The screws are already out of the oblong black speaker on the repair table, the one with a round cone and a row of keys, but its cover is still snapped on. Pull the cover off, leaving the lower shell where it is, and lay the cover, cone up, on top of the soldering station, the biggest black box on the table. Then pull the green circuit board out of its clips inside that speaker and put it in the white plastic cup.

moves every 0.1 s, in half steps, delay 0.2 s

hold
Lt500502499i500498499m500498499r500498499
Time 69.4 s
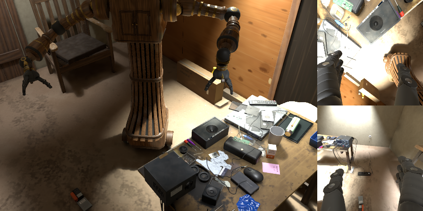C539 R312753605550527418419480444126t500425645i523574647m500574647r477574647e322712725 L581763608500600500401500513126t500576645i523426647m500426647r477426647e605681687

Lt500510494i500490495m500490495r500490495
Lt500519487i500480489m500480489r500480489
Lt500524482i500478486m500478486r500478486
Lt500519484i500481486m500481486r500481486
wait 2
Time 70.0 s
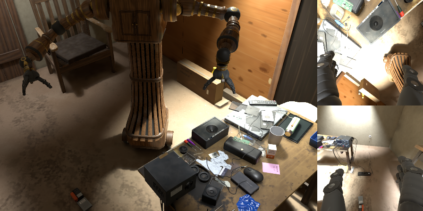C539 R312753605550527418419480444126t500425645i523574647m500574647r477574647e322712725 L581763608500600500401500513126t500594633i523406635m500406635r477406635e605681687

hold
L499498498498502501500t500502499
L495490485495514504500
L490482470489528506500
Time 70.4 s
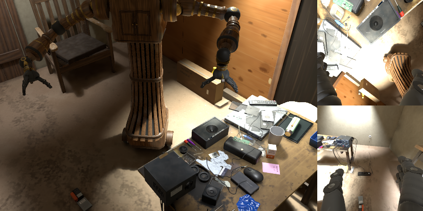C539 R312753605550527418419480444126t500425645i523574647m500574647r477574647e322712725 L581763608500600500401500513126t500601625i523400630m500400630r477400630e605680687

L488478462487532506500
L488478464487532506500
L488480462488534508500
L489478461488534508500
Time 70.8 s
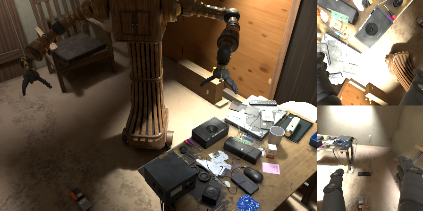C539 R312753605550527418419480444126t500425645i523574647m500574647r477574647e322712725 L579759602495600493405497532126t500603625i523400630m500400630r477400630e604687687

L488478462486532509500
L488478464485532507500
L488480462485534507500
L488480462487534506500
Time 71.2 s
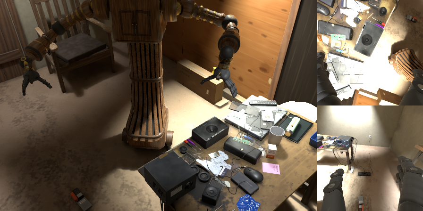C539 R312753605550527418419480444126t500425645i523574647m500574647r477574647e322712725 L576755593486598486417496556126t500603625i523400630m500400630r477400630e602695685

L489480461487532506500
L490480463487530506500
L493486479493518504500
L498494494497506503500
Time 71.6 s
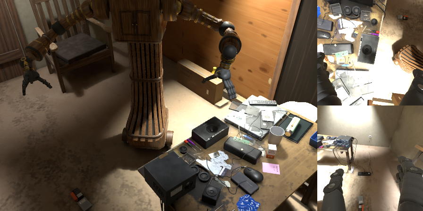C539 R312753605550527418419480444126t500425645i523574647m500574647r477574647e322712725 L574750584477595481434499575126t500603625i523400630m500400630r477400630e597705680

R501498502
L501500502
hold
R500506500 L500506500
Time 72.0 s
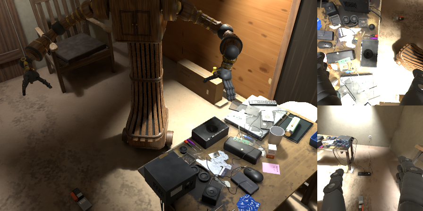C539 R312753605550527418419480444126t500425645i523574647m500574647r477574647e322712725 L573749583474594480438500579126t500603625i523400630m500400630r477400630e596705679

R500516500e500516500 L500516500e499518498
R500526500e498528501 L500526500e499532498
R500534500e498536501 L500534500e499540498
R500542500e502544499 L500542500e498542501
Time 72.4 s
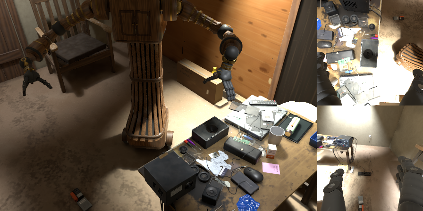C539 R312756605550527418419480444126t500425645i523574647m500574647r477574647e322715725 L573752583474594480438500579126t500603625i523400630m500400630r477400630e596709679

R500554500e507552496 L500554500e496548501
R500548500e505548496 L500548500e498546501
R500540500e500540500 L500540500e500540500
R500538500e498538501 L501538502e500540500
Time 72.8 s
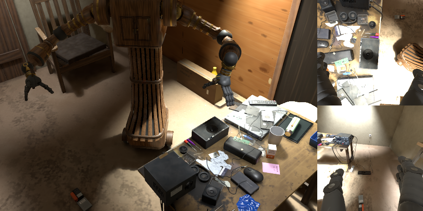C539 R312766605550527418419480444126t500425645i523574647m500574647r477574647e323726724 L573762583474594480438500579126t500603625i523400630m500400630r477400630e596719679

R499540503e498540501 L501540502e500542500
R498540501e500540500 L500540500e500542500
R500542500e502542499 L500540500e500542500
R502542499e502542499 L500542500e500542500
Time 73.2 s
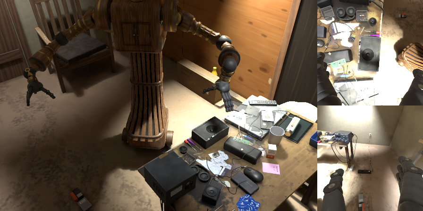C539 R312775605550527418419480444126t500425645i523574647m500574647r477574647e322735724 L573771583474594480438500579126t500603625i523400630m500400630r477400630e596728679

R500538500e498538501 L501540502e500540500
R500536500e498538501 L501538502e500540500
R501538502e498540501 L500538500e500542500
R501542502e500542500 L500540500e499544498
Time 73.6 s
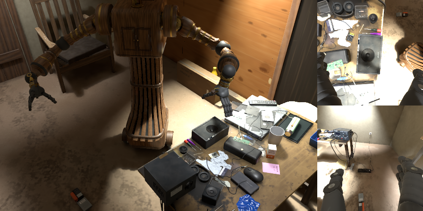C539 R312784605550527418419480444126t500425645i523574647m500574647r477574647e322744724 L573780583474594480438500579126t500603625i523400630m500400630r477400630e596737679

R500542500e500542500 L500542500e500544500
R500542500e500544500 L500542500e500544500
R500544500e500544500 L500544500e500544500
R500542500e500542500 L500540500e500542500
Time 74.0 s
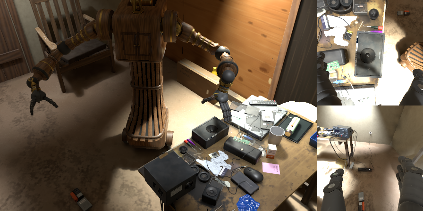C539 R312793605550527418419480444126t500425645i523574647m500574647r477574647e322753724 L573790583474594480438500579126t500603625i523400630m500400630r477400630e596746679

R500532500e496534501 L501532502e502538499
R500520500e495524504 L501522502e502528499
R501510502
L500502500
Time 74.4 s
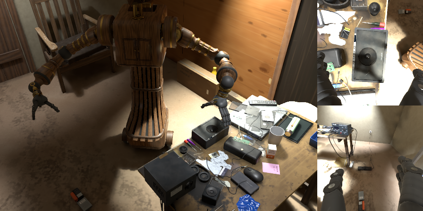C539 R312801605550527418419480444126t500425645i523574647m500574647r477574647e322761725 L573798583474594480438500579126t500603625i523400630m500400630r477400630e596754679

hold
R500502500
hold
Lt500498502i500501501m500501501r500501501
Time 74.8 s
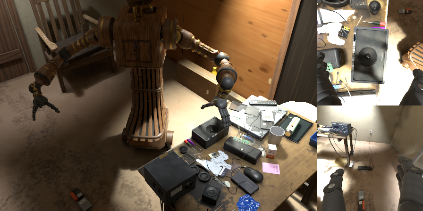C539 R312802605550527418419480444126t500425645i523574647m500574647r477574647e322761725 L573798583474594480438500579126t500603625i523400630m500400630r477400630e596754679

L498506501t500490508i500510506m500510506r500510506
L498516501t500487511i500513509m500513509r500513509
L500524500t500488510i500512508m500512508r500512508
L500524500499500498500t500489508i500510506m500510506r500510506
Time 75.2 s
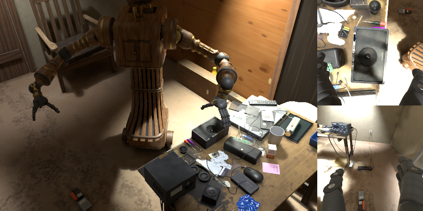C539 R312802605550527418419480444126t500425645i523574647m500574647r477574647e322761725 L573799583474594480438500579126t500598629i523405633m500405633r477405633e596756679

L500524500t500488508i500508505m500508505r500508505
L498524501t500495503i500506504m500506504r500506504
L498524501502500499500t500497502i500505503m500505503r500505503
L500524500t500498502
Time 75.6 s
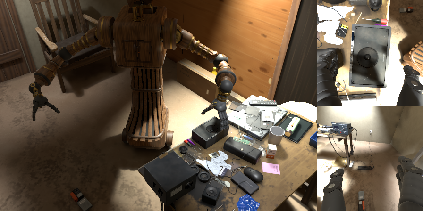C539 R312802605550527418419480444126t500425645i523574647m500574647r477574647e322761725 L573806583475595480438500579126t500585639i523417642m500417642r477417642e594759680

L499524498
L500524500t500501500i500499500m500499500r500499500
L498522501t500495502i500503502m500503502r500503502
L500522500t500497501i500501500m500501500r500501500
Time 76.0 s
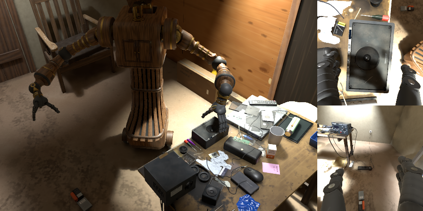C539 R312802605550527418419480444126t500425645i523574647m500574647r477574647e322761725 L573810582475595480438500579126t500584640i523420643m500420643r477420643e592763679

L500522500t500498501i500501500m500501500r500501500
L500524500
L501516502
L501506502
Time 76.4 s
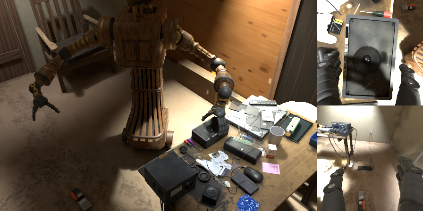C539 R312802605550527418419480444126t500425645i523574647m500574647r477574647e322761725 L572815582475595480438500579126t500581642i523421643m500421643r477421644e590766679

L500500500
Li500499500m500499500r500499500
Lt500496503i500503502m500503502r500503502
hold
Lt500494503i500505503m500505503r500505503
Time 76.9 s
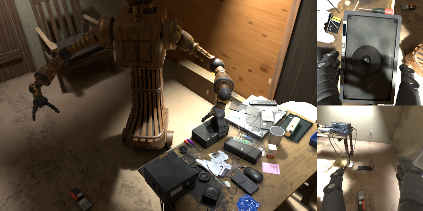C539 R312802605550527418419480444126t500425645i523574647m500574647r477574647e322761725 L573817582475595480438500579126t500581642i523420643m500420643r477420643e590766680

Lt500494502i500505502m500505502r500505502
Li500505501m500505501r500501500
Li500505501m500505501
Li500505500m500506500r500499500
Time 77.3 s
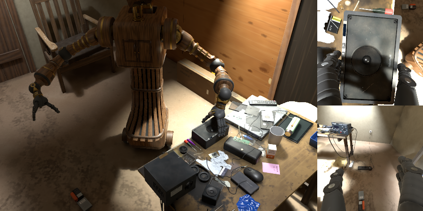C539 R312802605550527418419480444126t500425645i523574647m500574647r477574647e322761725 L573817582475595480438500579126t500574645i523427646m500427646r477425646e590766679

Lt500499500i500501500m500500501r500498499
Lt500496500m500499500
Lt500493502i500504501m500504501r500503501
Lt500481505i500512503m500512503r500510504
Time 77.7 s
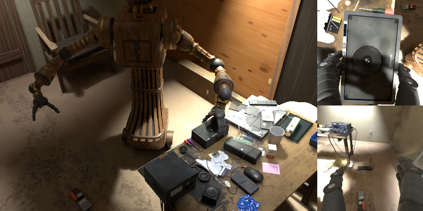C539 R312802605550527418419480444126t500425645i523574647m500574647r477574647e322761725 L572817582475595480438500579126t500572645i523429646m500428647r477423645e590766679

Lt500470506i500519504m500518504r500516505
Lt500469506i500519505m500519504r500514505
Lt500468504i500521504m500520503r500513504
hold
hold
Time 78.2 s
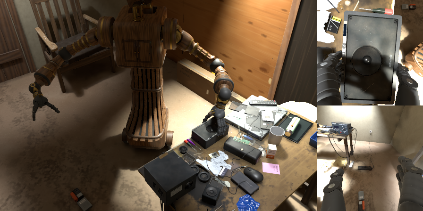C539 R312802605550527418419480444126t500425645i523574647m500574647r477574647e322761725 L573817582475595480438500579120t500569646i523431647m500431647r477429647e590766679

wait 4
L500490500
L500480500
L500472500
L500472500
L501478502
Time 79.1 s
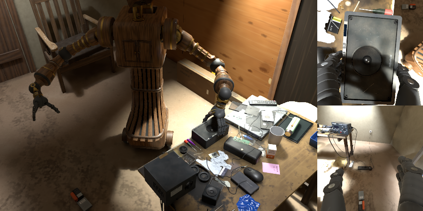C539 R312802605550527418419480444126t500425645i523574647m500574647r477574647e322761725 L573815582475595481438500579120t500569646i523431647m500431647r477429647e591765679

hold
Lr500510503
L500496500
L500496500498500501500
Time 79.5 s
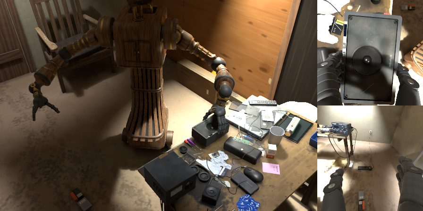C539 R312802605550527418419480444126t500425645i523574647m500574647r477574647e322761725 L573812582475595481438500579120t500569646i523431647m500431647r477429647e591763679

hold
hold
hold
R538502500512492486500 L500478500m500520504
R577506498522484472500 L494458502
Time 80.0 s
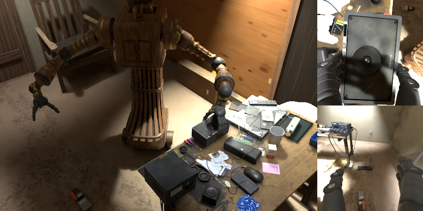C539 R312802605550527418419480444126t500425645i523574647m500574647r477574647e322761725 L573812582475595480438500579120t500569646i523431647m500431646r477429647e592763679

R592508497527482466500 L474444504502496506500
R592508499527482468500 L448444509506492511500
R590506500527482468500 L425456510507490515500
R590508500527482466500 L409472513510488518500
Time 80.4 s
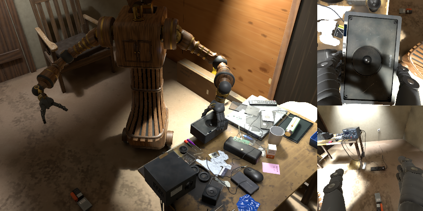C539 R333804605568528432427514433126t500425645i523574647m500574647r477574647e326768722 L565801583471594482435495576120t500569646i523431647m500431647r477429647e593760679

R592508497527482466500 L402480515511486520500
R592508497527480468500 L401482513511486520500
R592508497527480468500 L401484513511486520500
R592508499527482466500 L402486515509486520500
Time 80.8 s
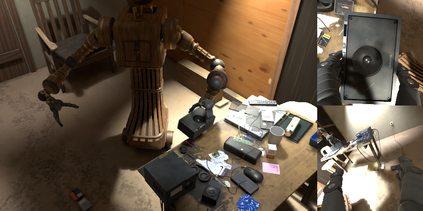C539 R354806604583521448445545430126t500425645i523574647m500574647r477574647e334779715 L543797586460590485429479568120t500569646i523431647m500431646r477429647e587768675

R592508499527482466500 L404488515509486520500
R590508500527482468500 L408490515512484523500
R592508497527482468500 L412494514514482525500m500522504r500510503
R594508497525482469500 L414498513515482527500
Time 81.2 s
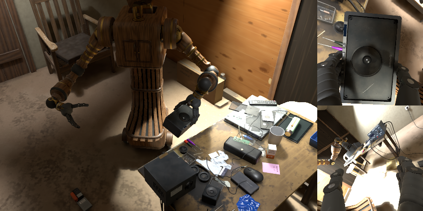C539 R372808604592510461465568435126t500425645i523574647m500574647r477574647e346789707 L524796589449585487426465558120t500569646i523431647m500431646r477429647e577778673

R592510499525482469500 L414498513513482527500
R592510499527482466500 L414500513513482527500
R594510499527482466500 L412500514513482527500
R594510499525482469500 L412500514513480525500
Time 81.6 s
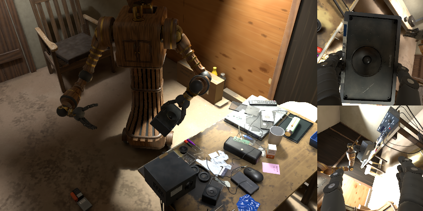C539 R396810604596489476497587450126t500425645i523574647m500574647r477574647e362797699 L502796592434574488429443540120t500569646i523431647m500431646r477429647e566788673

R592510499525482469500 L415502515513480525500
R592508499527482468500 L415502515513480527500
R595508500527482468500 L413502516513482527500
R595510500527482466500 L413500516513482527500
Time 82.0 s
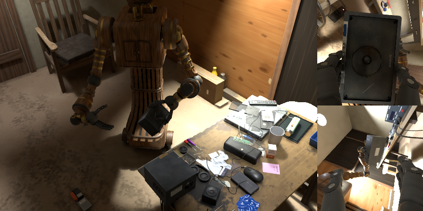C539 R414811604595472484522592468126t500425645i523574647m500574647r477574647e378801693 L485797594424563484435428525120t500569646i523431647m500431646r477429646e550798678

R594510499527482466500 L412500514515480527500
R589508500524482471500 L420502513514482523500
R555504501513490483500 L451500510507490515500
R519500500
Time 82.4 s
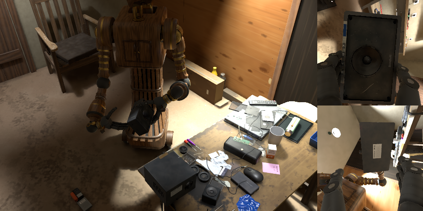C539 R434813604587452489548587491126t500425645i523574647m500574647r477574647e394802686 L466798597416550479448415507120t500569646i523431647m500431646r477429646e530805686

R501500502501500502500 L501496502i500522504m500523504r500509503
hold
hold
R500498500500500500500
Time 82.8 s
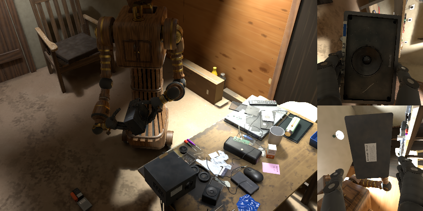C539 R437814604586450489549587494126t500425645i523574647m500574647r477574647e396802685 L464798598415548478450414506120t500569646i523431647m500431646r477428646e527806687

hold
L501496502
hold
hold
L501496502
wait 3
Rt500498499i500502499m500502499r500502499
Rt500491495i500509496m500509496r500509496
Rt500481488i500519489m500519489r500519489
Rt500477483i500524485m500524485r500524485
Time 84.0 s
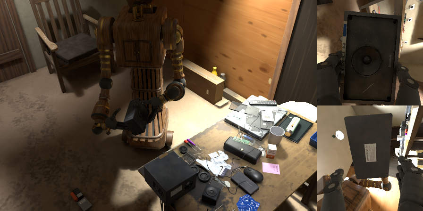C539 R437813604586450489549587494126t500424645i523575646m500575646r477575646e396801685 L464798598415548478450414506120t500569646i523431647m500431646r477428646e527806687

Rt500480484i500520486m500520486r500520486
Rt500487488
Lt500470504i500523504m500524504r500508503
hold
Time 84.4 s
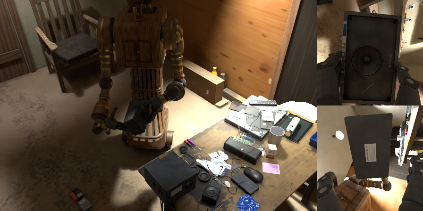C539 R437813604586450489549587494126t500403630i523599632m500599632r477599632e396801685 L464798598415548478450414506120t500569646i523431647m500431646r477428646e527806687

Ri500501499m500501499r500501499
R504496501t500508508i500491505m500491505r500491505
R511492501t500511510i500487508m500487508r500487508
R516490499t500512510i500487508m500487508r500487508
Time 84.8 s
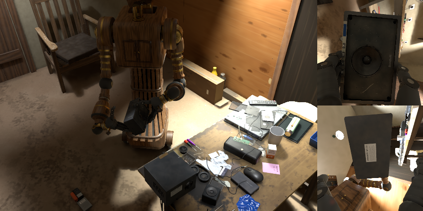C539 R437813604586450489549587494126t500398625i523601629m500601629r477601629e396802685 L464798598415548478450414506120t500569646i523431647m500431646r477428646e527806687

R518490498t500514510i500488508m500488508r500488508
R516490499501500497500t500510507
R516490499t500506504i500497502m500497502r500497502
R517490501t500502502i500498502m500498502r500498502
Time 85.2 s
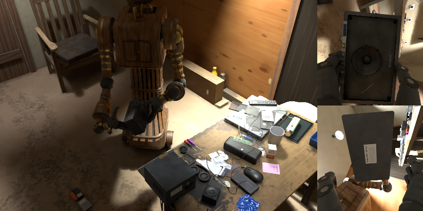C539 R440812604586450489550587494126t500411637i523586639m500586639r477586639e399802686 L464798598415548478450414506120t500569646i523431647m500431646r477428646e527806687

R519492500t500504503i500496503m500496503r500496503
R518492498t500501501i500499501m500499501r500499501
R516490499t500514507i500491504m500491504r500491504
R519488500t500502501i500498501m500498501r500498501
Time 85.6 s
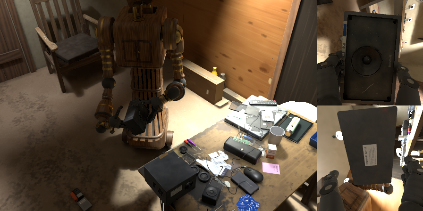C539 R444810603585449489550586494126t500416640i523582642m500582642r477582642e402802687 L464798598415548478450414506120t500569646i523431647m500431646r477428646e527806687

R519488500
R518488498 Lm500525505r500508503
R518488498t500498499
R515488499
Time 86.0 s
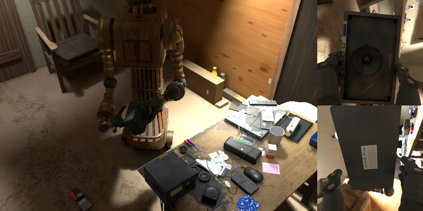C539 R448808603585449489550586494126t500420642i523579644m500579644r477579644e404802688 L464798598415548478450414506120t500569646i523431647m500431646r477428646e527806687

R506494500
hold
Rt500505503i500495503m500495503r500495503
Rt500506503
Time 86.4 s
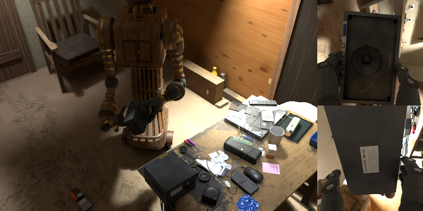C539 R450806603585449489550586494126t500419642i523579644m500579644r477579644e406802688 L464798598415548478450414506120t500569646i523431647m500431647r477427646e527806687

Ri500494503m500494503r500494503
Rt500504501i500494501m500494501r500493501
Rt500502501i500494500m500494500
Rt500502500i500498500m500498500r500501500
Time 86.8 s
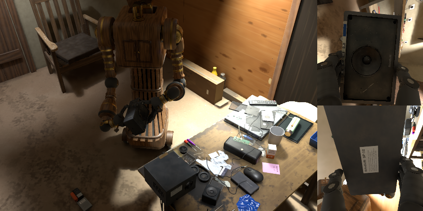C539 R450806603585449489550586494126t500424645i523573647m500573647r477573647e406802688 L464798598415548478450414506120t500569646i523431647m500431647r477428646e527806687

Rt500502500i500502500m500502500r500502500
Rt500504500r500502500
Rt500505500
Rt500505500
Rt500504500
Rt500504502i500496502m500496502r500496502
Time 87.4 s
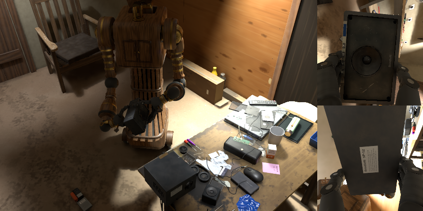C539 R450806603585449489550586494124t500431645i523573647m500573647r477573647e406802688 L464798598415548478450414506120t500569646i523431647m500431647r477428646e527806687

Rt500516504i500489503m500489503r500489503 Lt500471504i500524504m500526504
Rt500528505i500483505m500483505r500483505
Rt500532504i500483504m500483504r500483504
Rt500533504r500484504
hold
Rt500533503
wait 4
L504494501
L510490499m500526504r500507502
L515488499
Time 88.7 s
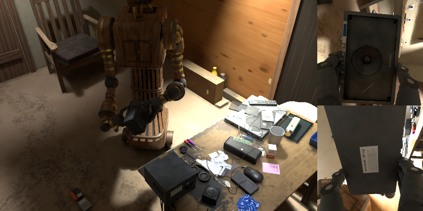C539 R450806603585449489551586494121t500432646i523571647m500571647r477571647e406802688 L464798598415548479450414506120t500569646i523431647m500431647r477428646e528806687

L518486498
L528480497
L541474495
L547470495
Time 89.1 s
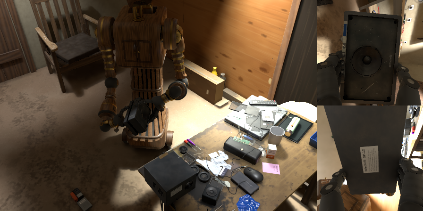C539 R450806603585449488550586494121t500433646i523571647m500571647r477571647e406803688 L468795597415548478450414506120t500569646i523431647m500431647r477428646e535804685

L544472494
L528482497
hold
hold
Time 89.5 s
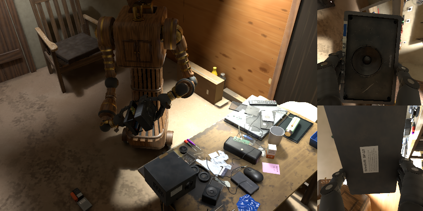C539 R450806603585449488550586494121t500433646i523571647m500571647r477571647e406803688 L477790596415548478450414506120t500569646i523431647m500431647r477429646e548800682

hold
Rt500531503i500483504m500483504r500483504 L531478486499498496500
L558460466497498490500
L550462441493498479500
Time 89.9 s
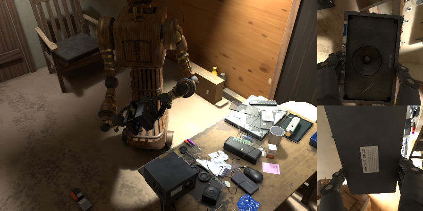C539 R450806603585449488550586494121t500433646i523571647m500571647r477571647e406803688 L480788595416549478449414506120t500569646i523431647m500431647r477428646e552798681

R502498499 L528472424492496469500
L514474415491494465500
R498498501 L512476416490494463500
L515478417490494463500m500527504r500505502
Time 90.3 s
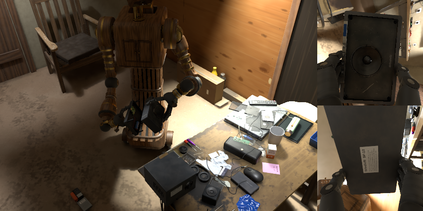C539 R450806602585449488550586494120t500433646i523571647m500571647r477571647e406802688 L488782579428563473432427509120t500569646i523431647m500431647r477429646e549793664

L516478415490494463500
L514478413490494463500
L512478416490494463500
L515482417490494463500
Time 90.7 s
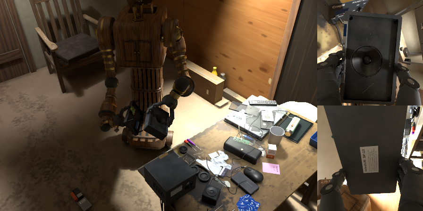C539 R451806602585449488550586494120t500433646i523571647m500571647r477571647e406803688 L492778560448578466415448510120t500569646i523431647m500431647r477428646e533786646

L516484415490494463500
L518488412489494468500
L519492410491496471500
L523498408491496473500
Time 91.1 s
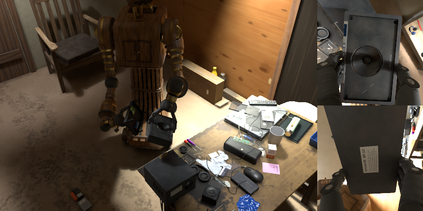C539 R450806602585449488550586494120t500433646i523571647m500571647r477571647e406802688 L496775541471586459404472509120t500569646i523432647m500431647r477428646e521775634

L525500408491496473500
L523502408491496473500
L519502410491496473500
L512504427494496481500
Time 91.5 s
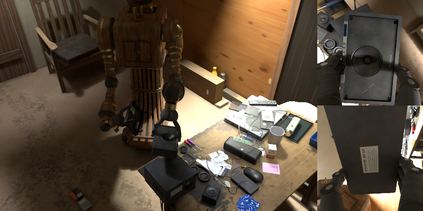C539 R451806602585449488550586494120t500433646i523571647m500571647r477571647e406803688 L502776520489588454401492508120t500569646i523432647m500432647r477428646e515761624

L503504444
L498506454
L498506461
L497502478497500499500
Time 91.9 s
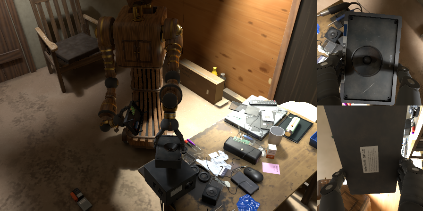C539 R450806602585449488550586494120t500433646i523571647m500571647r477571647e406803688 L504778506497588453400500506120t500569646i523432647m500432647r477428646e512745617

L496498495
hold
hold
L500510500t500473504i500520503m500525504r500502501
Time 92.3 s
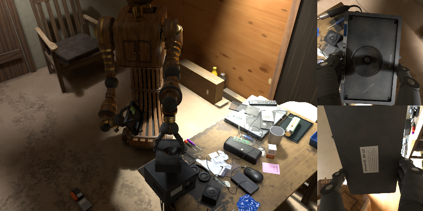C539 R450806602585449488550586494120t500433646i523571647m500571647r477571647e406803688 L504779503497588452400500506120t500570646i523432647m500432647r477428646e512740616

L501522497t500479504i500517503m500522504r500499500
L503528497t500483504i500515503m500520504r500498500
L504524499t500485504i500514503m500517504
L503518501t500487503i500513503m500515503
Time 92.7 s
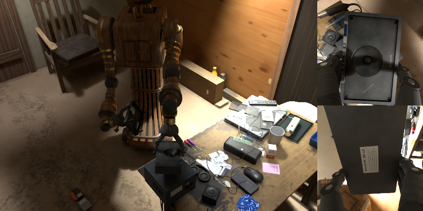C539 R450806602585449488550586494120t500433646i523571647m500571647r477571647e406802688 L504784502497588452400500506121t500570645i523432647m500432647r477426646e512740616

L500512500t500488503i500512503m500513503
L500508500t500489503m500512503
L499506503i500510502
L499508503t500489503m500510502
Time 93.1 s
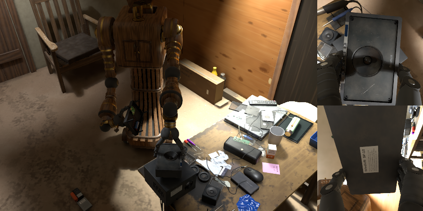C539 R450806602585449488550586494120t500433646i523571647m500571647r477571647e406802688 L505788502497588452400500506122t500571645i523432647m500432647r477425646e512740616

L500508500i500509502
L500506500t500490503
L501506502
Li500508502m500509502
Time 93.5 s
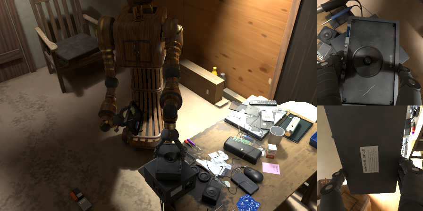C539 R450806602585449488550586494120t500433646i523571647m500571647r477571647e406802688 L504790502497588452400500506122t500572645i523433647m500432647r477425646e512740616

hold
hold
L500504500t500495502i500504501m500504501r500501500
Lt500499500i500501500m500500501r500501500
Lt500501500i500498500m500499500r500499499
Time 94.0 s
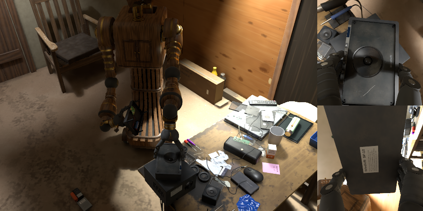C539 R450806603585449488550586494120t500433646i523571647m500571647r477571647e406802688 L504790502497588452400500506123t500572645i523433647m500432647r477424646e512740616

Lt500502500i500497500m500498500r500497498
Lt500503500i500496500m500497500r500495497
Lt500508497i500491497m500490497r500491495
Rt500530503i500482504 Lt500512493i500487494m500487494r500489493
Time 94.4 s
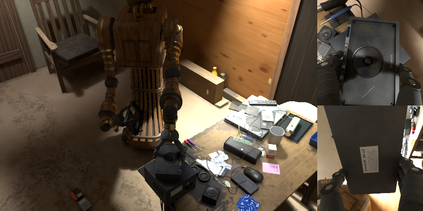C539 R450806603585449488550586494120t500433646i523571647m500571647r477571647e406802688 L504791502497588452400500506126t500576644i523429647m500429647r477422644e512741616

Lt500511493r500494496
Lt500506496r500499499
Lt500502499r500502502
hold
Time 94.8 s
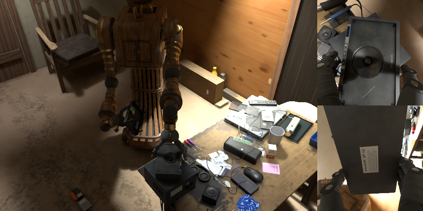C539 R450806602585449488550586494121t500433646i523571647m500571647r477571647e406802688 L505791502497588452400500506126t500586638i523417641m500417641r477414639e512741616

Lt500499501
L499484503
L500458506
L501436516
L503424528
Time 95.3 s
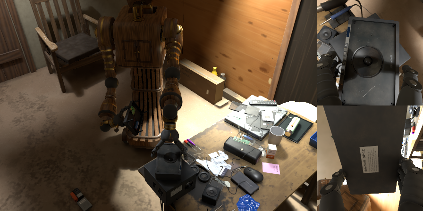C539 R450806602585449488550586494120t500432646i523571647m500571647r477571647e406802688 L504789502497588452400500506126t500586638i523416641m500416641r477415640e512742616

L503428535
L501456523
hold
hold
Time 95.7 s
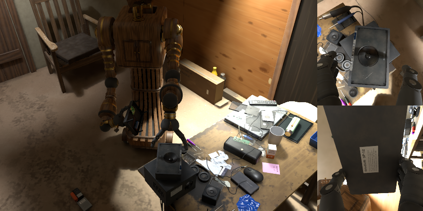C539 R450806603585449488550586494120t500432646i523571647m500571647r477571647e406802688 L505773508497587451400500506126t500586639i523416641m500416641r477415641e513748618

hold
L501498502
Lt500498501i500496498m500501501r500497498
Lt500495503i500492496m500505503r500490495
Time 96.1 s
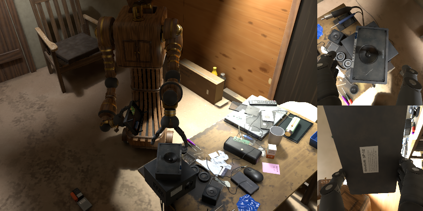C539 R450806602585449488550586494120t500432646i523571647m500571647r477571647e406802688 L505773508497588452400500506126t500586639i523416641m500416641r477415641e513748618

Lt500492505i500486492m500508505r500489494
Lt500491505i500485490m500508505r500488493
Lt500493504r500492494
Lr500494495
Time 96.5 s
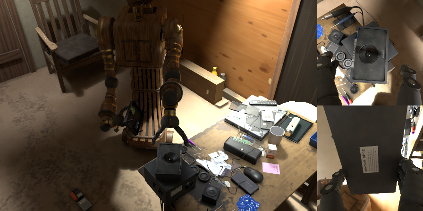C539 R450806602585449488550586494120t500432646i523571647m500571647r477571647e406802688 L505773508497588452400500506126t500581642i523405635m500421644r477406635e513748618

Lm500502501
Li500499499r500497498
L498500507499504498500t500494500m500506500r500496497
L491502530497526499500t500488500m500512500
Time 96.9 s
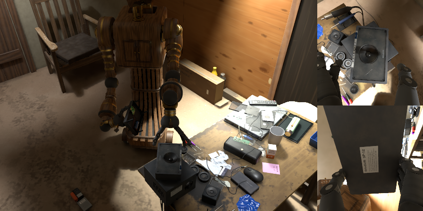C539 R450806602585449488550586494120t500432646i523571647m500571647r477571647e406802688 L505773508497588452400500506126t500576645i523398630m500425646r477401633e513748618

L485506556497548499500t500488500m500512500
L484508566497556499500t500490500m500511500
L483508564497556499500t500492500m500511500
L483508563495556497500t500494500m500511500
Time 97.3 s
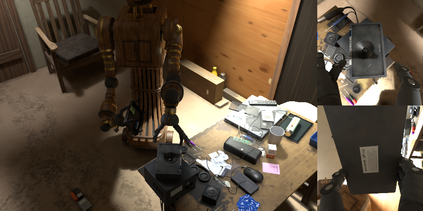C539 R450806602585449488550586494120t500432646i523571647m500571647r477571647e406802688 L502774516487587452405502530109t500564645i523398629m500438647r477399631e516760623

L483508563491558499500t500494500m500511500
L483508564489558499500t500494500m500511500
L483508564487556500500t500493500m500511500
L482508561485554501500t500492500m500512500
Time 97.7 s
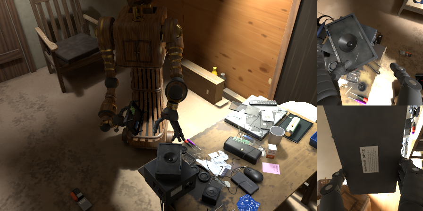C539 R450806602585449488550586494120t500432646i523571647m500571647r477571647e406802688 L498776530469585457425507566089t500557645i523398629m500451647r477399631e522771630

L482508561484554501500t500491500m500512500
L484508560479554501500t500491500m500512500
L483508558479554501500t500491500m500512500
L485508557479554501500t500491500m500513500
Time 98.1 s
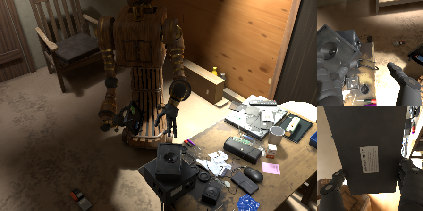C539 R450806602585449488550586494120t500432646i523571647m500571647r477571647e406802688 L494778544453580462458517589067t500549646i523398629m500465647r477399631e528780638

L483508558478552503500t500491499m500513499
L485508556474552504500t500489499m500506499
L485508556472550505500t500488500m500505500
L485508556474550504500t500488500m500503500
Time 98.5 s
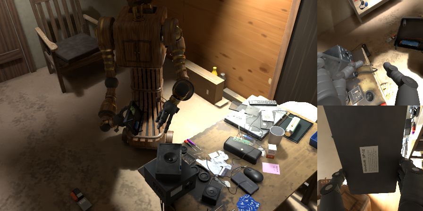C539 R450806602585449488550586494120t500432646i523571647m500571647r477571647e406802688 L490780557439574470495534594042t500539645i523398629m500479647r477399631e535785646

L483508556474550504500t500488500
L484508554470548506500t500488500
L484508554469546508500t500498499i500501501m500505499r500499499
L484506554470546510500t500496498i500504504m500510497r500501501
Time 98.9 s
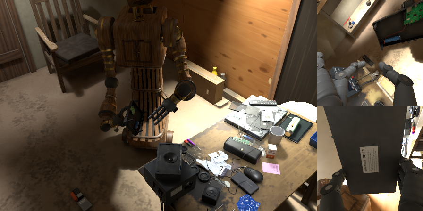C539 R450806602585449488550586494120t500432646i523571647m500571647r477571647e406802688 L486782569428566480527553580026t500526645i523398629m500483646r477399631e540789653

L484508554468546511500t500498500i500499500m500501500r500498498
L485508551468544511500t500494499i500501501m500504499r500499499
L485508549470540510500t500498501i500499499m500494502r500498498
Ri500481505 L486506547470538510500t500499500m500499500
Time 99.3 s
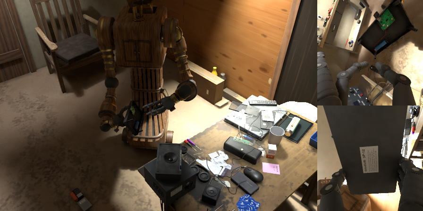C539 R450806603585449488550586494120t500432646i523571647m500571647r477571647e406802688 L482783581418557492546573551016t500522644i523398630m500488645r477400631e543793660

L485506545470536512500t500499501i500497497m500495501r500496497
L484508541471536514500
L481510538473534513500r500498498
L475514533478528509500i500497497r500499499
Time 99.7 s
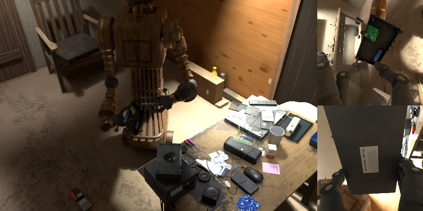C539 R450806603585449488550586494120t500432646i523571647m500571647r477571647e406802688 L478785591413550503549585519017t500519645i523400631m500485646r477399631e543795665

L468518530483522506500
L457524523
L451528516
L451528510500500500500
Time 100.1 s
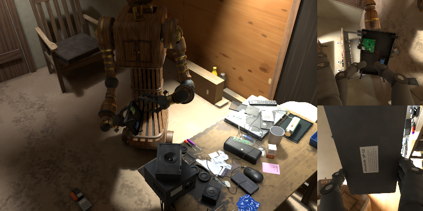C539 R450806603585449488550586494120t500432646i523571647m500571647r477571647e406802688 L472788598412545512545589495018t500519645i523400631m500483646r477398629e535799668

L456526506
L468518506
L482510504
L492504502500500500500
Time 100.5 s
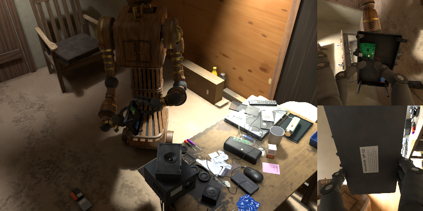C539 R450806603585449488550586494120t500432646i523571647m500571647r477571647e406802688 L462795600412545513545589495018t500518645i523400631m500483646r477397629e524802671

hold
hold
hold
L494502500
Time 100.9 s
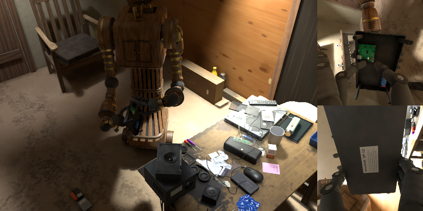C539 R450806603585449488550586494120t500432646i523571647m500571647r477571647e406802688 L460796601412545513545589495018t500518645i523400631m500483646r477397629e523802672

L485508501
L480512502
L480512502
L484510503
L488508502
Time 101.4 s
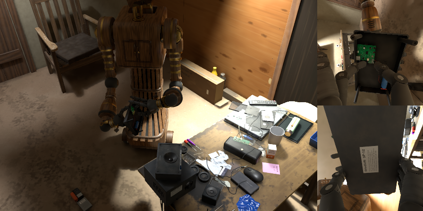C539 R450806602585449488550586494120t500432646i523571647m500571647r477571647e406802688 L457798601412545513545589495018t500518645i523400631m500483646r477397629e519802673

L490504501
L492502501
L494504502
L494504502
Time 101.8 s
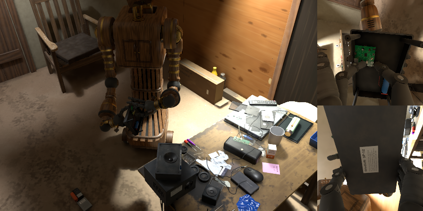C539 R450806603585449488550586494121t500432646i523571647m500571647r477571647e406802688 L454799601412545513545589495017t500518645i523400631m500483646r477397629e516803673

hold
Lm500500501
Lt500495500i500498498m500503501
hold
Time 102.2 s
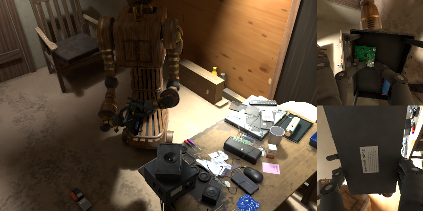C539 R450806603585449488551586494121t500432646i523571647m500571647r477571647e405802688 L454800601412545513545589495018t500518645i523400631m500483646r477397629e516803674

Lt500495500m500504501
Lt500494500i500497497m500505500
Lt500494500m500506500
Lt500494500m500507500
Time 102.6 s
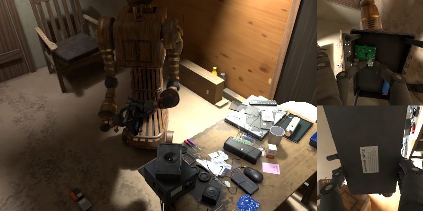C539 R450807603585449488551586495121t500432646i523571647m500571647r477571647e405802688 L454799601411545513545589495010t500513645i523401632m500485647r477397629e516803674

Lt500494499m500507499
Lt500498499m500504498
Lt500495497i500498498m500510495r500502502
Lt500494497i500500499m500512495r500506505
Lt500493497i500502501m500512495
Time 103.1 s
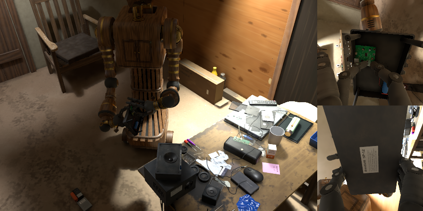C539 R450806603585449488551586494121t500432646i523571647m500571647r477571647e405802688 L454800601412545513545589495004t500509645i523401632m500487647r477397629e516803674

Li500502502m500513495r500506505
Lt500492496i500501501m500514494r500506505
Lt500491496i500501500m500515494r500506505
Lt500490495i500502501m500517493r500504503
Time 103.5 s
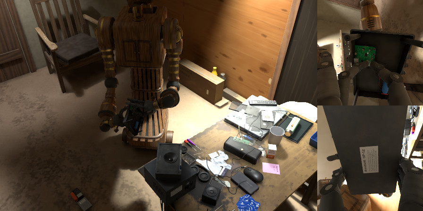C539 R450806603585449488551586494121t500432646i523571647m500571647r477571647e405803688 L454800601412545513545589495003t500509645i523406637m500488646r477404634e516803674

Lt500489495i500503502m500518492
L498500501t500488494i500507504m500519491r500501501
L503500501m500520491r500502501
L504498501i500507504
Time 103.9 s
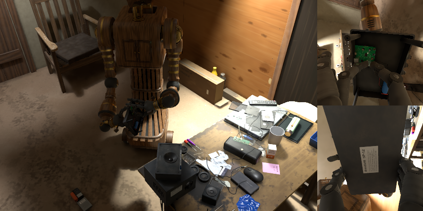C539 R450806603585449488551586494121t500432646i523571647m500571647r477571647e405803688 L454800601412545513545589495003t500509645i523408638m500488646r477409638e516803674

L504498501i500507504r500502501
L506498500
L506498500
L508498499
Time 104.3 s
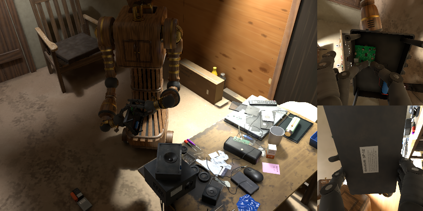C539 R451806603585449488550586494120t500432646i523571647m500571647r477571647e406802688 L455799601411545513545589495003t500509645i523417643m500488646r477415642e517803673

L512496498
L524486496i500502501m500515493
L538474494t500491496r500496497
L546470493t500500502i500478485m500502502r500482486
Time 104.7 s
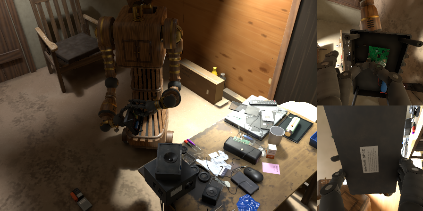C539 R450806602585449488550586494121t500433646i523571647m500571647r477571647e406802688 L458798600412545513545589495000t500505643i523420644m500493645r477416643e520802672

L544472494
L527482498m500503501
Lt500495498i500494495m500509496r500491493
Lt500496499i500503502m500507497r500497497
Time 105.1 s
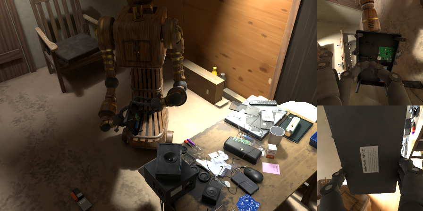C539 R451806602585449488550586494121t500433646i523571647m500571647r477571647e406802688 L466793599412545513545589495000t500507645i523402633m500492648r477405636e530800670

Li500505504r500499499
Lt500496498i500506505r500501500
Lt500496498
Lt500497498m500505497
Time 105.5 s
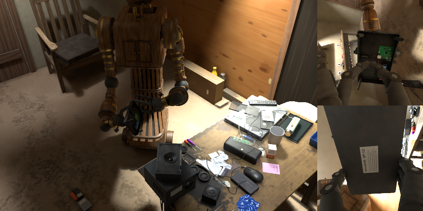C539 R450806603585449488550586494121t500433646i523571647m500571647r477571647e406802688 L466793599412545513545589495000t500507645i523402633m500493647r477404635e530800670

Lm500506497
Lr500496497
L501500502488508502500t500500499m500503498r500498498
L503504501467520502500t500511501i500496497m500491500r500494495
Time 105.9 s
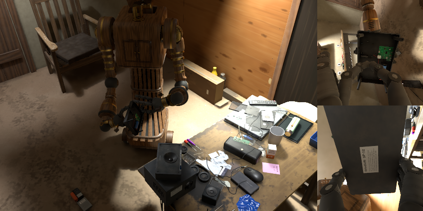C539 R450806603585449488550586494121t500433646i523571647m500571647r477571647e406802688 L466793599412545513545589495000t500507645i523406636m500493647r477407637e530800670

L504508501453528503500t500524500i500493494m500478500r500492494
L504510501449530504500t500526500i500493494m500475500r500491493
Rt500529504m500482505 L504510501447532505500m500482500
L503508501447532505500r500497497
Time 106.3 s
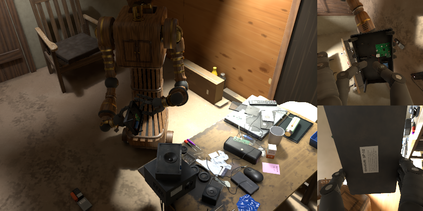C539 R450806603585449488550586494121t500433646i523571647m500571647r477571647e406802688 L467795599413548515537581455037t500527645i523399631m500473647r477399631e530800669

L503508501449530504500
L504508501449530504500t500501500r500497498
L504508501449532504500r500496496
L503508501449532504500r500497498
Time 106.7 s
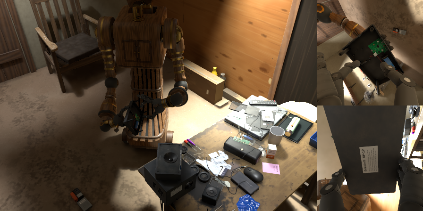C539 R450806603585449488550586494121t500432646i523570647m500570647r477570647e406802688 L468796599415550516522561423049t500534645i523398630m500468647r477400631e529800669

L501508502449530504500
L499508503447530505500
L495510504454528502500
L489514504467520502500
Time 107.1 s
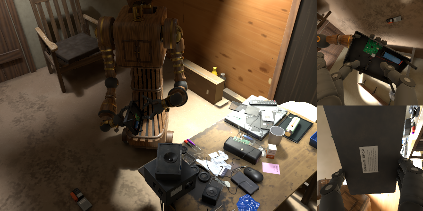C539 R450806603585449488550586494121t500432646i523570647m500570647r477570647e406802688 L468798600417554515499526403048t500534645i523398630m500468647r477398629e528800669

L482516504478512503500
L478518505485508501500
L482512504489506499500
L490504503
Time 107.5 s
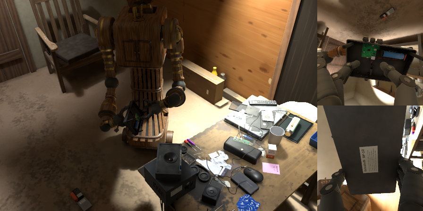C539 R450806603585449488550586494121t500432646i523570647m500570647r477570647e406802688 L465802600418555514488507401048t500533645i523398630m500468647r477398630e524802671

hold
hold
Rt500530503m500484504
L494502502
L487506504499500503500
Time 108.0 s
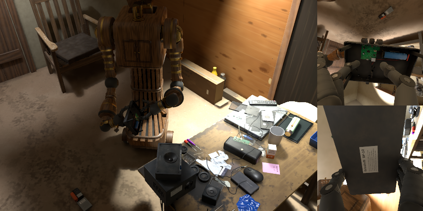C539 R450806603585449488550586494121t500432646i523570647m500570647r477570647e406802688 L463803601418556513487504401048t500533645i523398630m500468647r477398630e522802672

L481510506499502504500
L480510504
L482508504499500503500
L487506504
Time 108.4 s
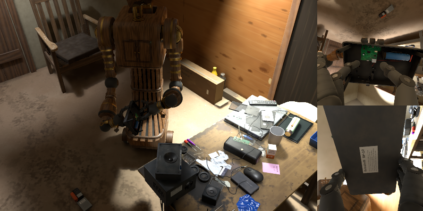C539 R450806603585449488550586494121t500432646i523570647m500570647r477570647e406802688 L460805601417554514486504401048t500533645i523398630m500468647r477398630e519803673

L490506503
L492504501
L492504501
L492502502
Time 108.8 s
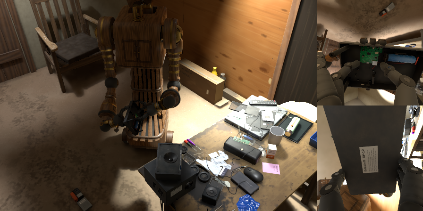C539 R450806603585449488550586494121t500432645i523570647m500570647r477570647e406802688 L458806602417554514486503401048t500533645i523398630m500468647r477398630e516803674

L494502502
Lm500501500
hold
Lt500496500m500505500
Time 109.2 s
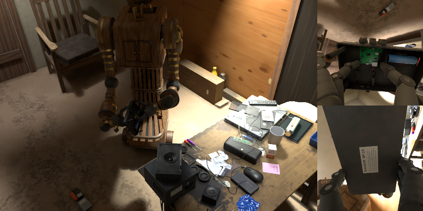C539 R450806603586449488550586494121t500432645i523570647m500570647r477570647e405803688 L456807602417554513486503401048t500533645i523398630m500468647r477398630e515803675

Lt500495500
L499500503m500505500
Lt500495500m500505500
Lt500495500m500505500
Lt500495500m500506500
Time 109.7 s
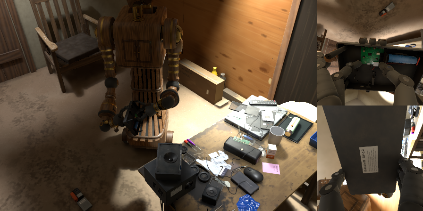C539 R450806603586450488550586494121t500432645i523570647m500570647r477570647e405803688 L456807602417554513486503401039t500529645i523398630m500472647r477398630e515803675

Lt500500499
Lt500501500m500506500
Lm500506500
Lt500497500m500504499
Lt500493499i500503502m500508497r500501501
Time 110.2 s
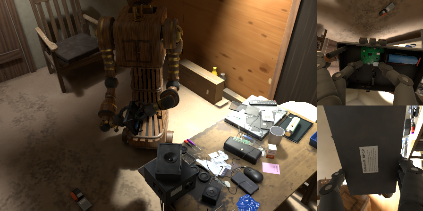C539 R450806603586450488550586495121t500432645i523570647m500570647r477570647e405803688 L456807602417554514486503401036t500529645i523398630m500476647r477398630e515803675

Lt500491498i500506505m500513496r500505504
Li500506505m500513496r500508506
Li500506505r500507506
Li500506505r500506505
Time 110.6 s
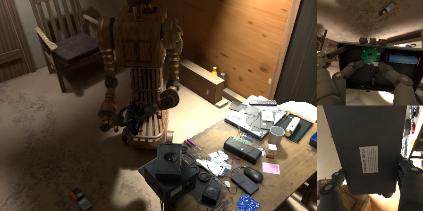C539 R450806603586450488550586494121t500432645i523570647m500570647r477570647e405803688 L456807602417554514486503401035t500528645i523402633m500476647r477402633e515803675

Li500507505r500507504
Li500507504
hold
L502498499i500506503r500498499
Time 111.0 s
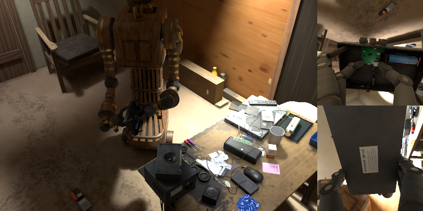C539 R450806603586450488550586494121t500432645i523570647m500570647r477570647e405803688 L456807602417554514486503401035t500528645i523409639m500476647r477411640e515803675

L504494501i500507504
L506492500
L508492499i500506503m500513496
L508492498m500509497
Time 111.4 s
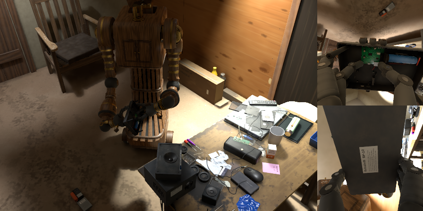C539 R450806602585449488550586494121t500432645i523570647m500570647r477570647e406803688 L457806602417554514486503401032t500527645i523417643m500477647r477413641e516803674

L508492498m500510497
hold
Lt500495499
L500498500i500501500
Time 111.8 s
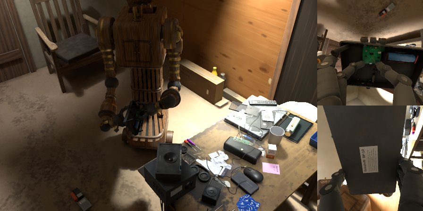C539 R450806602585449488550586494121t500432645i523570647m500570647r477570647e406802688 L459805602417554514486503401027t500525644i523421645m500479646r477411640e518803674

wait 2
L499500503
Rt500531504i500483505m500485504 L496504508
L494506508
L496506508t500495499m500509497
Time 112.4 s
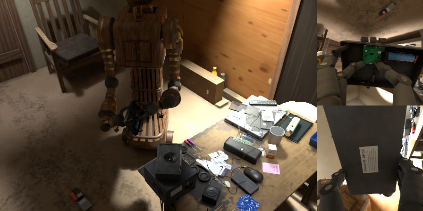C539 R450806603585449488550586494121t500432645i523570647m500570647r477570647e406802688 L458805602417554514486503401027t500525644i523422645m500480646r477411640e518803674

L497502505t500499499i500494497m500504498r500496497
R500498500 Lt500505500i500486493m500494500r500492494
Lt500509500i500482489m500487500
L501500502t500510501i500486491m500486501r500487489
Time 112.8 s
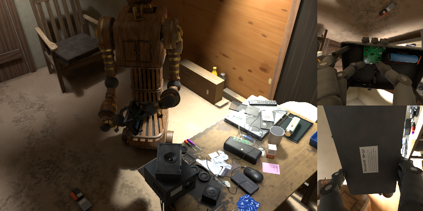C539 R450806603585449488550586495121t500432646i523571648m500570647r477570647e406803688 L458806603417554513486503401028t500526644i523416642m500480645r477410639e517803675

Lt500509501i500488491m500491501r500489491
Lt500507501
Lt500503500i500495496r500496496
Lt500500499r500498498
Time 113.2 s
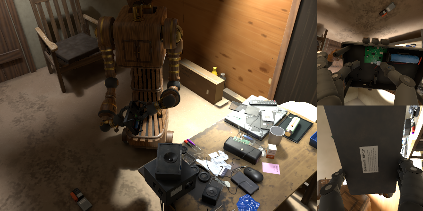C539 R450806603585449488550586494121t500432646i523571648m500570647r477570647e406802688 L458806603417554514486503401050t500535645i523400631m500467647r477399631e517803676

Lt500498500
Li500499499
Lt500499500
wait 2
L498500494501502502500
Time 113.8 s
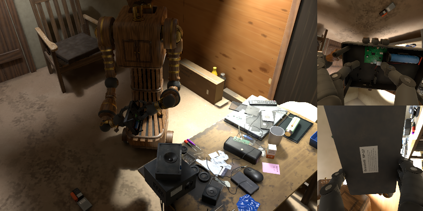C539 R450806603585449488550586494121t500432646i523571648m500570647r477570647e406802688 L458806603417554514486503401050t500535645i523398629m500467647r477398629e517803675

L496500489501504502500
L496502489502506499500
L498502492502504499500
L497502497
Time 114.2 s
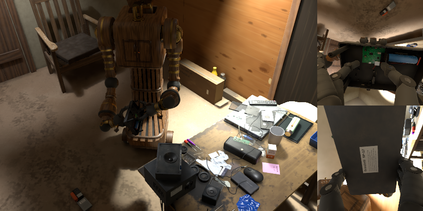C539 R450806602585449488550586494121t500432646i523571648m500570647r477570647e406802688 L457806601417553516483504402050t500535645i523397629m500467647r477398629e516802673

L494502502
L494502502
L494504502
hold
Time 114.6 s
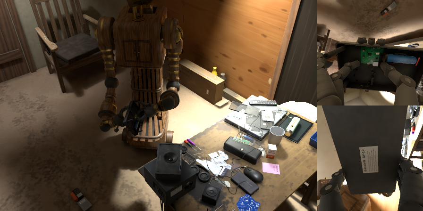C539 R450806603585449488550586494121t500432646i523571648m500570647r477570647e405803688 L456807601417553517483504402049t500534645i523397629m500467647r477398629e515802672

hold
Lt500496500m500504500
Lt500495500m500505500
Lm500505500
Lt500495500m500505500
Lt500495500m500505500
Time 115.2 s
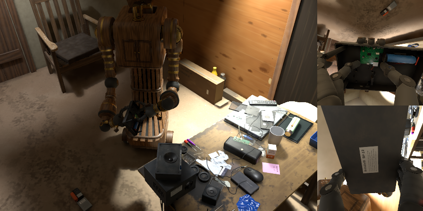C539 R450806603585450488550586495121t500432646i523571648m500570647r477570647e405803689 L456807601417553517483504402045t500532645i523397629m500470647r477398629e515802672

Lt500495500m500505500
Lt500495500m500506500
Lt500495500m500506500
Lt500501500m500506500
Lt500497499i500501501m500506498r500501501
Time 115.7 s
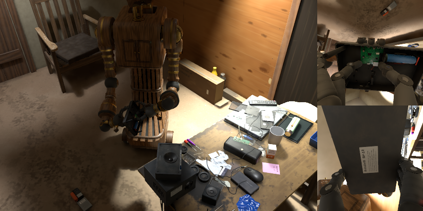C539 R450806603586450488550586495121t500432646i523571648m500570647r477570647e405803688 L456807601417553517483504402036t500528645i523397629m500474647r477398629e515802672

Lt500494498i500505504m500511496r500505505
Lt500493498i500506505m500511496r500506505
Li500506505r500506505
Li500506505r500506505
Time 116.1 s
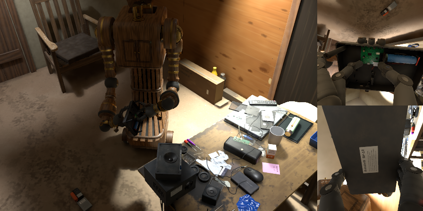C539 R450806603586450488550586494121t500432646i523571648m500570647r477570647e405803688 L456807601417553517483504402035t500527644i523401632m500475647r477401632e515802672

Li500506505r500506505
Li500507505r500507505
Li500507504
Lt500496499i500504503m500508498r500502501
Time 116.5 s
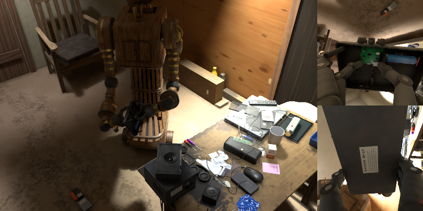C539 R450806603586450488550586494121t500432646i523571648m500570647r477570647e405803688 L456807601417553517483504402035t500527644i523408638m500475647r477408638e515802672

Rt500532504i500483504m500485504r500483505 L497500505t500499500i500498499m500503500r500498498
L498500507498498501500t500501500i500495497m500499500r500496498
L499500509498496501500t500501500r500498499
L501500508498496501500i500497497m500498500
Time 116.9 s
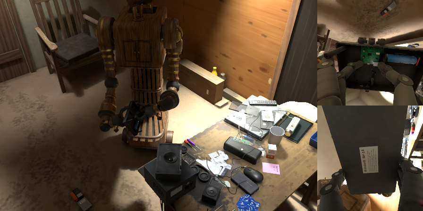C539 R450806603586450488550586495121t500432646i523570647m500570647r477570647e405803688 L456807602417553516483504401036t500528645i523409639m500475647r477409638e515803673

Lr500499500
hold
Li500488490m500501500r500490492
Lt500496500i500489491m500507499r500491493
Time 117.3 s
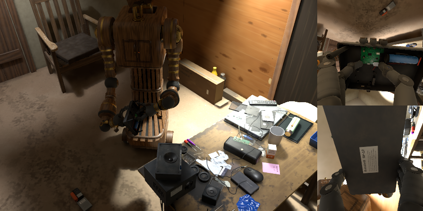C539 R450806603586450489550586495121t500432646i523570647m500570647r477570647e405803688 L456807602416553514485503401037t500529644i523410639m500475646r477408638e516803675

Lt500494499i500494495m500510498r500496497
Li500501501r500504503
Lt500493499i500504503r500508506
Li500503502r500507505
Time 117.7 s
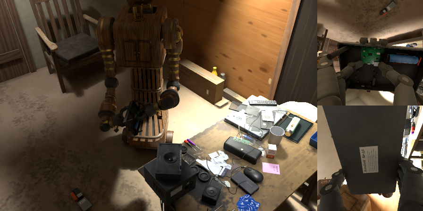C539 R450806603586450489550586494121t500432646i523570647m500570647r477570647e405802688 L456807602416553514485503401035t500528645i523406637m500476646r477402634e516803675

Li500503502r500507505
Lt500493498i500503502m500512497r500507504
L501500502t500492498i500504503m500513496
L501498502r500504502
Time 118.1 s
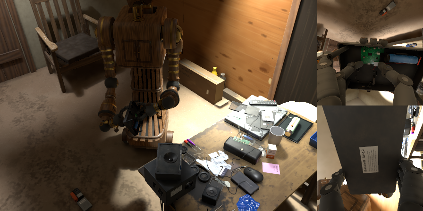C539 R450806603586450488550586495121t500432646i523570647m500570647r477570647e405803688 L456807602416553514485503401035t500528645i523410639m500475646r477411640e516803675

Li500502501m500513496r500505503
L500500500t500496499i500498498m500508498r500504502
L500500500i500495497r500501500
Li500492495r500497498
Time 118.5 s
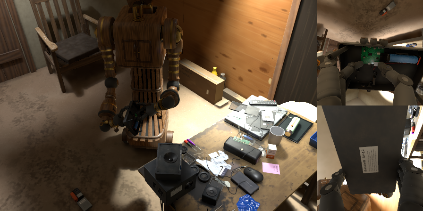C539 R450806603586450488550586494121t500432646i523571647m500570647r477571648e405803688 L457807602416553514485503401034t500528645i523415642m500476646r477417643e516803675

hold
Lt500495499i500494496r500496498
hold
Lr500497498
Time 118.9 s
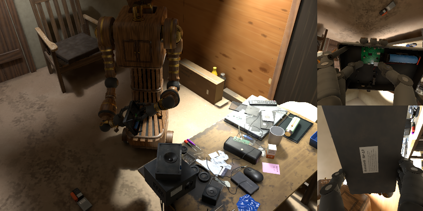C539 R450806603586449488550586494121t500432646i523571647m500570647r477571648e405802688 L457807602416553514485503401035t500528645i523407637m500476646r477415641e516803675

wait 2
L499498503
L499494503
L499492503
L498492501
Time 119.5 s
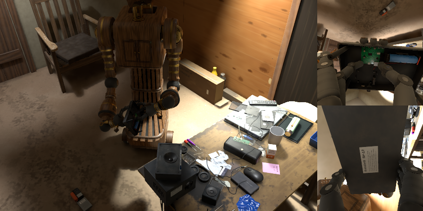C539 R450806603585449488550586494121t500432646i523570647m500570647r477570648e406802688 L457806603416553514485503401034t500528645i523406637m500476646r477412640e516803675

L502492499
L504492501t500495499m500508498
L506494500t500495499m500508498r500501501
L506494500t500494499i500501500m500508498r500503502
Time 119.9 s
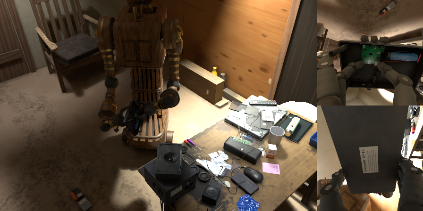C539 R450806602585449488550586494121t500432646i523570647m500570647r477570648e406802688 L457805603416553514485503401028t500525644i523406637m500480645r477412639e516803674

Lt500493498i500502501m500510497r500505503
Li500502502r500506503
Lr500506503
Li500499499r500505503
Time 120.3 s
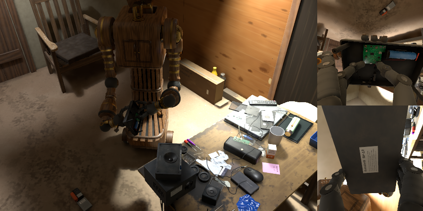C539 R450806603585449488550586494121t500432646i523570647m500570647r477570648e406802688 L458804603416553514485503401027t500525644i523411640m500480646r477415642e517803674

Lt500491498m500513496
L498502501t500489497i500503502m500516494
L498506501i500503502
Lt500493498i500499499m500510496r500495497
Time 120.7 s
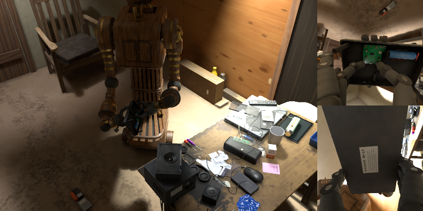C539 R450806603585449488550586494121t500432646i523570647m500570647r477570648e406802688 L458804603416553514485503401027t500525644i523411640m500480646r477420645e517803674

Lt500502500i500492494m500498500r500488493
Lt500507501i500487490m500489501r500481487
Lt500509501m500487501r500483488
Li500491493m500490501r500488491
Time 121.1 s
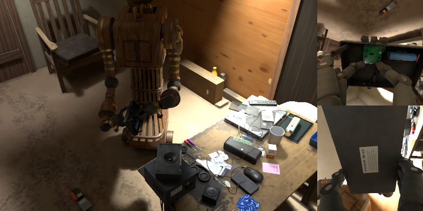C539 R450806603585449488550586494121t500432646i523570647m500570647r477570648e406802688 L458805603416553514485503401028t500525644i523408638m500480646r477413641e517803674

Lt500504500i500495496r500493495
Lm500499500
L500500500
L501502497
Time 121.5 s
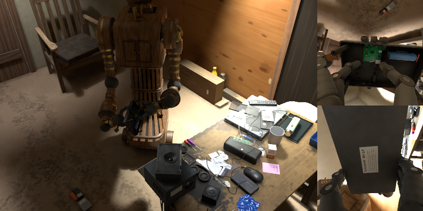C539 R450806603585449488550586494121t500432646i523570647m500570647r477570648e406802688 L458805603416553514485503401047t500533645i523397629m500469647r477397629e517803674

L503504495
L501504496
hold
hold
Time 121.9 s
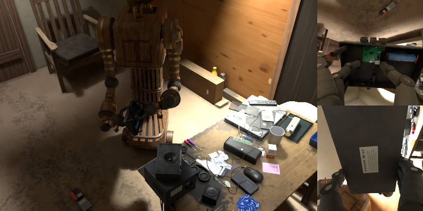C539 R450806602585449488550586494121t500432646i523570647m500570647r477570648e406802688 L458806602416553514485503401047t500533645i523397629m500469647r477398630e517803674

hold
L499500503
L495502504
L493504504
L492504502
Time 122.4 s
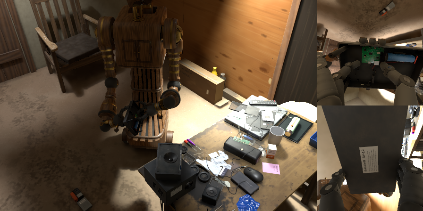C539 R450806603585449488550586494121t500432646i523570647m500570647r477570648e406802688 L458806602416553514485503401047t500533645i523397629m500469647r477398630e517803674

hold
hold
Lt500495500m500504500
Lm500505500
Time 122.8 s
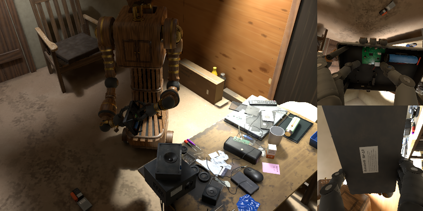C539 R450806603585449488550586494121t500432646i523570647m500570647r477570648e405802688 L457807602416553514485503401047t500533645i523397629m500468647r477398630e516803675

Lt500495500m500505500
L499500503t500494500m500505500
Lt500494500m500505500
Lt500500499m500505500
Rt500533504i500484504r500484504 Lm500506500
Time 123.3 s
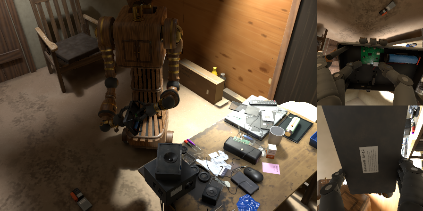C539 R450806603585449488550586494121t500432646i523570647m500570647r477570648e405802688 L457807602416553514485503401038t500528645i523397629m500473647r477398630e516803675

Lm500506500
Lm500502500
Lt500494499i500501501m500508497
Lt500493499i500503503m500509497r500502501
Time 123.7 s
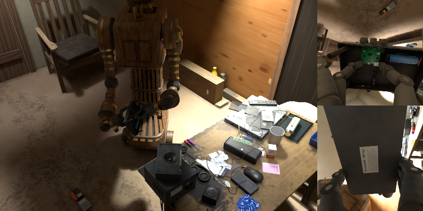C539 R450806603586449489550586494121t500432646i523571647m500571647r477571647e405802688 L457807602416553514485503401036t500530645i523397629m500476647r477398630e516803675

Li500504504r500503502
L500498500i500504504r500503503
Li500504503
L500498500r500499499
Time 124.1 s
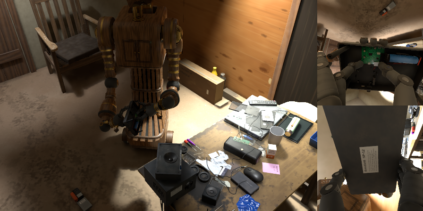C539 R450806602586449489550586494121t500432646i523571647m500571647r477571647e405802688 L457807602416553514485503401035t500529645i523401632m500476647r477404635e516803675

Li500502501
L500500500i500504503r500501501
Li500505503r500503502
hold
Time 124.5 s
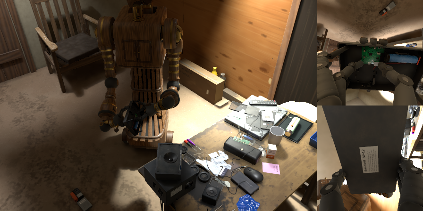C539 R450806603585449488550586494121t500432646i523571647m500571647r477571647e406802688 L457806602416553514485503401035t500528645i523405635m500476647r477403634e516803675

Lr500501500
Lr500502501
hold
hold
L500498506
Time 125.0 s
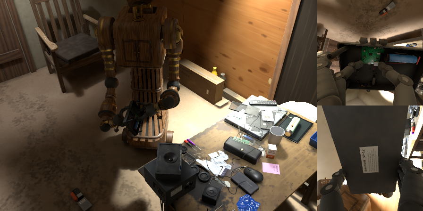C539 R450806603585449488550586494121t500432646i523571647m500571647r477571647e406802688 L457806602416553514485503401034t500528645i523409638m500476647r477407637e516803675

L501496515
L499496517
L499496515
L499498515
L501498515
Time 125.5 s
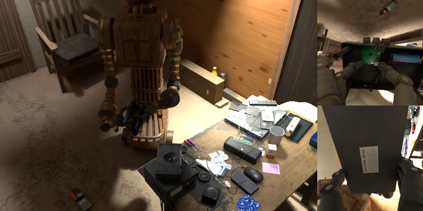C539 R450806603585449488550586494121t500432646i523571647m500571647r477571647e405803688 L457806605416553514485503401034t500528645i523409638m500477647r477408637e516804677

L502498512
hold
hold
L500498500
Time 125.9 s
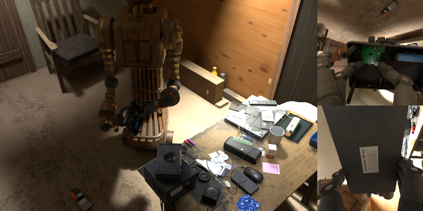C539 R450806603585449488550586494121t500432646i523571647m500571647r477571647e406803688 L457806607416553514485503401034t500528645i523409638m500477647r477408637e517804679

hold
L501498502
L501498502
L502498499t500494499m500510497r500501501
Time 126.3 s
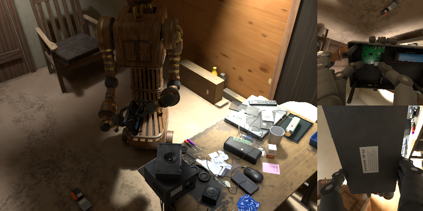C539 R450806603585449488550586494121t500432646i523571647m500571647r477571647e406802688 L457805607416553514485503401033t500528645i523409638m500477646r477408637e517804679

Lt500494499i500502501m500509498r500503502
Lt500493499i500503502m500508498r500504503
L501498502t500493498i500503502m500508498r500505503
Lt500492498i500503502m500508497r500505503
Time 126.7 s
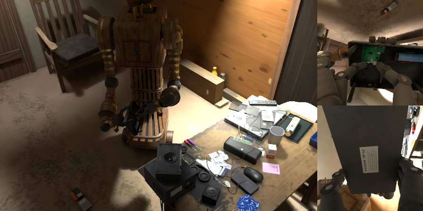C539 R450806602585449488550586494121t500432646i523571647m500571647r477571647e406802688 L458805607416553514485503401017t500522644i523410638m500487644r477409638e517804679

Lt500492498i500504503m500508497
Lt500493499i500505503m500507498r500504502
Lt500494499i500506503m500506499r500505502
Lt500494499i500506503m500507499r500505502
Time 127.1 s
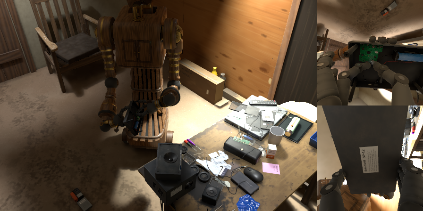C539 R450806603585449488550586494121t500432646i523571647m500571647r477571647e406802688 L458805607416553514485503401000t500514642i523414641m500496641r477414641e517804679

Lt500497500i500507503m500503500r500507503
Lt500502503i500479486m500494505r500479486
Lt500501503m500496505
Lt500500502m500498503
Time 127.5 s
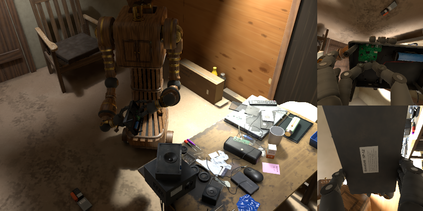C539 R450806603585449488550586494121t500432646i523571647m500571647r477571647e406802688 L458805607416553514485503401000t500512642i523420644m500498642r477420644e517804679

Lt500498501m500502501
L500498500t500510501m500487500
L506498500t500522500m500478500
L508498499t500533499m500472500
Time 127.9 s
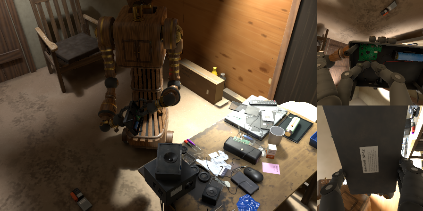C539 R450806603585449489550586494121t500432646i523571647m500571647r477571647e405802688 L458805607416553514485503401000t500511644i523398630m500494647r477398630e518804679

L510500497t500524499m500479500
L510502497t500512500
L506504498t500502500
L504506499498500501500
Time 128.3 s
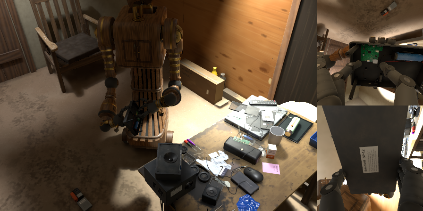C539 R450806603585449488550586494121t500432646i523571647m500571647r477571647e406802688 L460805607416553514485503401054t500539644i523398629m500467647r477398629e520804678

L504508499
L504508499
L503506497498502501500
L505506496
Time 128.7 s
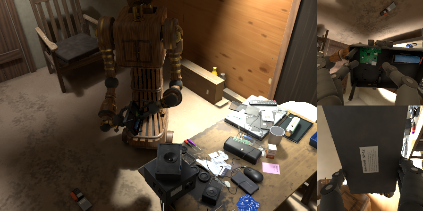C539 R450806603585449488550586494121t500432646i523571647m500571647r477571647e406802688 L461807606416553514485502401057t500539645i523398629m500464647r477398629e521804678

L505506496
L504506499
hold
hold
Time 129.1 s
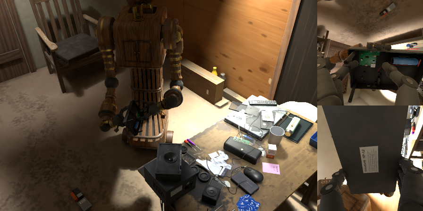C539 R450806603585449488550586494121t500432646i523571647m500571647r477571647e406802688 L462808605416553514484501401057t500539645i523398629m500464647r477398629e522804678

hold
L498502501500502500500t500498500m500503500
L496506501502504499500t500495500i500503502m500508499r500503502
L494506502503504501500t500499500i500500499m500502500r500499500
L494506502t500495500i500502501m500507499r500501501
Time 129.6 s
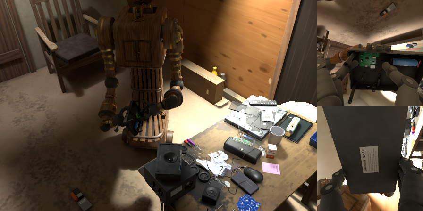C539 R450806603585449488550586494121t500432646i523571647m500571647r477571647e406802688 L462809606416553515483501401056t500538645i523398629m500465647r477398629e521804678

L495506504t500499500i500498498m500497500r500498499
L495504504i500499500
L494502502
Li500499500
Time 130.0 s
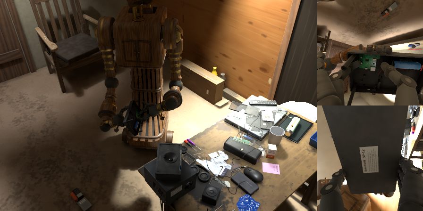C539 R450806603585449488550586494121t500432646i523571647m500571647r477571647e406802688 L460810606416552517482502402049t500535645i523399630m500469646r477398629e520804678

L498500501
hold
hold
Lt500495500m500504500
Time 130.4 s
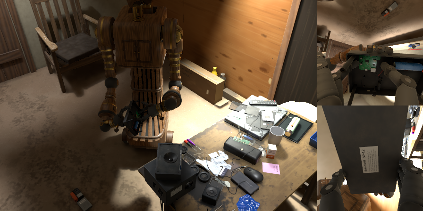C539 R450806602585449488550586494121t500432646i523571647m500571647r477571647e406802688 L460811606416552517482502402051t500535645i523398630m500466646r477397629e520804678

hold
Lm500505500
Lt500495500m500504500
Lt500495500m500504500
Lm500504500
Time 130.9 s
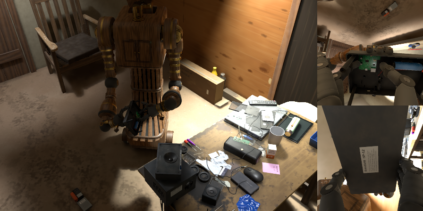C539 R450806603585449488550586494121t500432646i523571647m500571647r477571647e406803688 L460811606416552517482502402044t500531645i523398630m500470646r477397629e520804678

Lt500495500m500504500
Lt500495500m500504500
Lt500495500m500504500
Lt500495500m500501500
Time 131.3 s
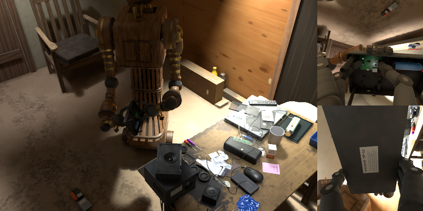C539 R450806603585449488550586494121t500432646i523571647m500571647r477571647e406803688 L460811606416552517482502402035t500527645i523398630m500474646r477397629e520804678

Lt500495500m500499500
Lt500495500
Lt500495500
Lt500495500
Lt500495500
Lt500495500
Lt500499499m500503499
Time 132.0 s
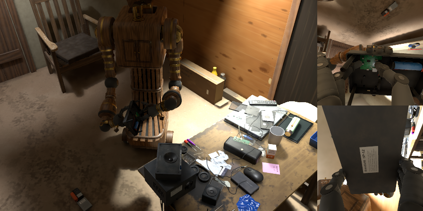C539 R450806603586450488550586495121t500432646i523571647m500571647r477571647e405803688 L460811606416552516482502402028t500518645i523398630m500472647r477397629e520804678

Lt500496498i500501500m500509498r500502501
Lt500493497i500504504m500514497r500506505
Li500507506r500506505
Li500507505r500506505
Li500507505r500506505
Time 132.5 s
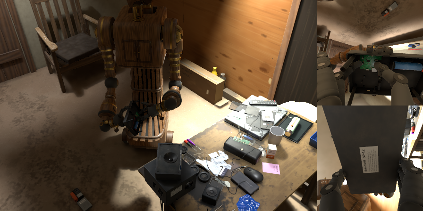C539 R450806603586450488550586494121t500432646i523571647m500571647r477571647e405803688 L460811606416552517482502402028t500518645i523404635m500473647r477403634e520804678

Lr500507505
Li500506504r500507505
hold
Li500505503r500505503
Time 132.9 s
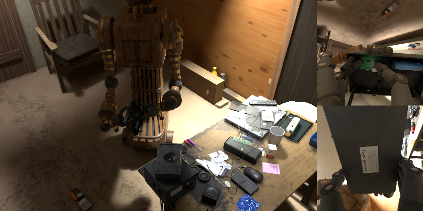C539 R450806603586450489550586494121t500432646i523571647m500571647r477571647e405802688 L460811606416552517482502402028t500518645i523410639m500473647r477409639e520804678

hold
hold
L500498500i500502501r500503501
L502496499
L502496499i500502501r500503502
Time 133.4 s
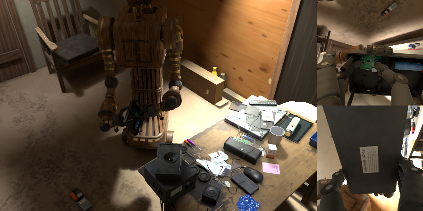C539 R450806603586450489550586494121t500432646i523571647m500571647r477571647e405802688 L460811606416552517482502402028t500518645i523415642m500473647r477415642e520804678

L503494501i500502501r500505502
L504492501
L508492498i500502501r500502501
L508492498i500502501r500502501
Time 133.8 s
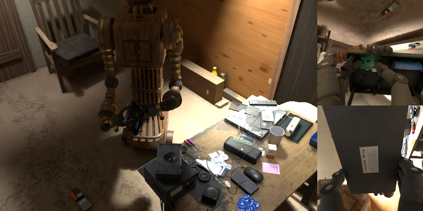C539 R450806602585449488550586494121t500432646i523571647m500571647r477571647e406802688 L460810606416552517482502402028t500518645i523417643m500473647r477420644e520804678

L506494498
L504496499
hold
L501498502
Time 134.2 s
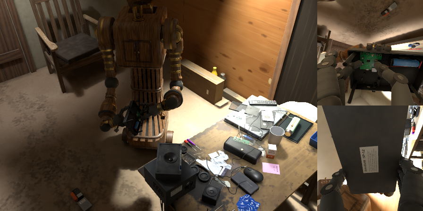C539 R450806602585449488550586494121t500432646i523571647m500571647r477571647e406802688 L462808605416552517482502402028t500518645i523419644m500473647r477422645e522804677

hold
L503498501
L510492497
L519482494
L531474492500502500500
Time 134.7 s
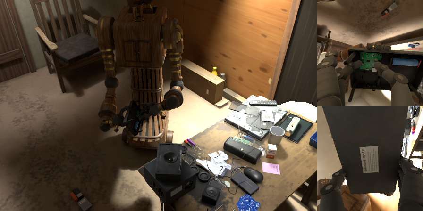C539 R450806603585449488550586494121t500432646i523571647m500571647r477571647e406802688 L463807605416552517482502402028t500518645i523419644m500473647r477422645e523803676

L543468490
L554464484
L563464479502496499500
L573470472511480490500
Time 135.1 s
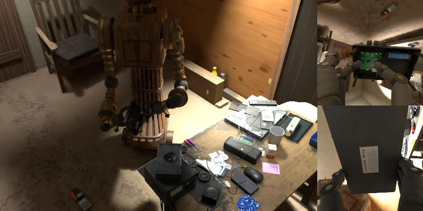C539 R450806603585449488550586494121t500432646i523571647m500571647r477571647e406802688 L472801603417552517481502402028t500518645i523419644m500473647r477422645e533801672

L582478462521462481500
L587484457524454475500
L588488454524452475500
L590490454522450476500
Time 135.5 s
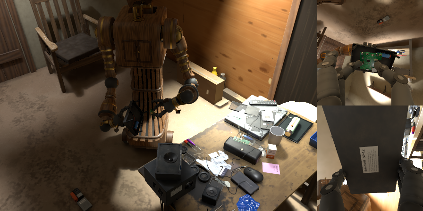C539 R450806603585449488550586494121t500432646i523571647m500571647r477571647e406802688 L490796595421561505506516401028t500518645i523419644m500473647r477422645e551794669

L593490455520450477500
L594490459518452479500
L597490462515452480500
L600490465513452481500
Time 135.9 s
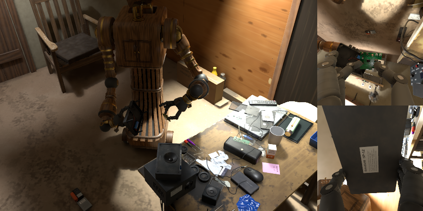C539 R450806603585449488550586494121t500432646i523571647m500571647r477571647e406802688 L510794584434574489545527415028t500518645i523419644m500473647r477422645e566785668

L598490466513452481500
L599492468509454482500
L600492471505454484500
L601492475503456484500
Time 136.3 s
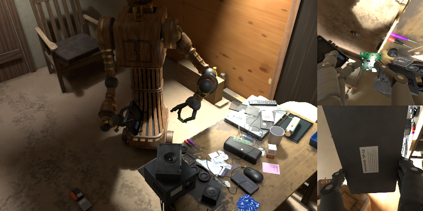C539 R450806602585449488550586494121t500432646i523571647m500571647r477571647e406802688 L533793576452584475575525440028t500518645i523419644m500473647r477422645e578775669

L601492475503456484500
L602492477504456486500
L603490479502458487500
L603492481498458486500
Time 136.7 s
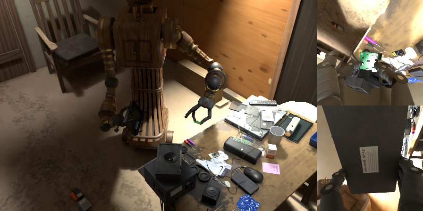C539 R450806602585449488550586494121t500432646i523571647m500571647r477571647e406802688 L559791570474590464595517473028t500518645i523419644m500473647r477422645e587766671

L604492483495460485500
L604492485493462485500
L605492487494460487500
L604494489494460487500
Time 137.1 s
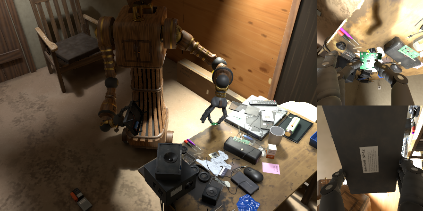C539 R450806603585449488550586494121t500432646i523571647m500571647r477571647e406802688 L579790566493590457600507499028t500518645i523419644m500473647r477422645e593758674

Ri500483504m500484504r500485504 L604496489491462486500
L604496491489464487500
L603496494485464486500
L604498497485464486500
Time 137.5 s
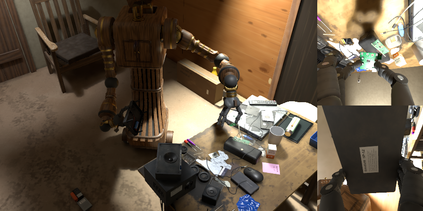C539 R450806602585449488550586494121t500432646i523571647m500571647r477571647e406802688 L603789564514587453596499528028t500518645i523419644m500473647r477422645e596753676

L605500499485466486500
L605500499483466487500
L605500499483468487500
L604500502480470485500
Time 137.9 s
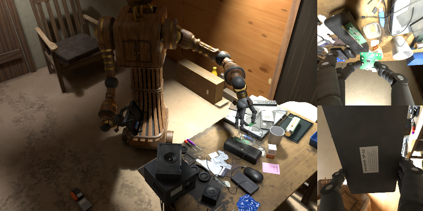C539 R450806603585449488550586494121t500432646i523571647m500571647r477571647e406802688 L627788563536579450585495553028t500518645i523419644m500473647r477422645e597751678

L604502504479470486500
L605502506479470486500
L601502507478472484500
L580512505481478487500
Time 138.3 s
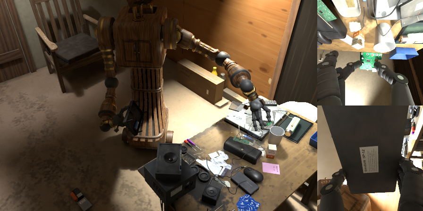C539 R450806603585449488550586494121t500432646i523571647m500571647r477571647e406802688 L654788564557565449568497573028t500518645i523419644m500473647r477422645e596752676

L554520503487484492500
L528526501
L506528500497498497500
L498518501
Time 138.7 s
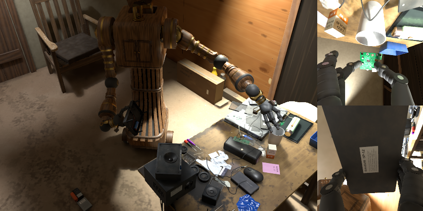C539 R450806602585449488550586494121t500432646i523571647m500571647r477571647e406802688 L664792565565558451561500579028t500518645i523419644m500473647r477422645e593756673

hold
hold
hold
L496512501
L492522502
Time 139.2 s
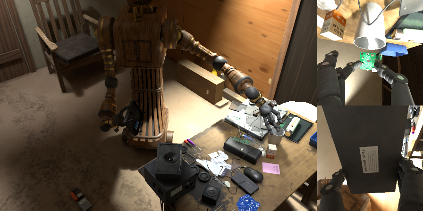C539 R450806603585449488550586494121t500432646i523571647m500571647r477571647e406802688 L664795565565557450561500580028t500518645i523419644m500473647r477422645e592758673

L490526503
L492522501
L496518499
L498514501
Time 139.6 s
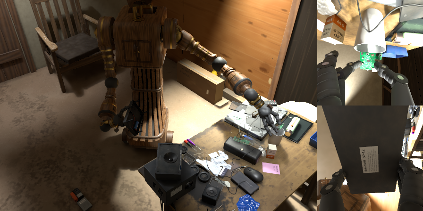C539 R450806603585449488550586494121t500432646i523571647m500571647r477571647e406802688 L663800565565557450561500579028t500518645i523419644m500473647r477422645e591760673

L501514502
L501514502
L498514501
L498512501
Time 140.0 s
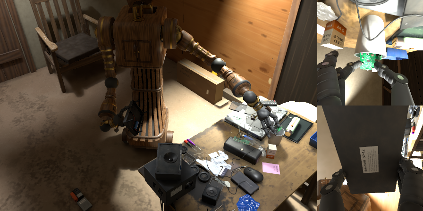C539 R450806603585449488550586494121t500432646i523571647m500571647r477571647e406802688 L663803565565557450561500579028t500518645i523419644m500473647r477422645e590762672

L500508500
Li500501500
Lt500497498i500495497m500510497r500493497
Lt500505500i500487492m500504499r500486492
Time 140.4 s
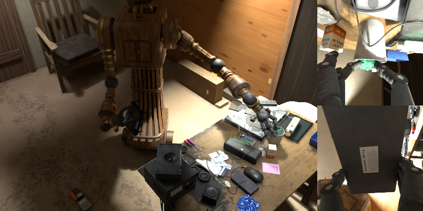C539 R450806602585449488550586494121t500432646i523571647m500571647r477571647e406802688 L662805565565557450561500580028t500518645i523419644m500473647r477422645e589763672

Lt500510500i500486492m500500499r500477485
Lt500510500i500487491m500498500r500483488
Li500489491r500488491
Lt500504500i500495496
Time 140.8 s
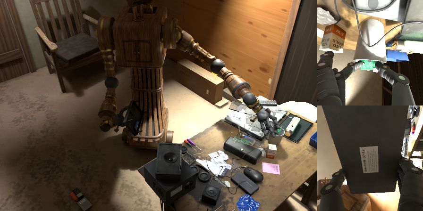C539 R450806603585449488550586494121t500432646i523571647m500571647r477571647e406802688 L662805565565557450561500579031t500524645i523406637m500475646r477405635e589763672

Li500494494
Li500494494
Li500496496
Li500498498
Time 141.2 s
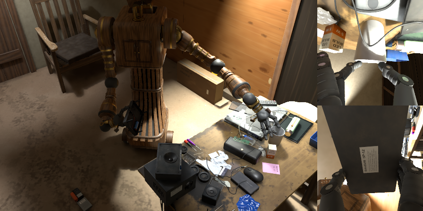C539 R450806603585449488550586494121t500432646i523571647m500571647r477571647e406802688 L662805565565557450561500579039t500529645i523402633m500473646r477397629e589763672

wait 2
L500478500i500498498
L498454501t500504500i500495496m500496500
L494434502t500513500m500487500
L485430499497498505500t500521500m500479500
L456450495491488524500t500526500m500474500
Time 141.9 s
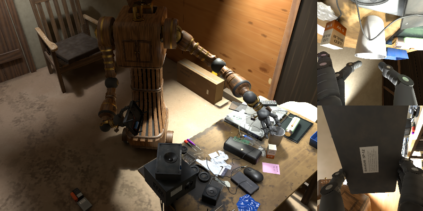C539 R450806602585449488550586494121t500432646i523571647m500571647r477571647e406802688 L662799565565557450561500579042t500531645i523402633m500471647r477397629e592759674

L425478491485478543500t500527500i500498498m500473500
L408490488479474551500t500530499m500473499
L403496487479474553500t500520500
L402498490481474552500t500512499i500498498m500490499
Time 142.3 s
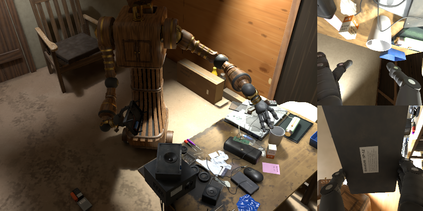C539 R450806603585449488550586494121t500432646i523571647m500571647r477571647e406802688 L650790564557566452549519585100t500558646i523399631m500440647r477397629e594755675

L398498491483474552500t500505499i500497497m500497500
L396498492488474552500
L394500492490472552500
L393498493492472551500
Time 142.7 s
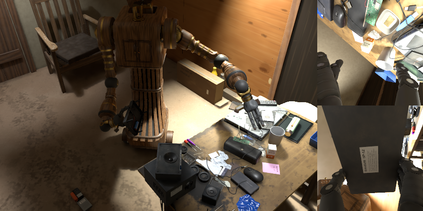C539 R450806603585449488550586494121t500432646i523571647m500571647r477571647e406802688 L628790561539578451519545587126t500574645i523399631m500426646r477397629e594756674

L393498495493474551500
L396498496497474549500
L396498496501474548500
L394500497503474547500
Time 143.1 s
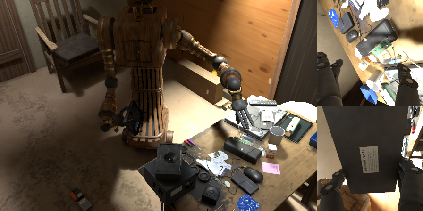C539 R450806603585449488550586494121t500432646i523571647m500571647r477571647e406802688 L604790560518586452482550584126t500576645i523399631m500426647r477397629e591759671

L392500499504476545500
L394500503506476544500
L396498505509476546500
L396498505512478544500
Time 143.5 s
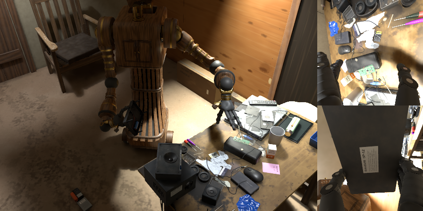C539 R450806602585449488550586494121t500432646i523571647m500571647r477571647e406802688 L580790559496590456450537579126t500576645i523399631m500426647r477397629e585765666

L394500505514480542500
L395500507516480541500
L394500511519480540500
L395498513519480540500
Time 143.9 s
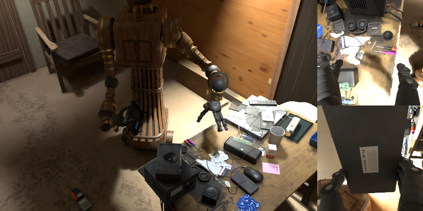C539 R450806602585449488550586494121t500432646i523571647m500571647r477571647e406802688 L556790560474588461429510570126t500576645i523399631m500426647r477397629e577771662

L395500513519482540500
L396500515523484539500
L396500517529486537500
L397500521531488536500
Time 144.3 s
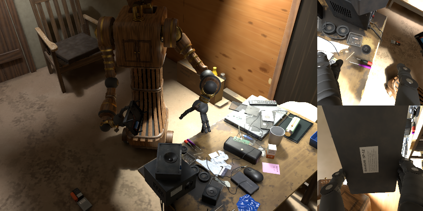C539 R450806603585449488550586494121t500432646i523571647m500571647r477571647e406802688 L532790564453583469422477558126t500576645i523399631m500426647r477397629e567778659

L396500523531488536500
L397500525532488534500
L398500529533492531500
L399500531537494530500
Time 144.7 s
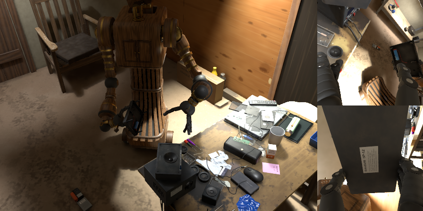C539 R450806602585449488550586494121t500432646i523571647m500571647r477571647e406802688 L509790568434573482428444540126t500576645i523399631m500426647r477397629e555785656

L399500533539496529500
Rt500532503i500482504m500483504r500486503 L402500534540498527500
L404504534538500525500
L418514527524500515500
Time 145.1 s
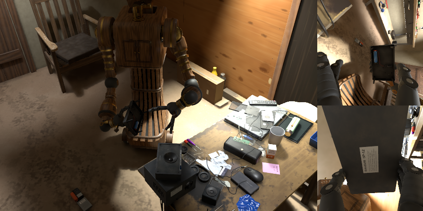C539 R450806602585449488550586494121t500432646i523571647m500571647r477571647e406802688 L486790575419559497442421518126t500576645i523399631m500426647r477397629e540791655

L440522517508500506500
L467514509
hold
L500500500
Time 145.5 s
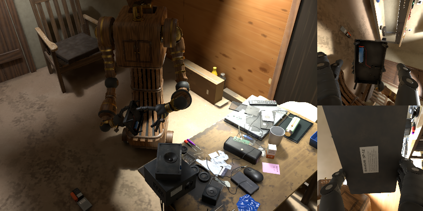C539 R450806603585449488550586494121t500433646i523571647m500571647r477571647e406802688 L470793580414550505450414505126t500576645i523399631m500426647r477397629e529794657

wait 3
Lt500501499m500498499
Lt500509496m500491496
Lt500518488m500481489
Lt500523483i500496496m500476485r500500499
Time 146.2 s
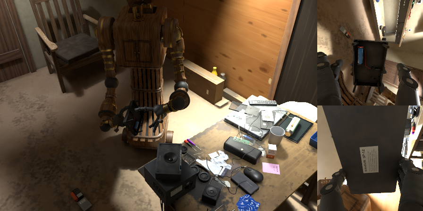C539 R450806602585449488550586494121t500433646i523571647m500571647r477571647e406802688 L469794580414551505450414506126t500578644i523399631m500424645r477397629e529794657

Lt500520484i500495495m500480486r500499499
Lr500500499
Lt500507493
hold
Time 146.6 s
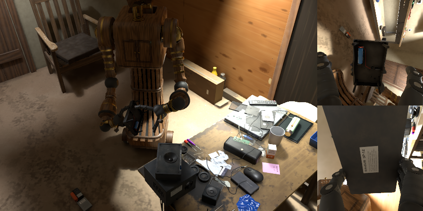C539 R450806603585449488550586494121t500433646i523571647m500571647r477571647e406802688 L469794580414551505450414506126t500598630i523398630m500401632r477397629e529794657

hold
L489506504t500491508i500510505m500509505r500509505
L478512505t500489510i500513507m500513508r500513508
L474514504t500489510m500512508r500513509
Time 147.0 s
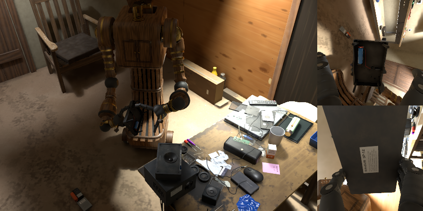C539 R450806603585449488550586494121t500433646i523571647m500571647r477571647e406802688 L469794580414551505450414506126t500601626i523399631m500400630r477400630e528795657

L474514504t500488509i500508504m500511507r500512508
L473514507t500487509i500506504m500508506r500511508
L473514507t500494504i500506505m500506504r500506504
L475514506t500495503i500504503m500505503r500505503
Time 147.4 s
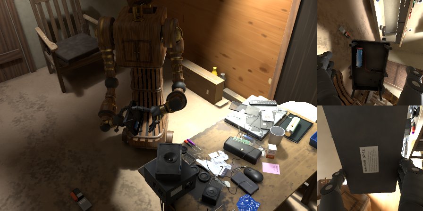C539 R450806602585449488550586494121t500433646i523571647m500571647r477571647e406802688 L464797581414551505450414506126t500589636i523412638m500413639r477414639e522796659

L475514506t500497502i500505503m500504502
L477512506i500502500m500502501r500503501
L478512505t500490505i500505502m500506503r500507503
L478512505t500498501i500501501m500501501r500502501
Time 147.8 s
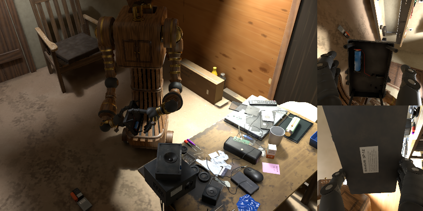C539 R450806603585449488550586494121t500433646i523571647m500571647r477571647e406802688 L458800582414551505450414505126t500583640i523418642m500419642r477420643e517797661

L480510504t500491504i500505503m500505502r500505502
L482510504t500502499i500497499m500499500r500498499
L482510504t500503499i500500501r500497499
Rt500531503i500481505r500485504 Li500499500m500498499
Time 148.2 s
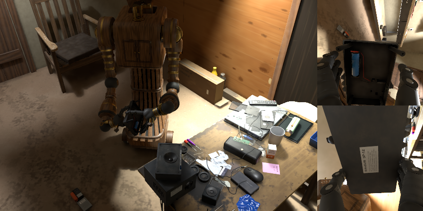C539 R450806603585449488550586494121t500433646i523571647m500571647r477571647e406802688 L453803583414551505450414506126t500577644i523421643m500423644r477424645e513798662

L496500501
hold
Lt500492503i500506504m500504503r500505503
Li500506504
Lt500494502i500507502m500505502r500506502
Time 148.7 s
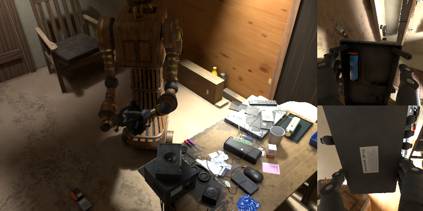C539 R450806603585449488550586494121t500433646i523571647m500571647r477571647e406802688 L451804584414551505450414506126t500581642i523420644m500421644r477421644e512798662

Lt500499501i500508501m500508501r500507501
Lr500501500
Li500498500m500506500r500498500
Lt500497500i500497500m500499500
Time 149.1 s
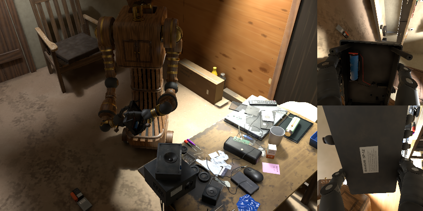C539 R450806602585449488550586494121t500432646i523571647m500571647r477571647e406802688 L451804584414551505450414506126t500575645i523429647m500428646r477428646e512798662

Lt500496500r500499500
Lt500495500
Lt500496500
Lt500496500
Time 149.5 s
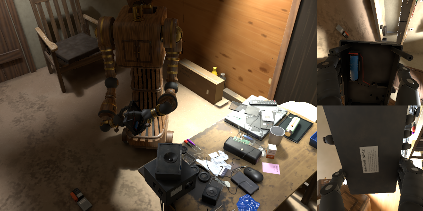C539 R450806603585449489550586494121t500432646i523571647m500571647r477571647e406802688 L451804584414551505450414506126t500571645i523426646m500427646r477425646e512798662

Lt500496502i500504502m500505502r500504502
Lt500484505i500510504m500512504r500510504
Lt500471505i500517505m500518505r500517505
Lt500467504i500517504m500519504r500517504
hold
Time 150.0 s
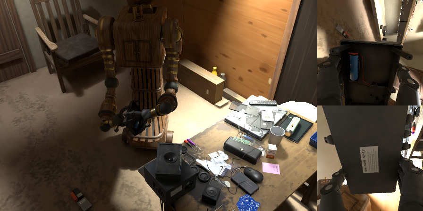C539 R450806603585449488550586494121t500432646i523571647m500571647r477571647e406802688 L451804583414551505450414506121t500568646i523429648m500430647r477429647e512798662

Li500515504r500514504
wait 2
Rt500516503i500491503m500492503r500492503
Rt500499500i500500501m500500501r500500501
Rt500498500i500501500m500501500r500501500
Rt500497501i500502500m500502500r500502500
Rt500497501i500502499m500503499r500503499
Rt500491497i500507496m500507496r500507496
Rt500491496i500509495m500507496r500507496
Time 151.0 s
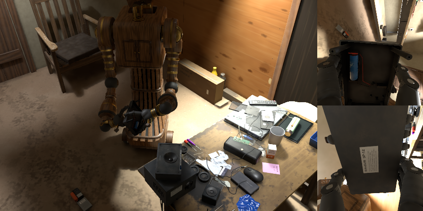C539 R450806603585449489550586494126t500428646i523575646m500575646r477575646e406802688 L451804583414551505450414505121t500568646i523429647m500429646r477428647e512798662

Ri500506496m500504497r500504497
Ri500501500m500501500r500501500
Ri500498501 Lm500520504
hold
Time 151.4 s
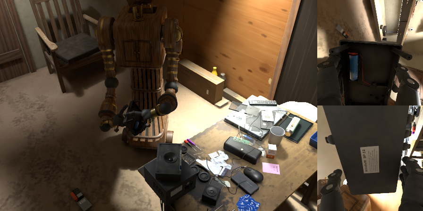C539 R450806602585449489550586494126t500420642i523581643m500580643r477580643e406802688 L451804584414551505450414506121t500568646i523429647m500429646r477428647e512798662

Rm500499500r500499500
R490506503 L514492498
R475514506 L538480494
R465520507 L565476491494502494500
R462520506 L584484492484506484500
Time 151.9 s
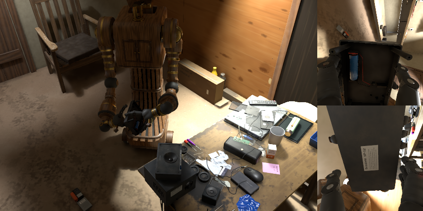C539 R448808603585449488550586494126t500419642i523580643m500579644r477579644e404803688 L455802583414551505450414506121t500568646i523429647m500429646r477428647e515798661

R462522506 L594490492477510476500
R463522508 L598494491477512474500
R461522509 L597494489477514474500
R463522508 L598494491477514474500
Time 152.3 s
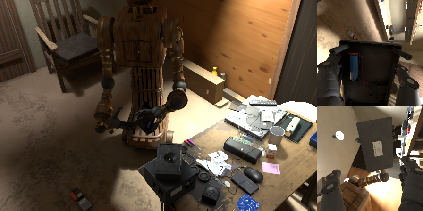C539 R439813604585449488550586494126t500419642i523580643m500579643r477579643e398802687 L475800581423564501438425522121t500568646i523429647m500429646r477428647e530795659

R470516506 L598496491479514473500
R486506502 L601498492480516471500
L600500490482518470500
L600502490484518471500
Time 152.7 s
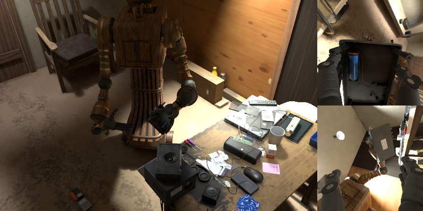C539 R433816605585449488550586494126t500419642i523580643m500579643r477579643e394801685 L497800579438578497428444541121t500568646i523429647m500429646r477428647e544791657

L600506490484518471500
L600510490486518471500
L603514492488520470500
L603520492490520470500
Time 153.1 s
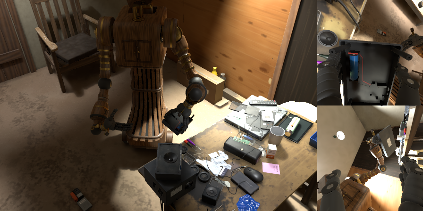C539 R433816605585449489550586494126t500419642i523580643m500579643r477579643e394801685 L520802576455589495425466557121t500568646i523429647m500429646r477428647e555785657

L602526490492520469500
L600530490493520471500
L598532491494520470500
L598536491496520470500
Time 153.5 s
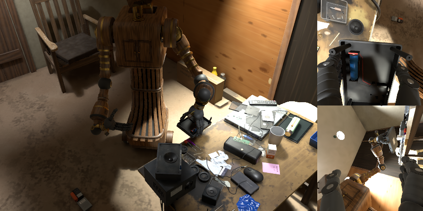C539 R433816605585449489550586494126t500419642i523580643m500579643r477579643e394801685 L546809574478597494431489572121t500568646i523429647m500429646r477428647e563781658

L580542493496516476500
L545550496498510486500
L516540499500504494500
L504518501
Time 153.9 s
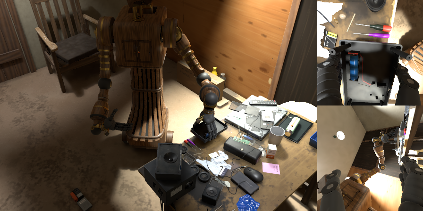C539 R433816605585449489550586494126t500419642i523580643m500579643r477579643e394801685 L560818573490599493438499578121t500568646i523429647m500429646r477428647e566781660

Lt500469503m500521505
L499498503499500498500
hold
hold
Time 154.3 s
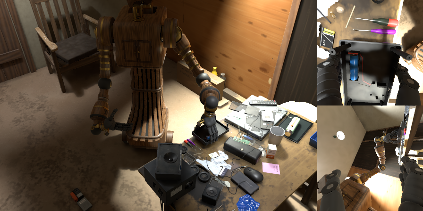C539 R433816605585449489550586494126t500419642i523580643m500579643r477579643e394801685 L561820573492599494438500579121t500568646i523429647m500429646r477428647e565781660

L500508500
L500520500
L500524500
L500522500
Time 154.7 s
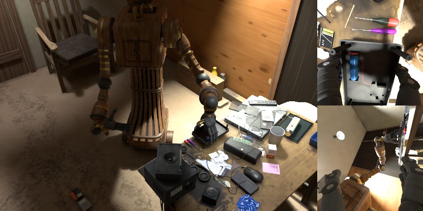C539 R433816605585449489550586494126t500419642i523580643m500579643r477579643e394801685 L561823573492599494438500579121t500568646i523429647m500430646r477428647e564782661

L500516500
L498512501
L498510501
L501508502
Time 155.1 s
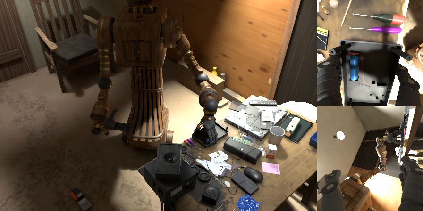C539 R433816605585449489550586494126t500419642i523580643m500579643r477579643e394801685 L561827573492599494438500579121t500568646i523429647m500430646r477428647e563783661

L501504502
hold
hold
hold
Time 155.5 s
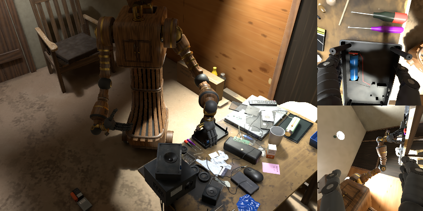C539 R433816605585449489550586494126t500419642i523580643m500579643r477579643e394801685 L561829573492599494438500579121t500568646i523429647m500429646r477428647e563784661

L500500500t500485503i500507502m500510503r500507502
Lt500501500i500500501m500500501r500500501
Lt500501500i500498500m500499500r500499500
Lt500502500i500498499m500498500r500498499
Lt500502501i500497498m500497500r500497499
Lt500508498i500492495m500492497r500492495
Lt500511496i500493496m500494497
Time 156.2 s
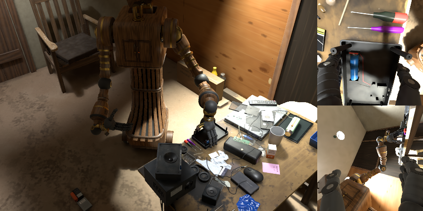C539 R433816605585449489550586494126t500419642i523580643m500579643r477579643e394801685 L561829573492599494438500579126t500572645i523426646m500426646r477425646e563784661

Lt500508497i500497499r500497498
Lt500504498
Li500501500r500501501
hold
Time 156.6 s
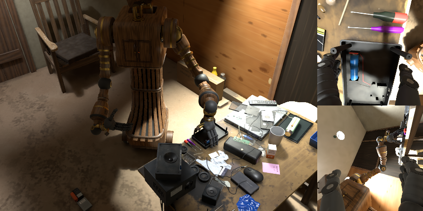C539 R433816605585449489550586494126t500419642i523580643m500579643r477579643e394801685 L561829573492599494438500579126t500581642i523421644m500420643r477420643e563784661

hold
L500484500
L500456500
L500430500499500503500
L500414500496500506500
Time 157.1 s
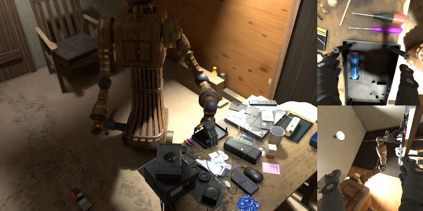C539 R433816605585449489550586494126t500419642i523580643m500579643r477579643e394801685 L561825573492599494438500579126t500581642i523421643m500420643r477420643e564782661

L503420501489500512500
L503440503484500522500
L504454505480500530500
L503456503476500531500
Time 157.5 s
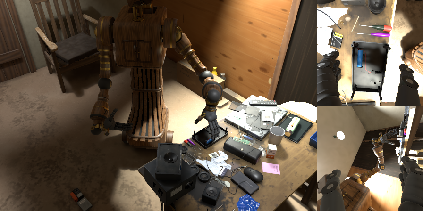C539 R433816605585449489550586494126t500419642i523580643m500579643r477579643e394801685 L561807573480597484438500579126t500581642i523421643m500420643r477420643e574776663

L503464501481500525500
L500482500
hold
hold
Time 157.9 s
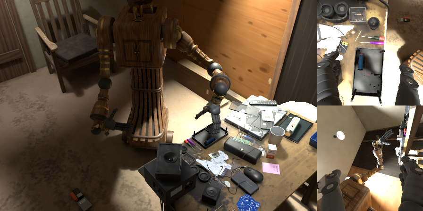C539 R433816606585449489550586494126t500419642i523580643m500579643r477579643e394801685 L561801573468591474438500579126t500581642i523421643m500420643r477420643e585768671

hold
hold
hold
hold
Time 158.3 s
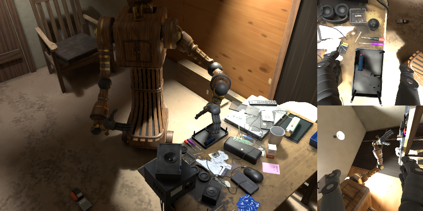C539 R433816605585449489550586494126t500419642i523580643m500579643r477579643e394801685 L561801573467591474438500579126t500581642i523421643m500420643r477420643e585768671

hold
hold
hold
hold
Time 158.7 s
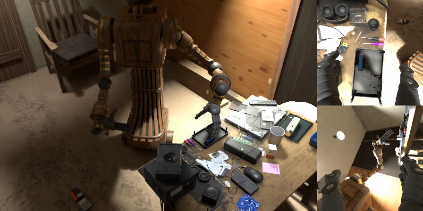C539 R433816605585449489550586494126t500419642i523580643m500579643r477579643e394801685 L561801573467591474438500579126t500581642i523421643m500420643r477420643e585768671

hold
hold
hold
hold
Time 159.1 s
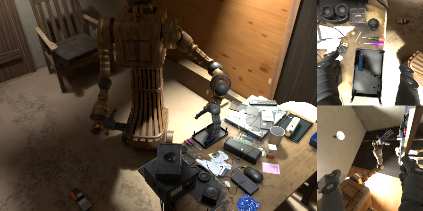C539 R433816605585449489550586494126t500419642i523580643m500579643r477579643e394801685 L561801573467591474438500579126t500581642i523421643m500420643r477420643e585768671

done
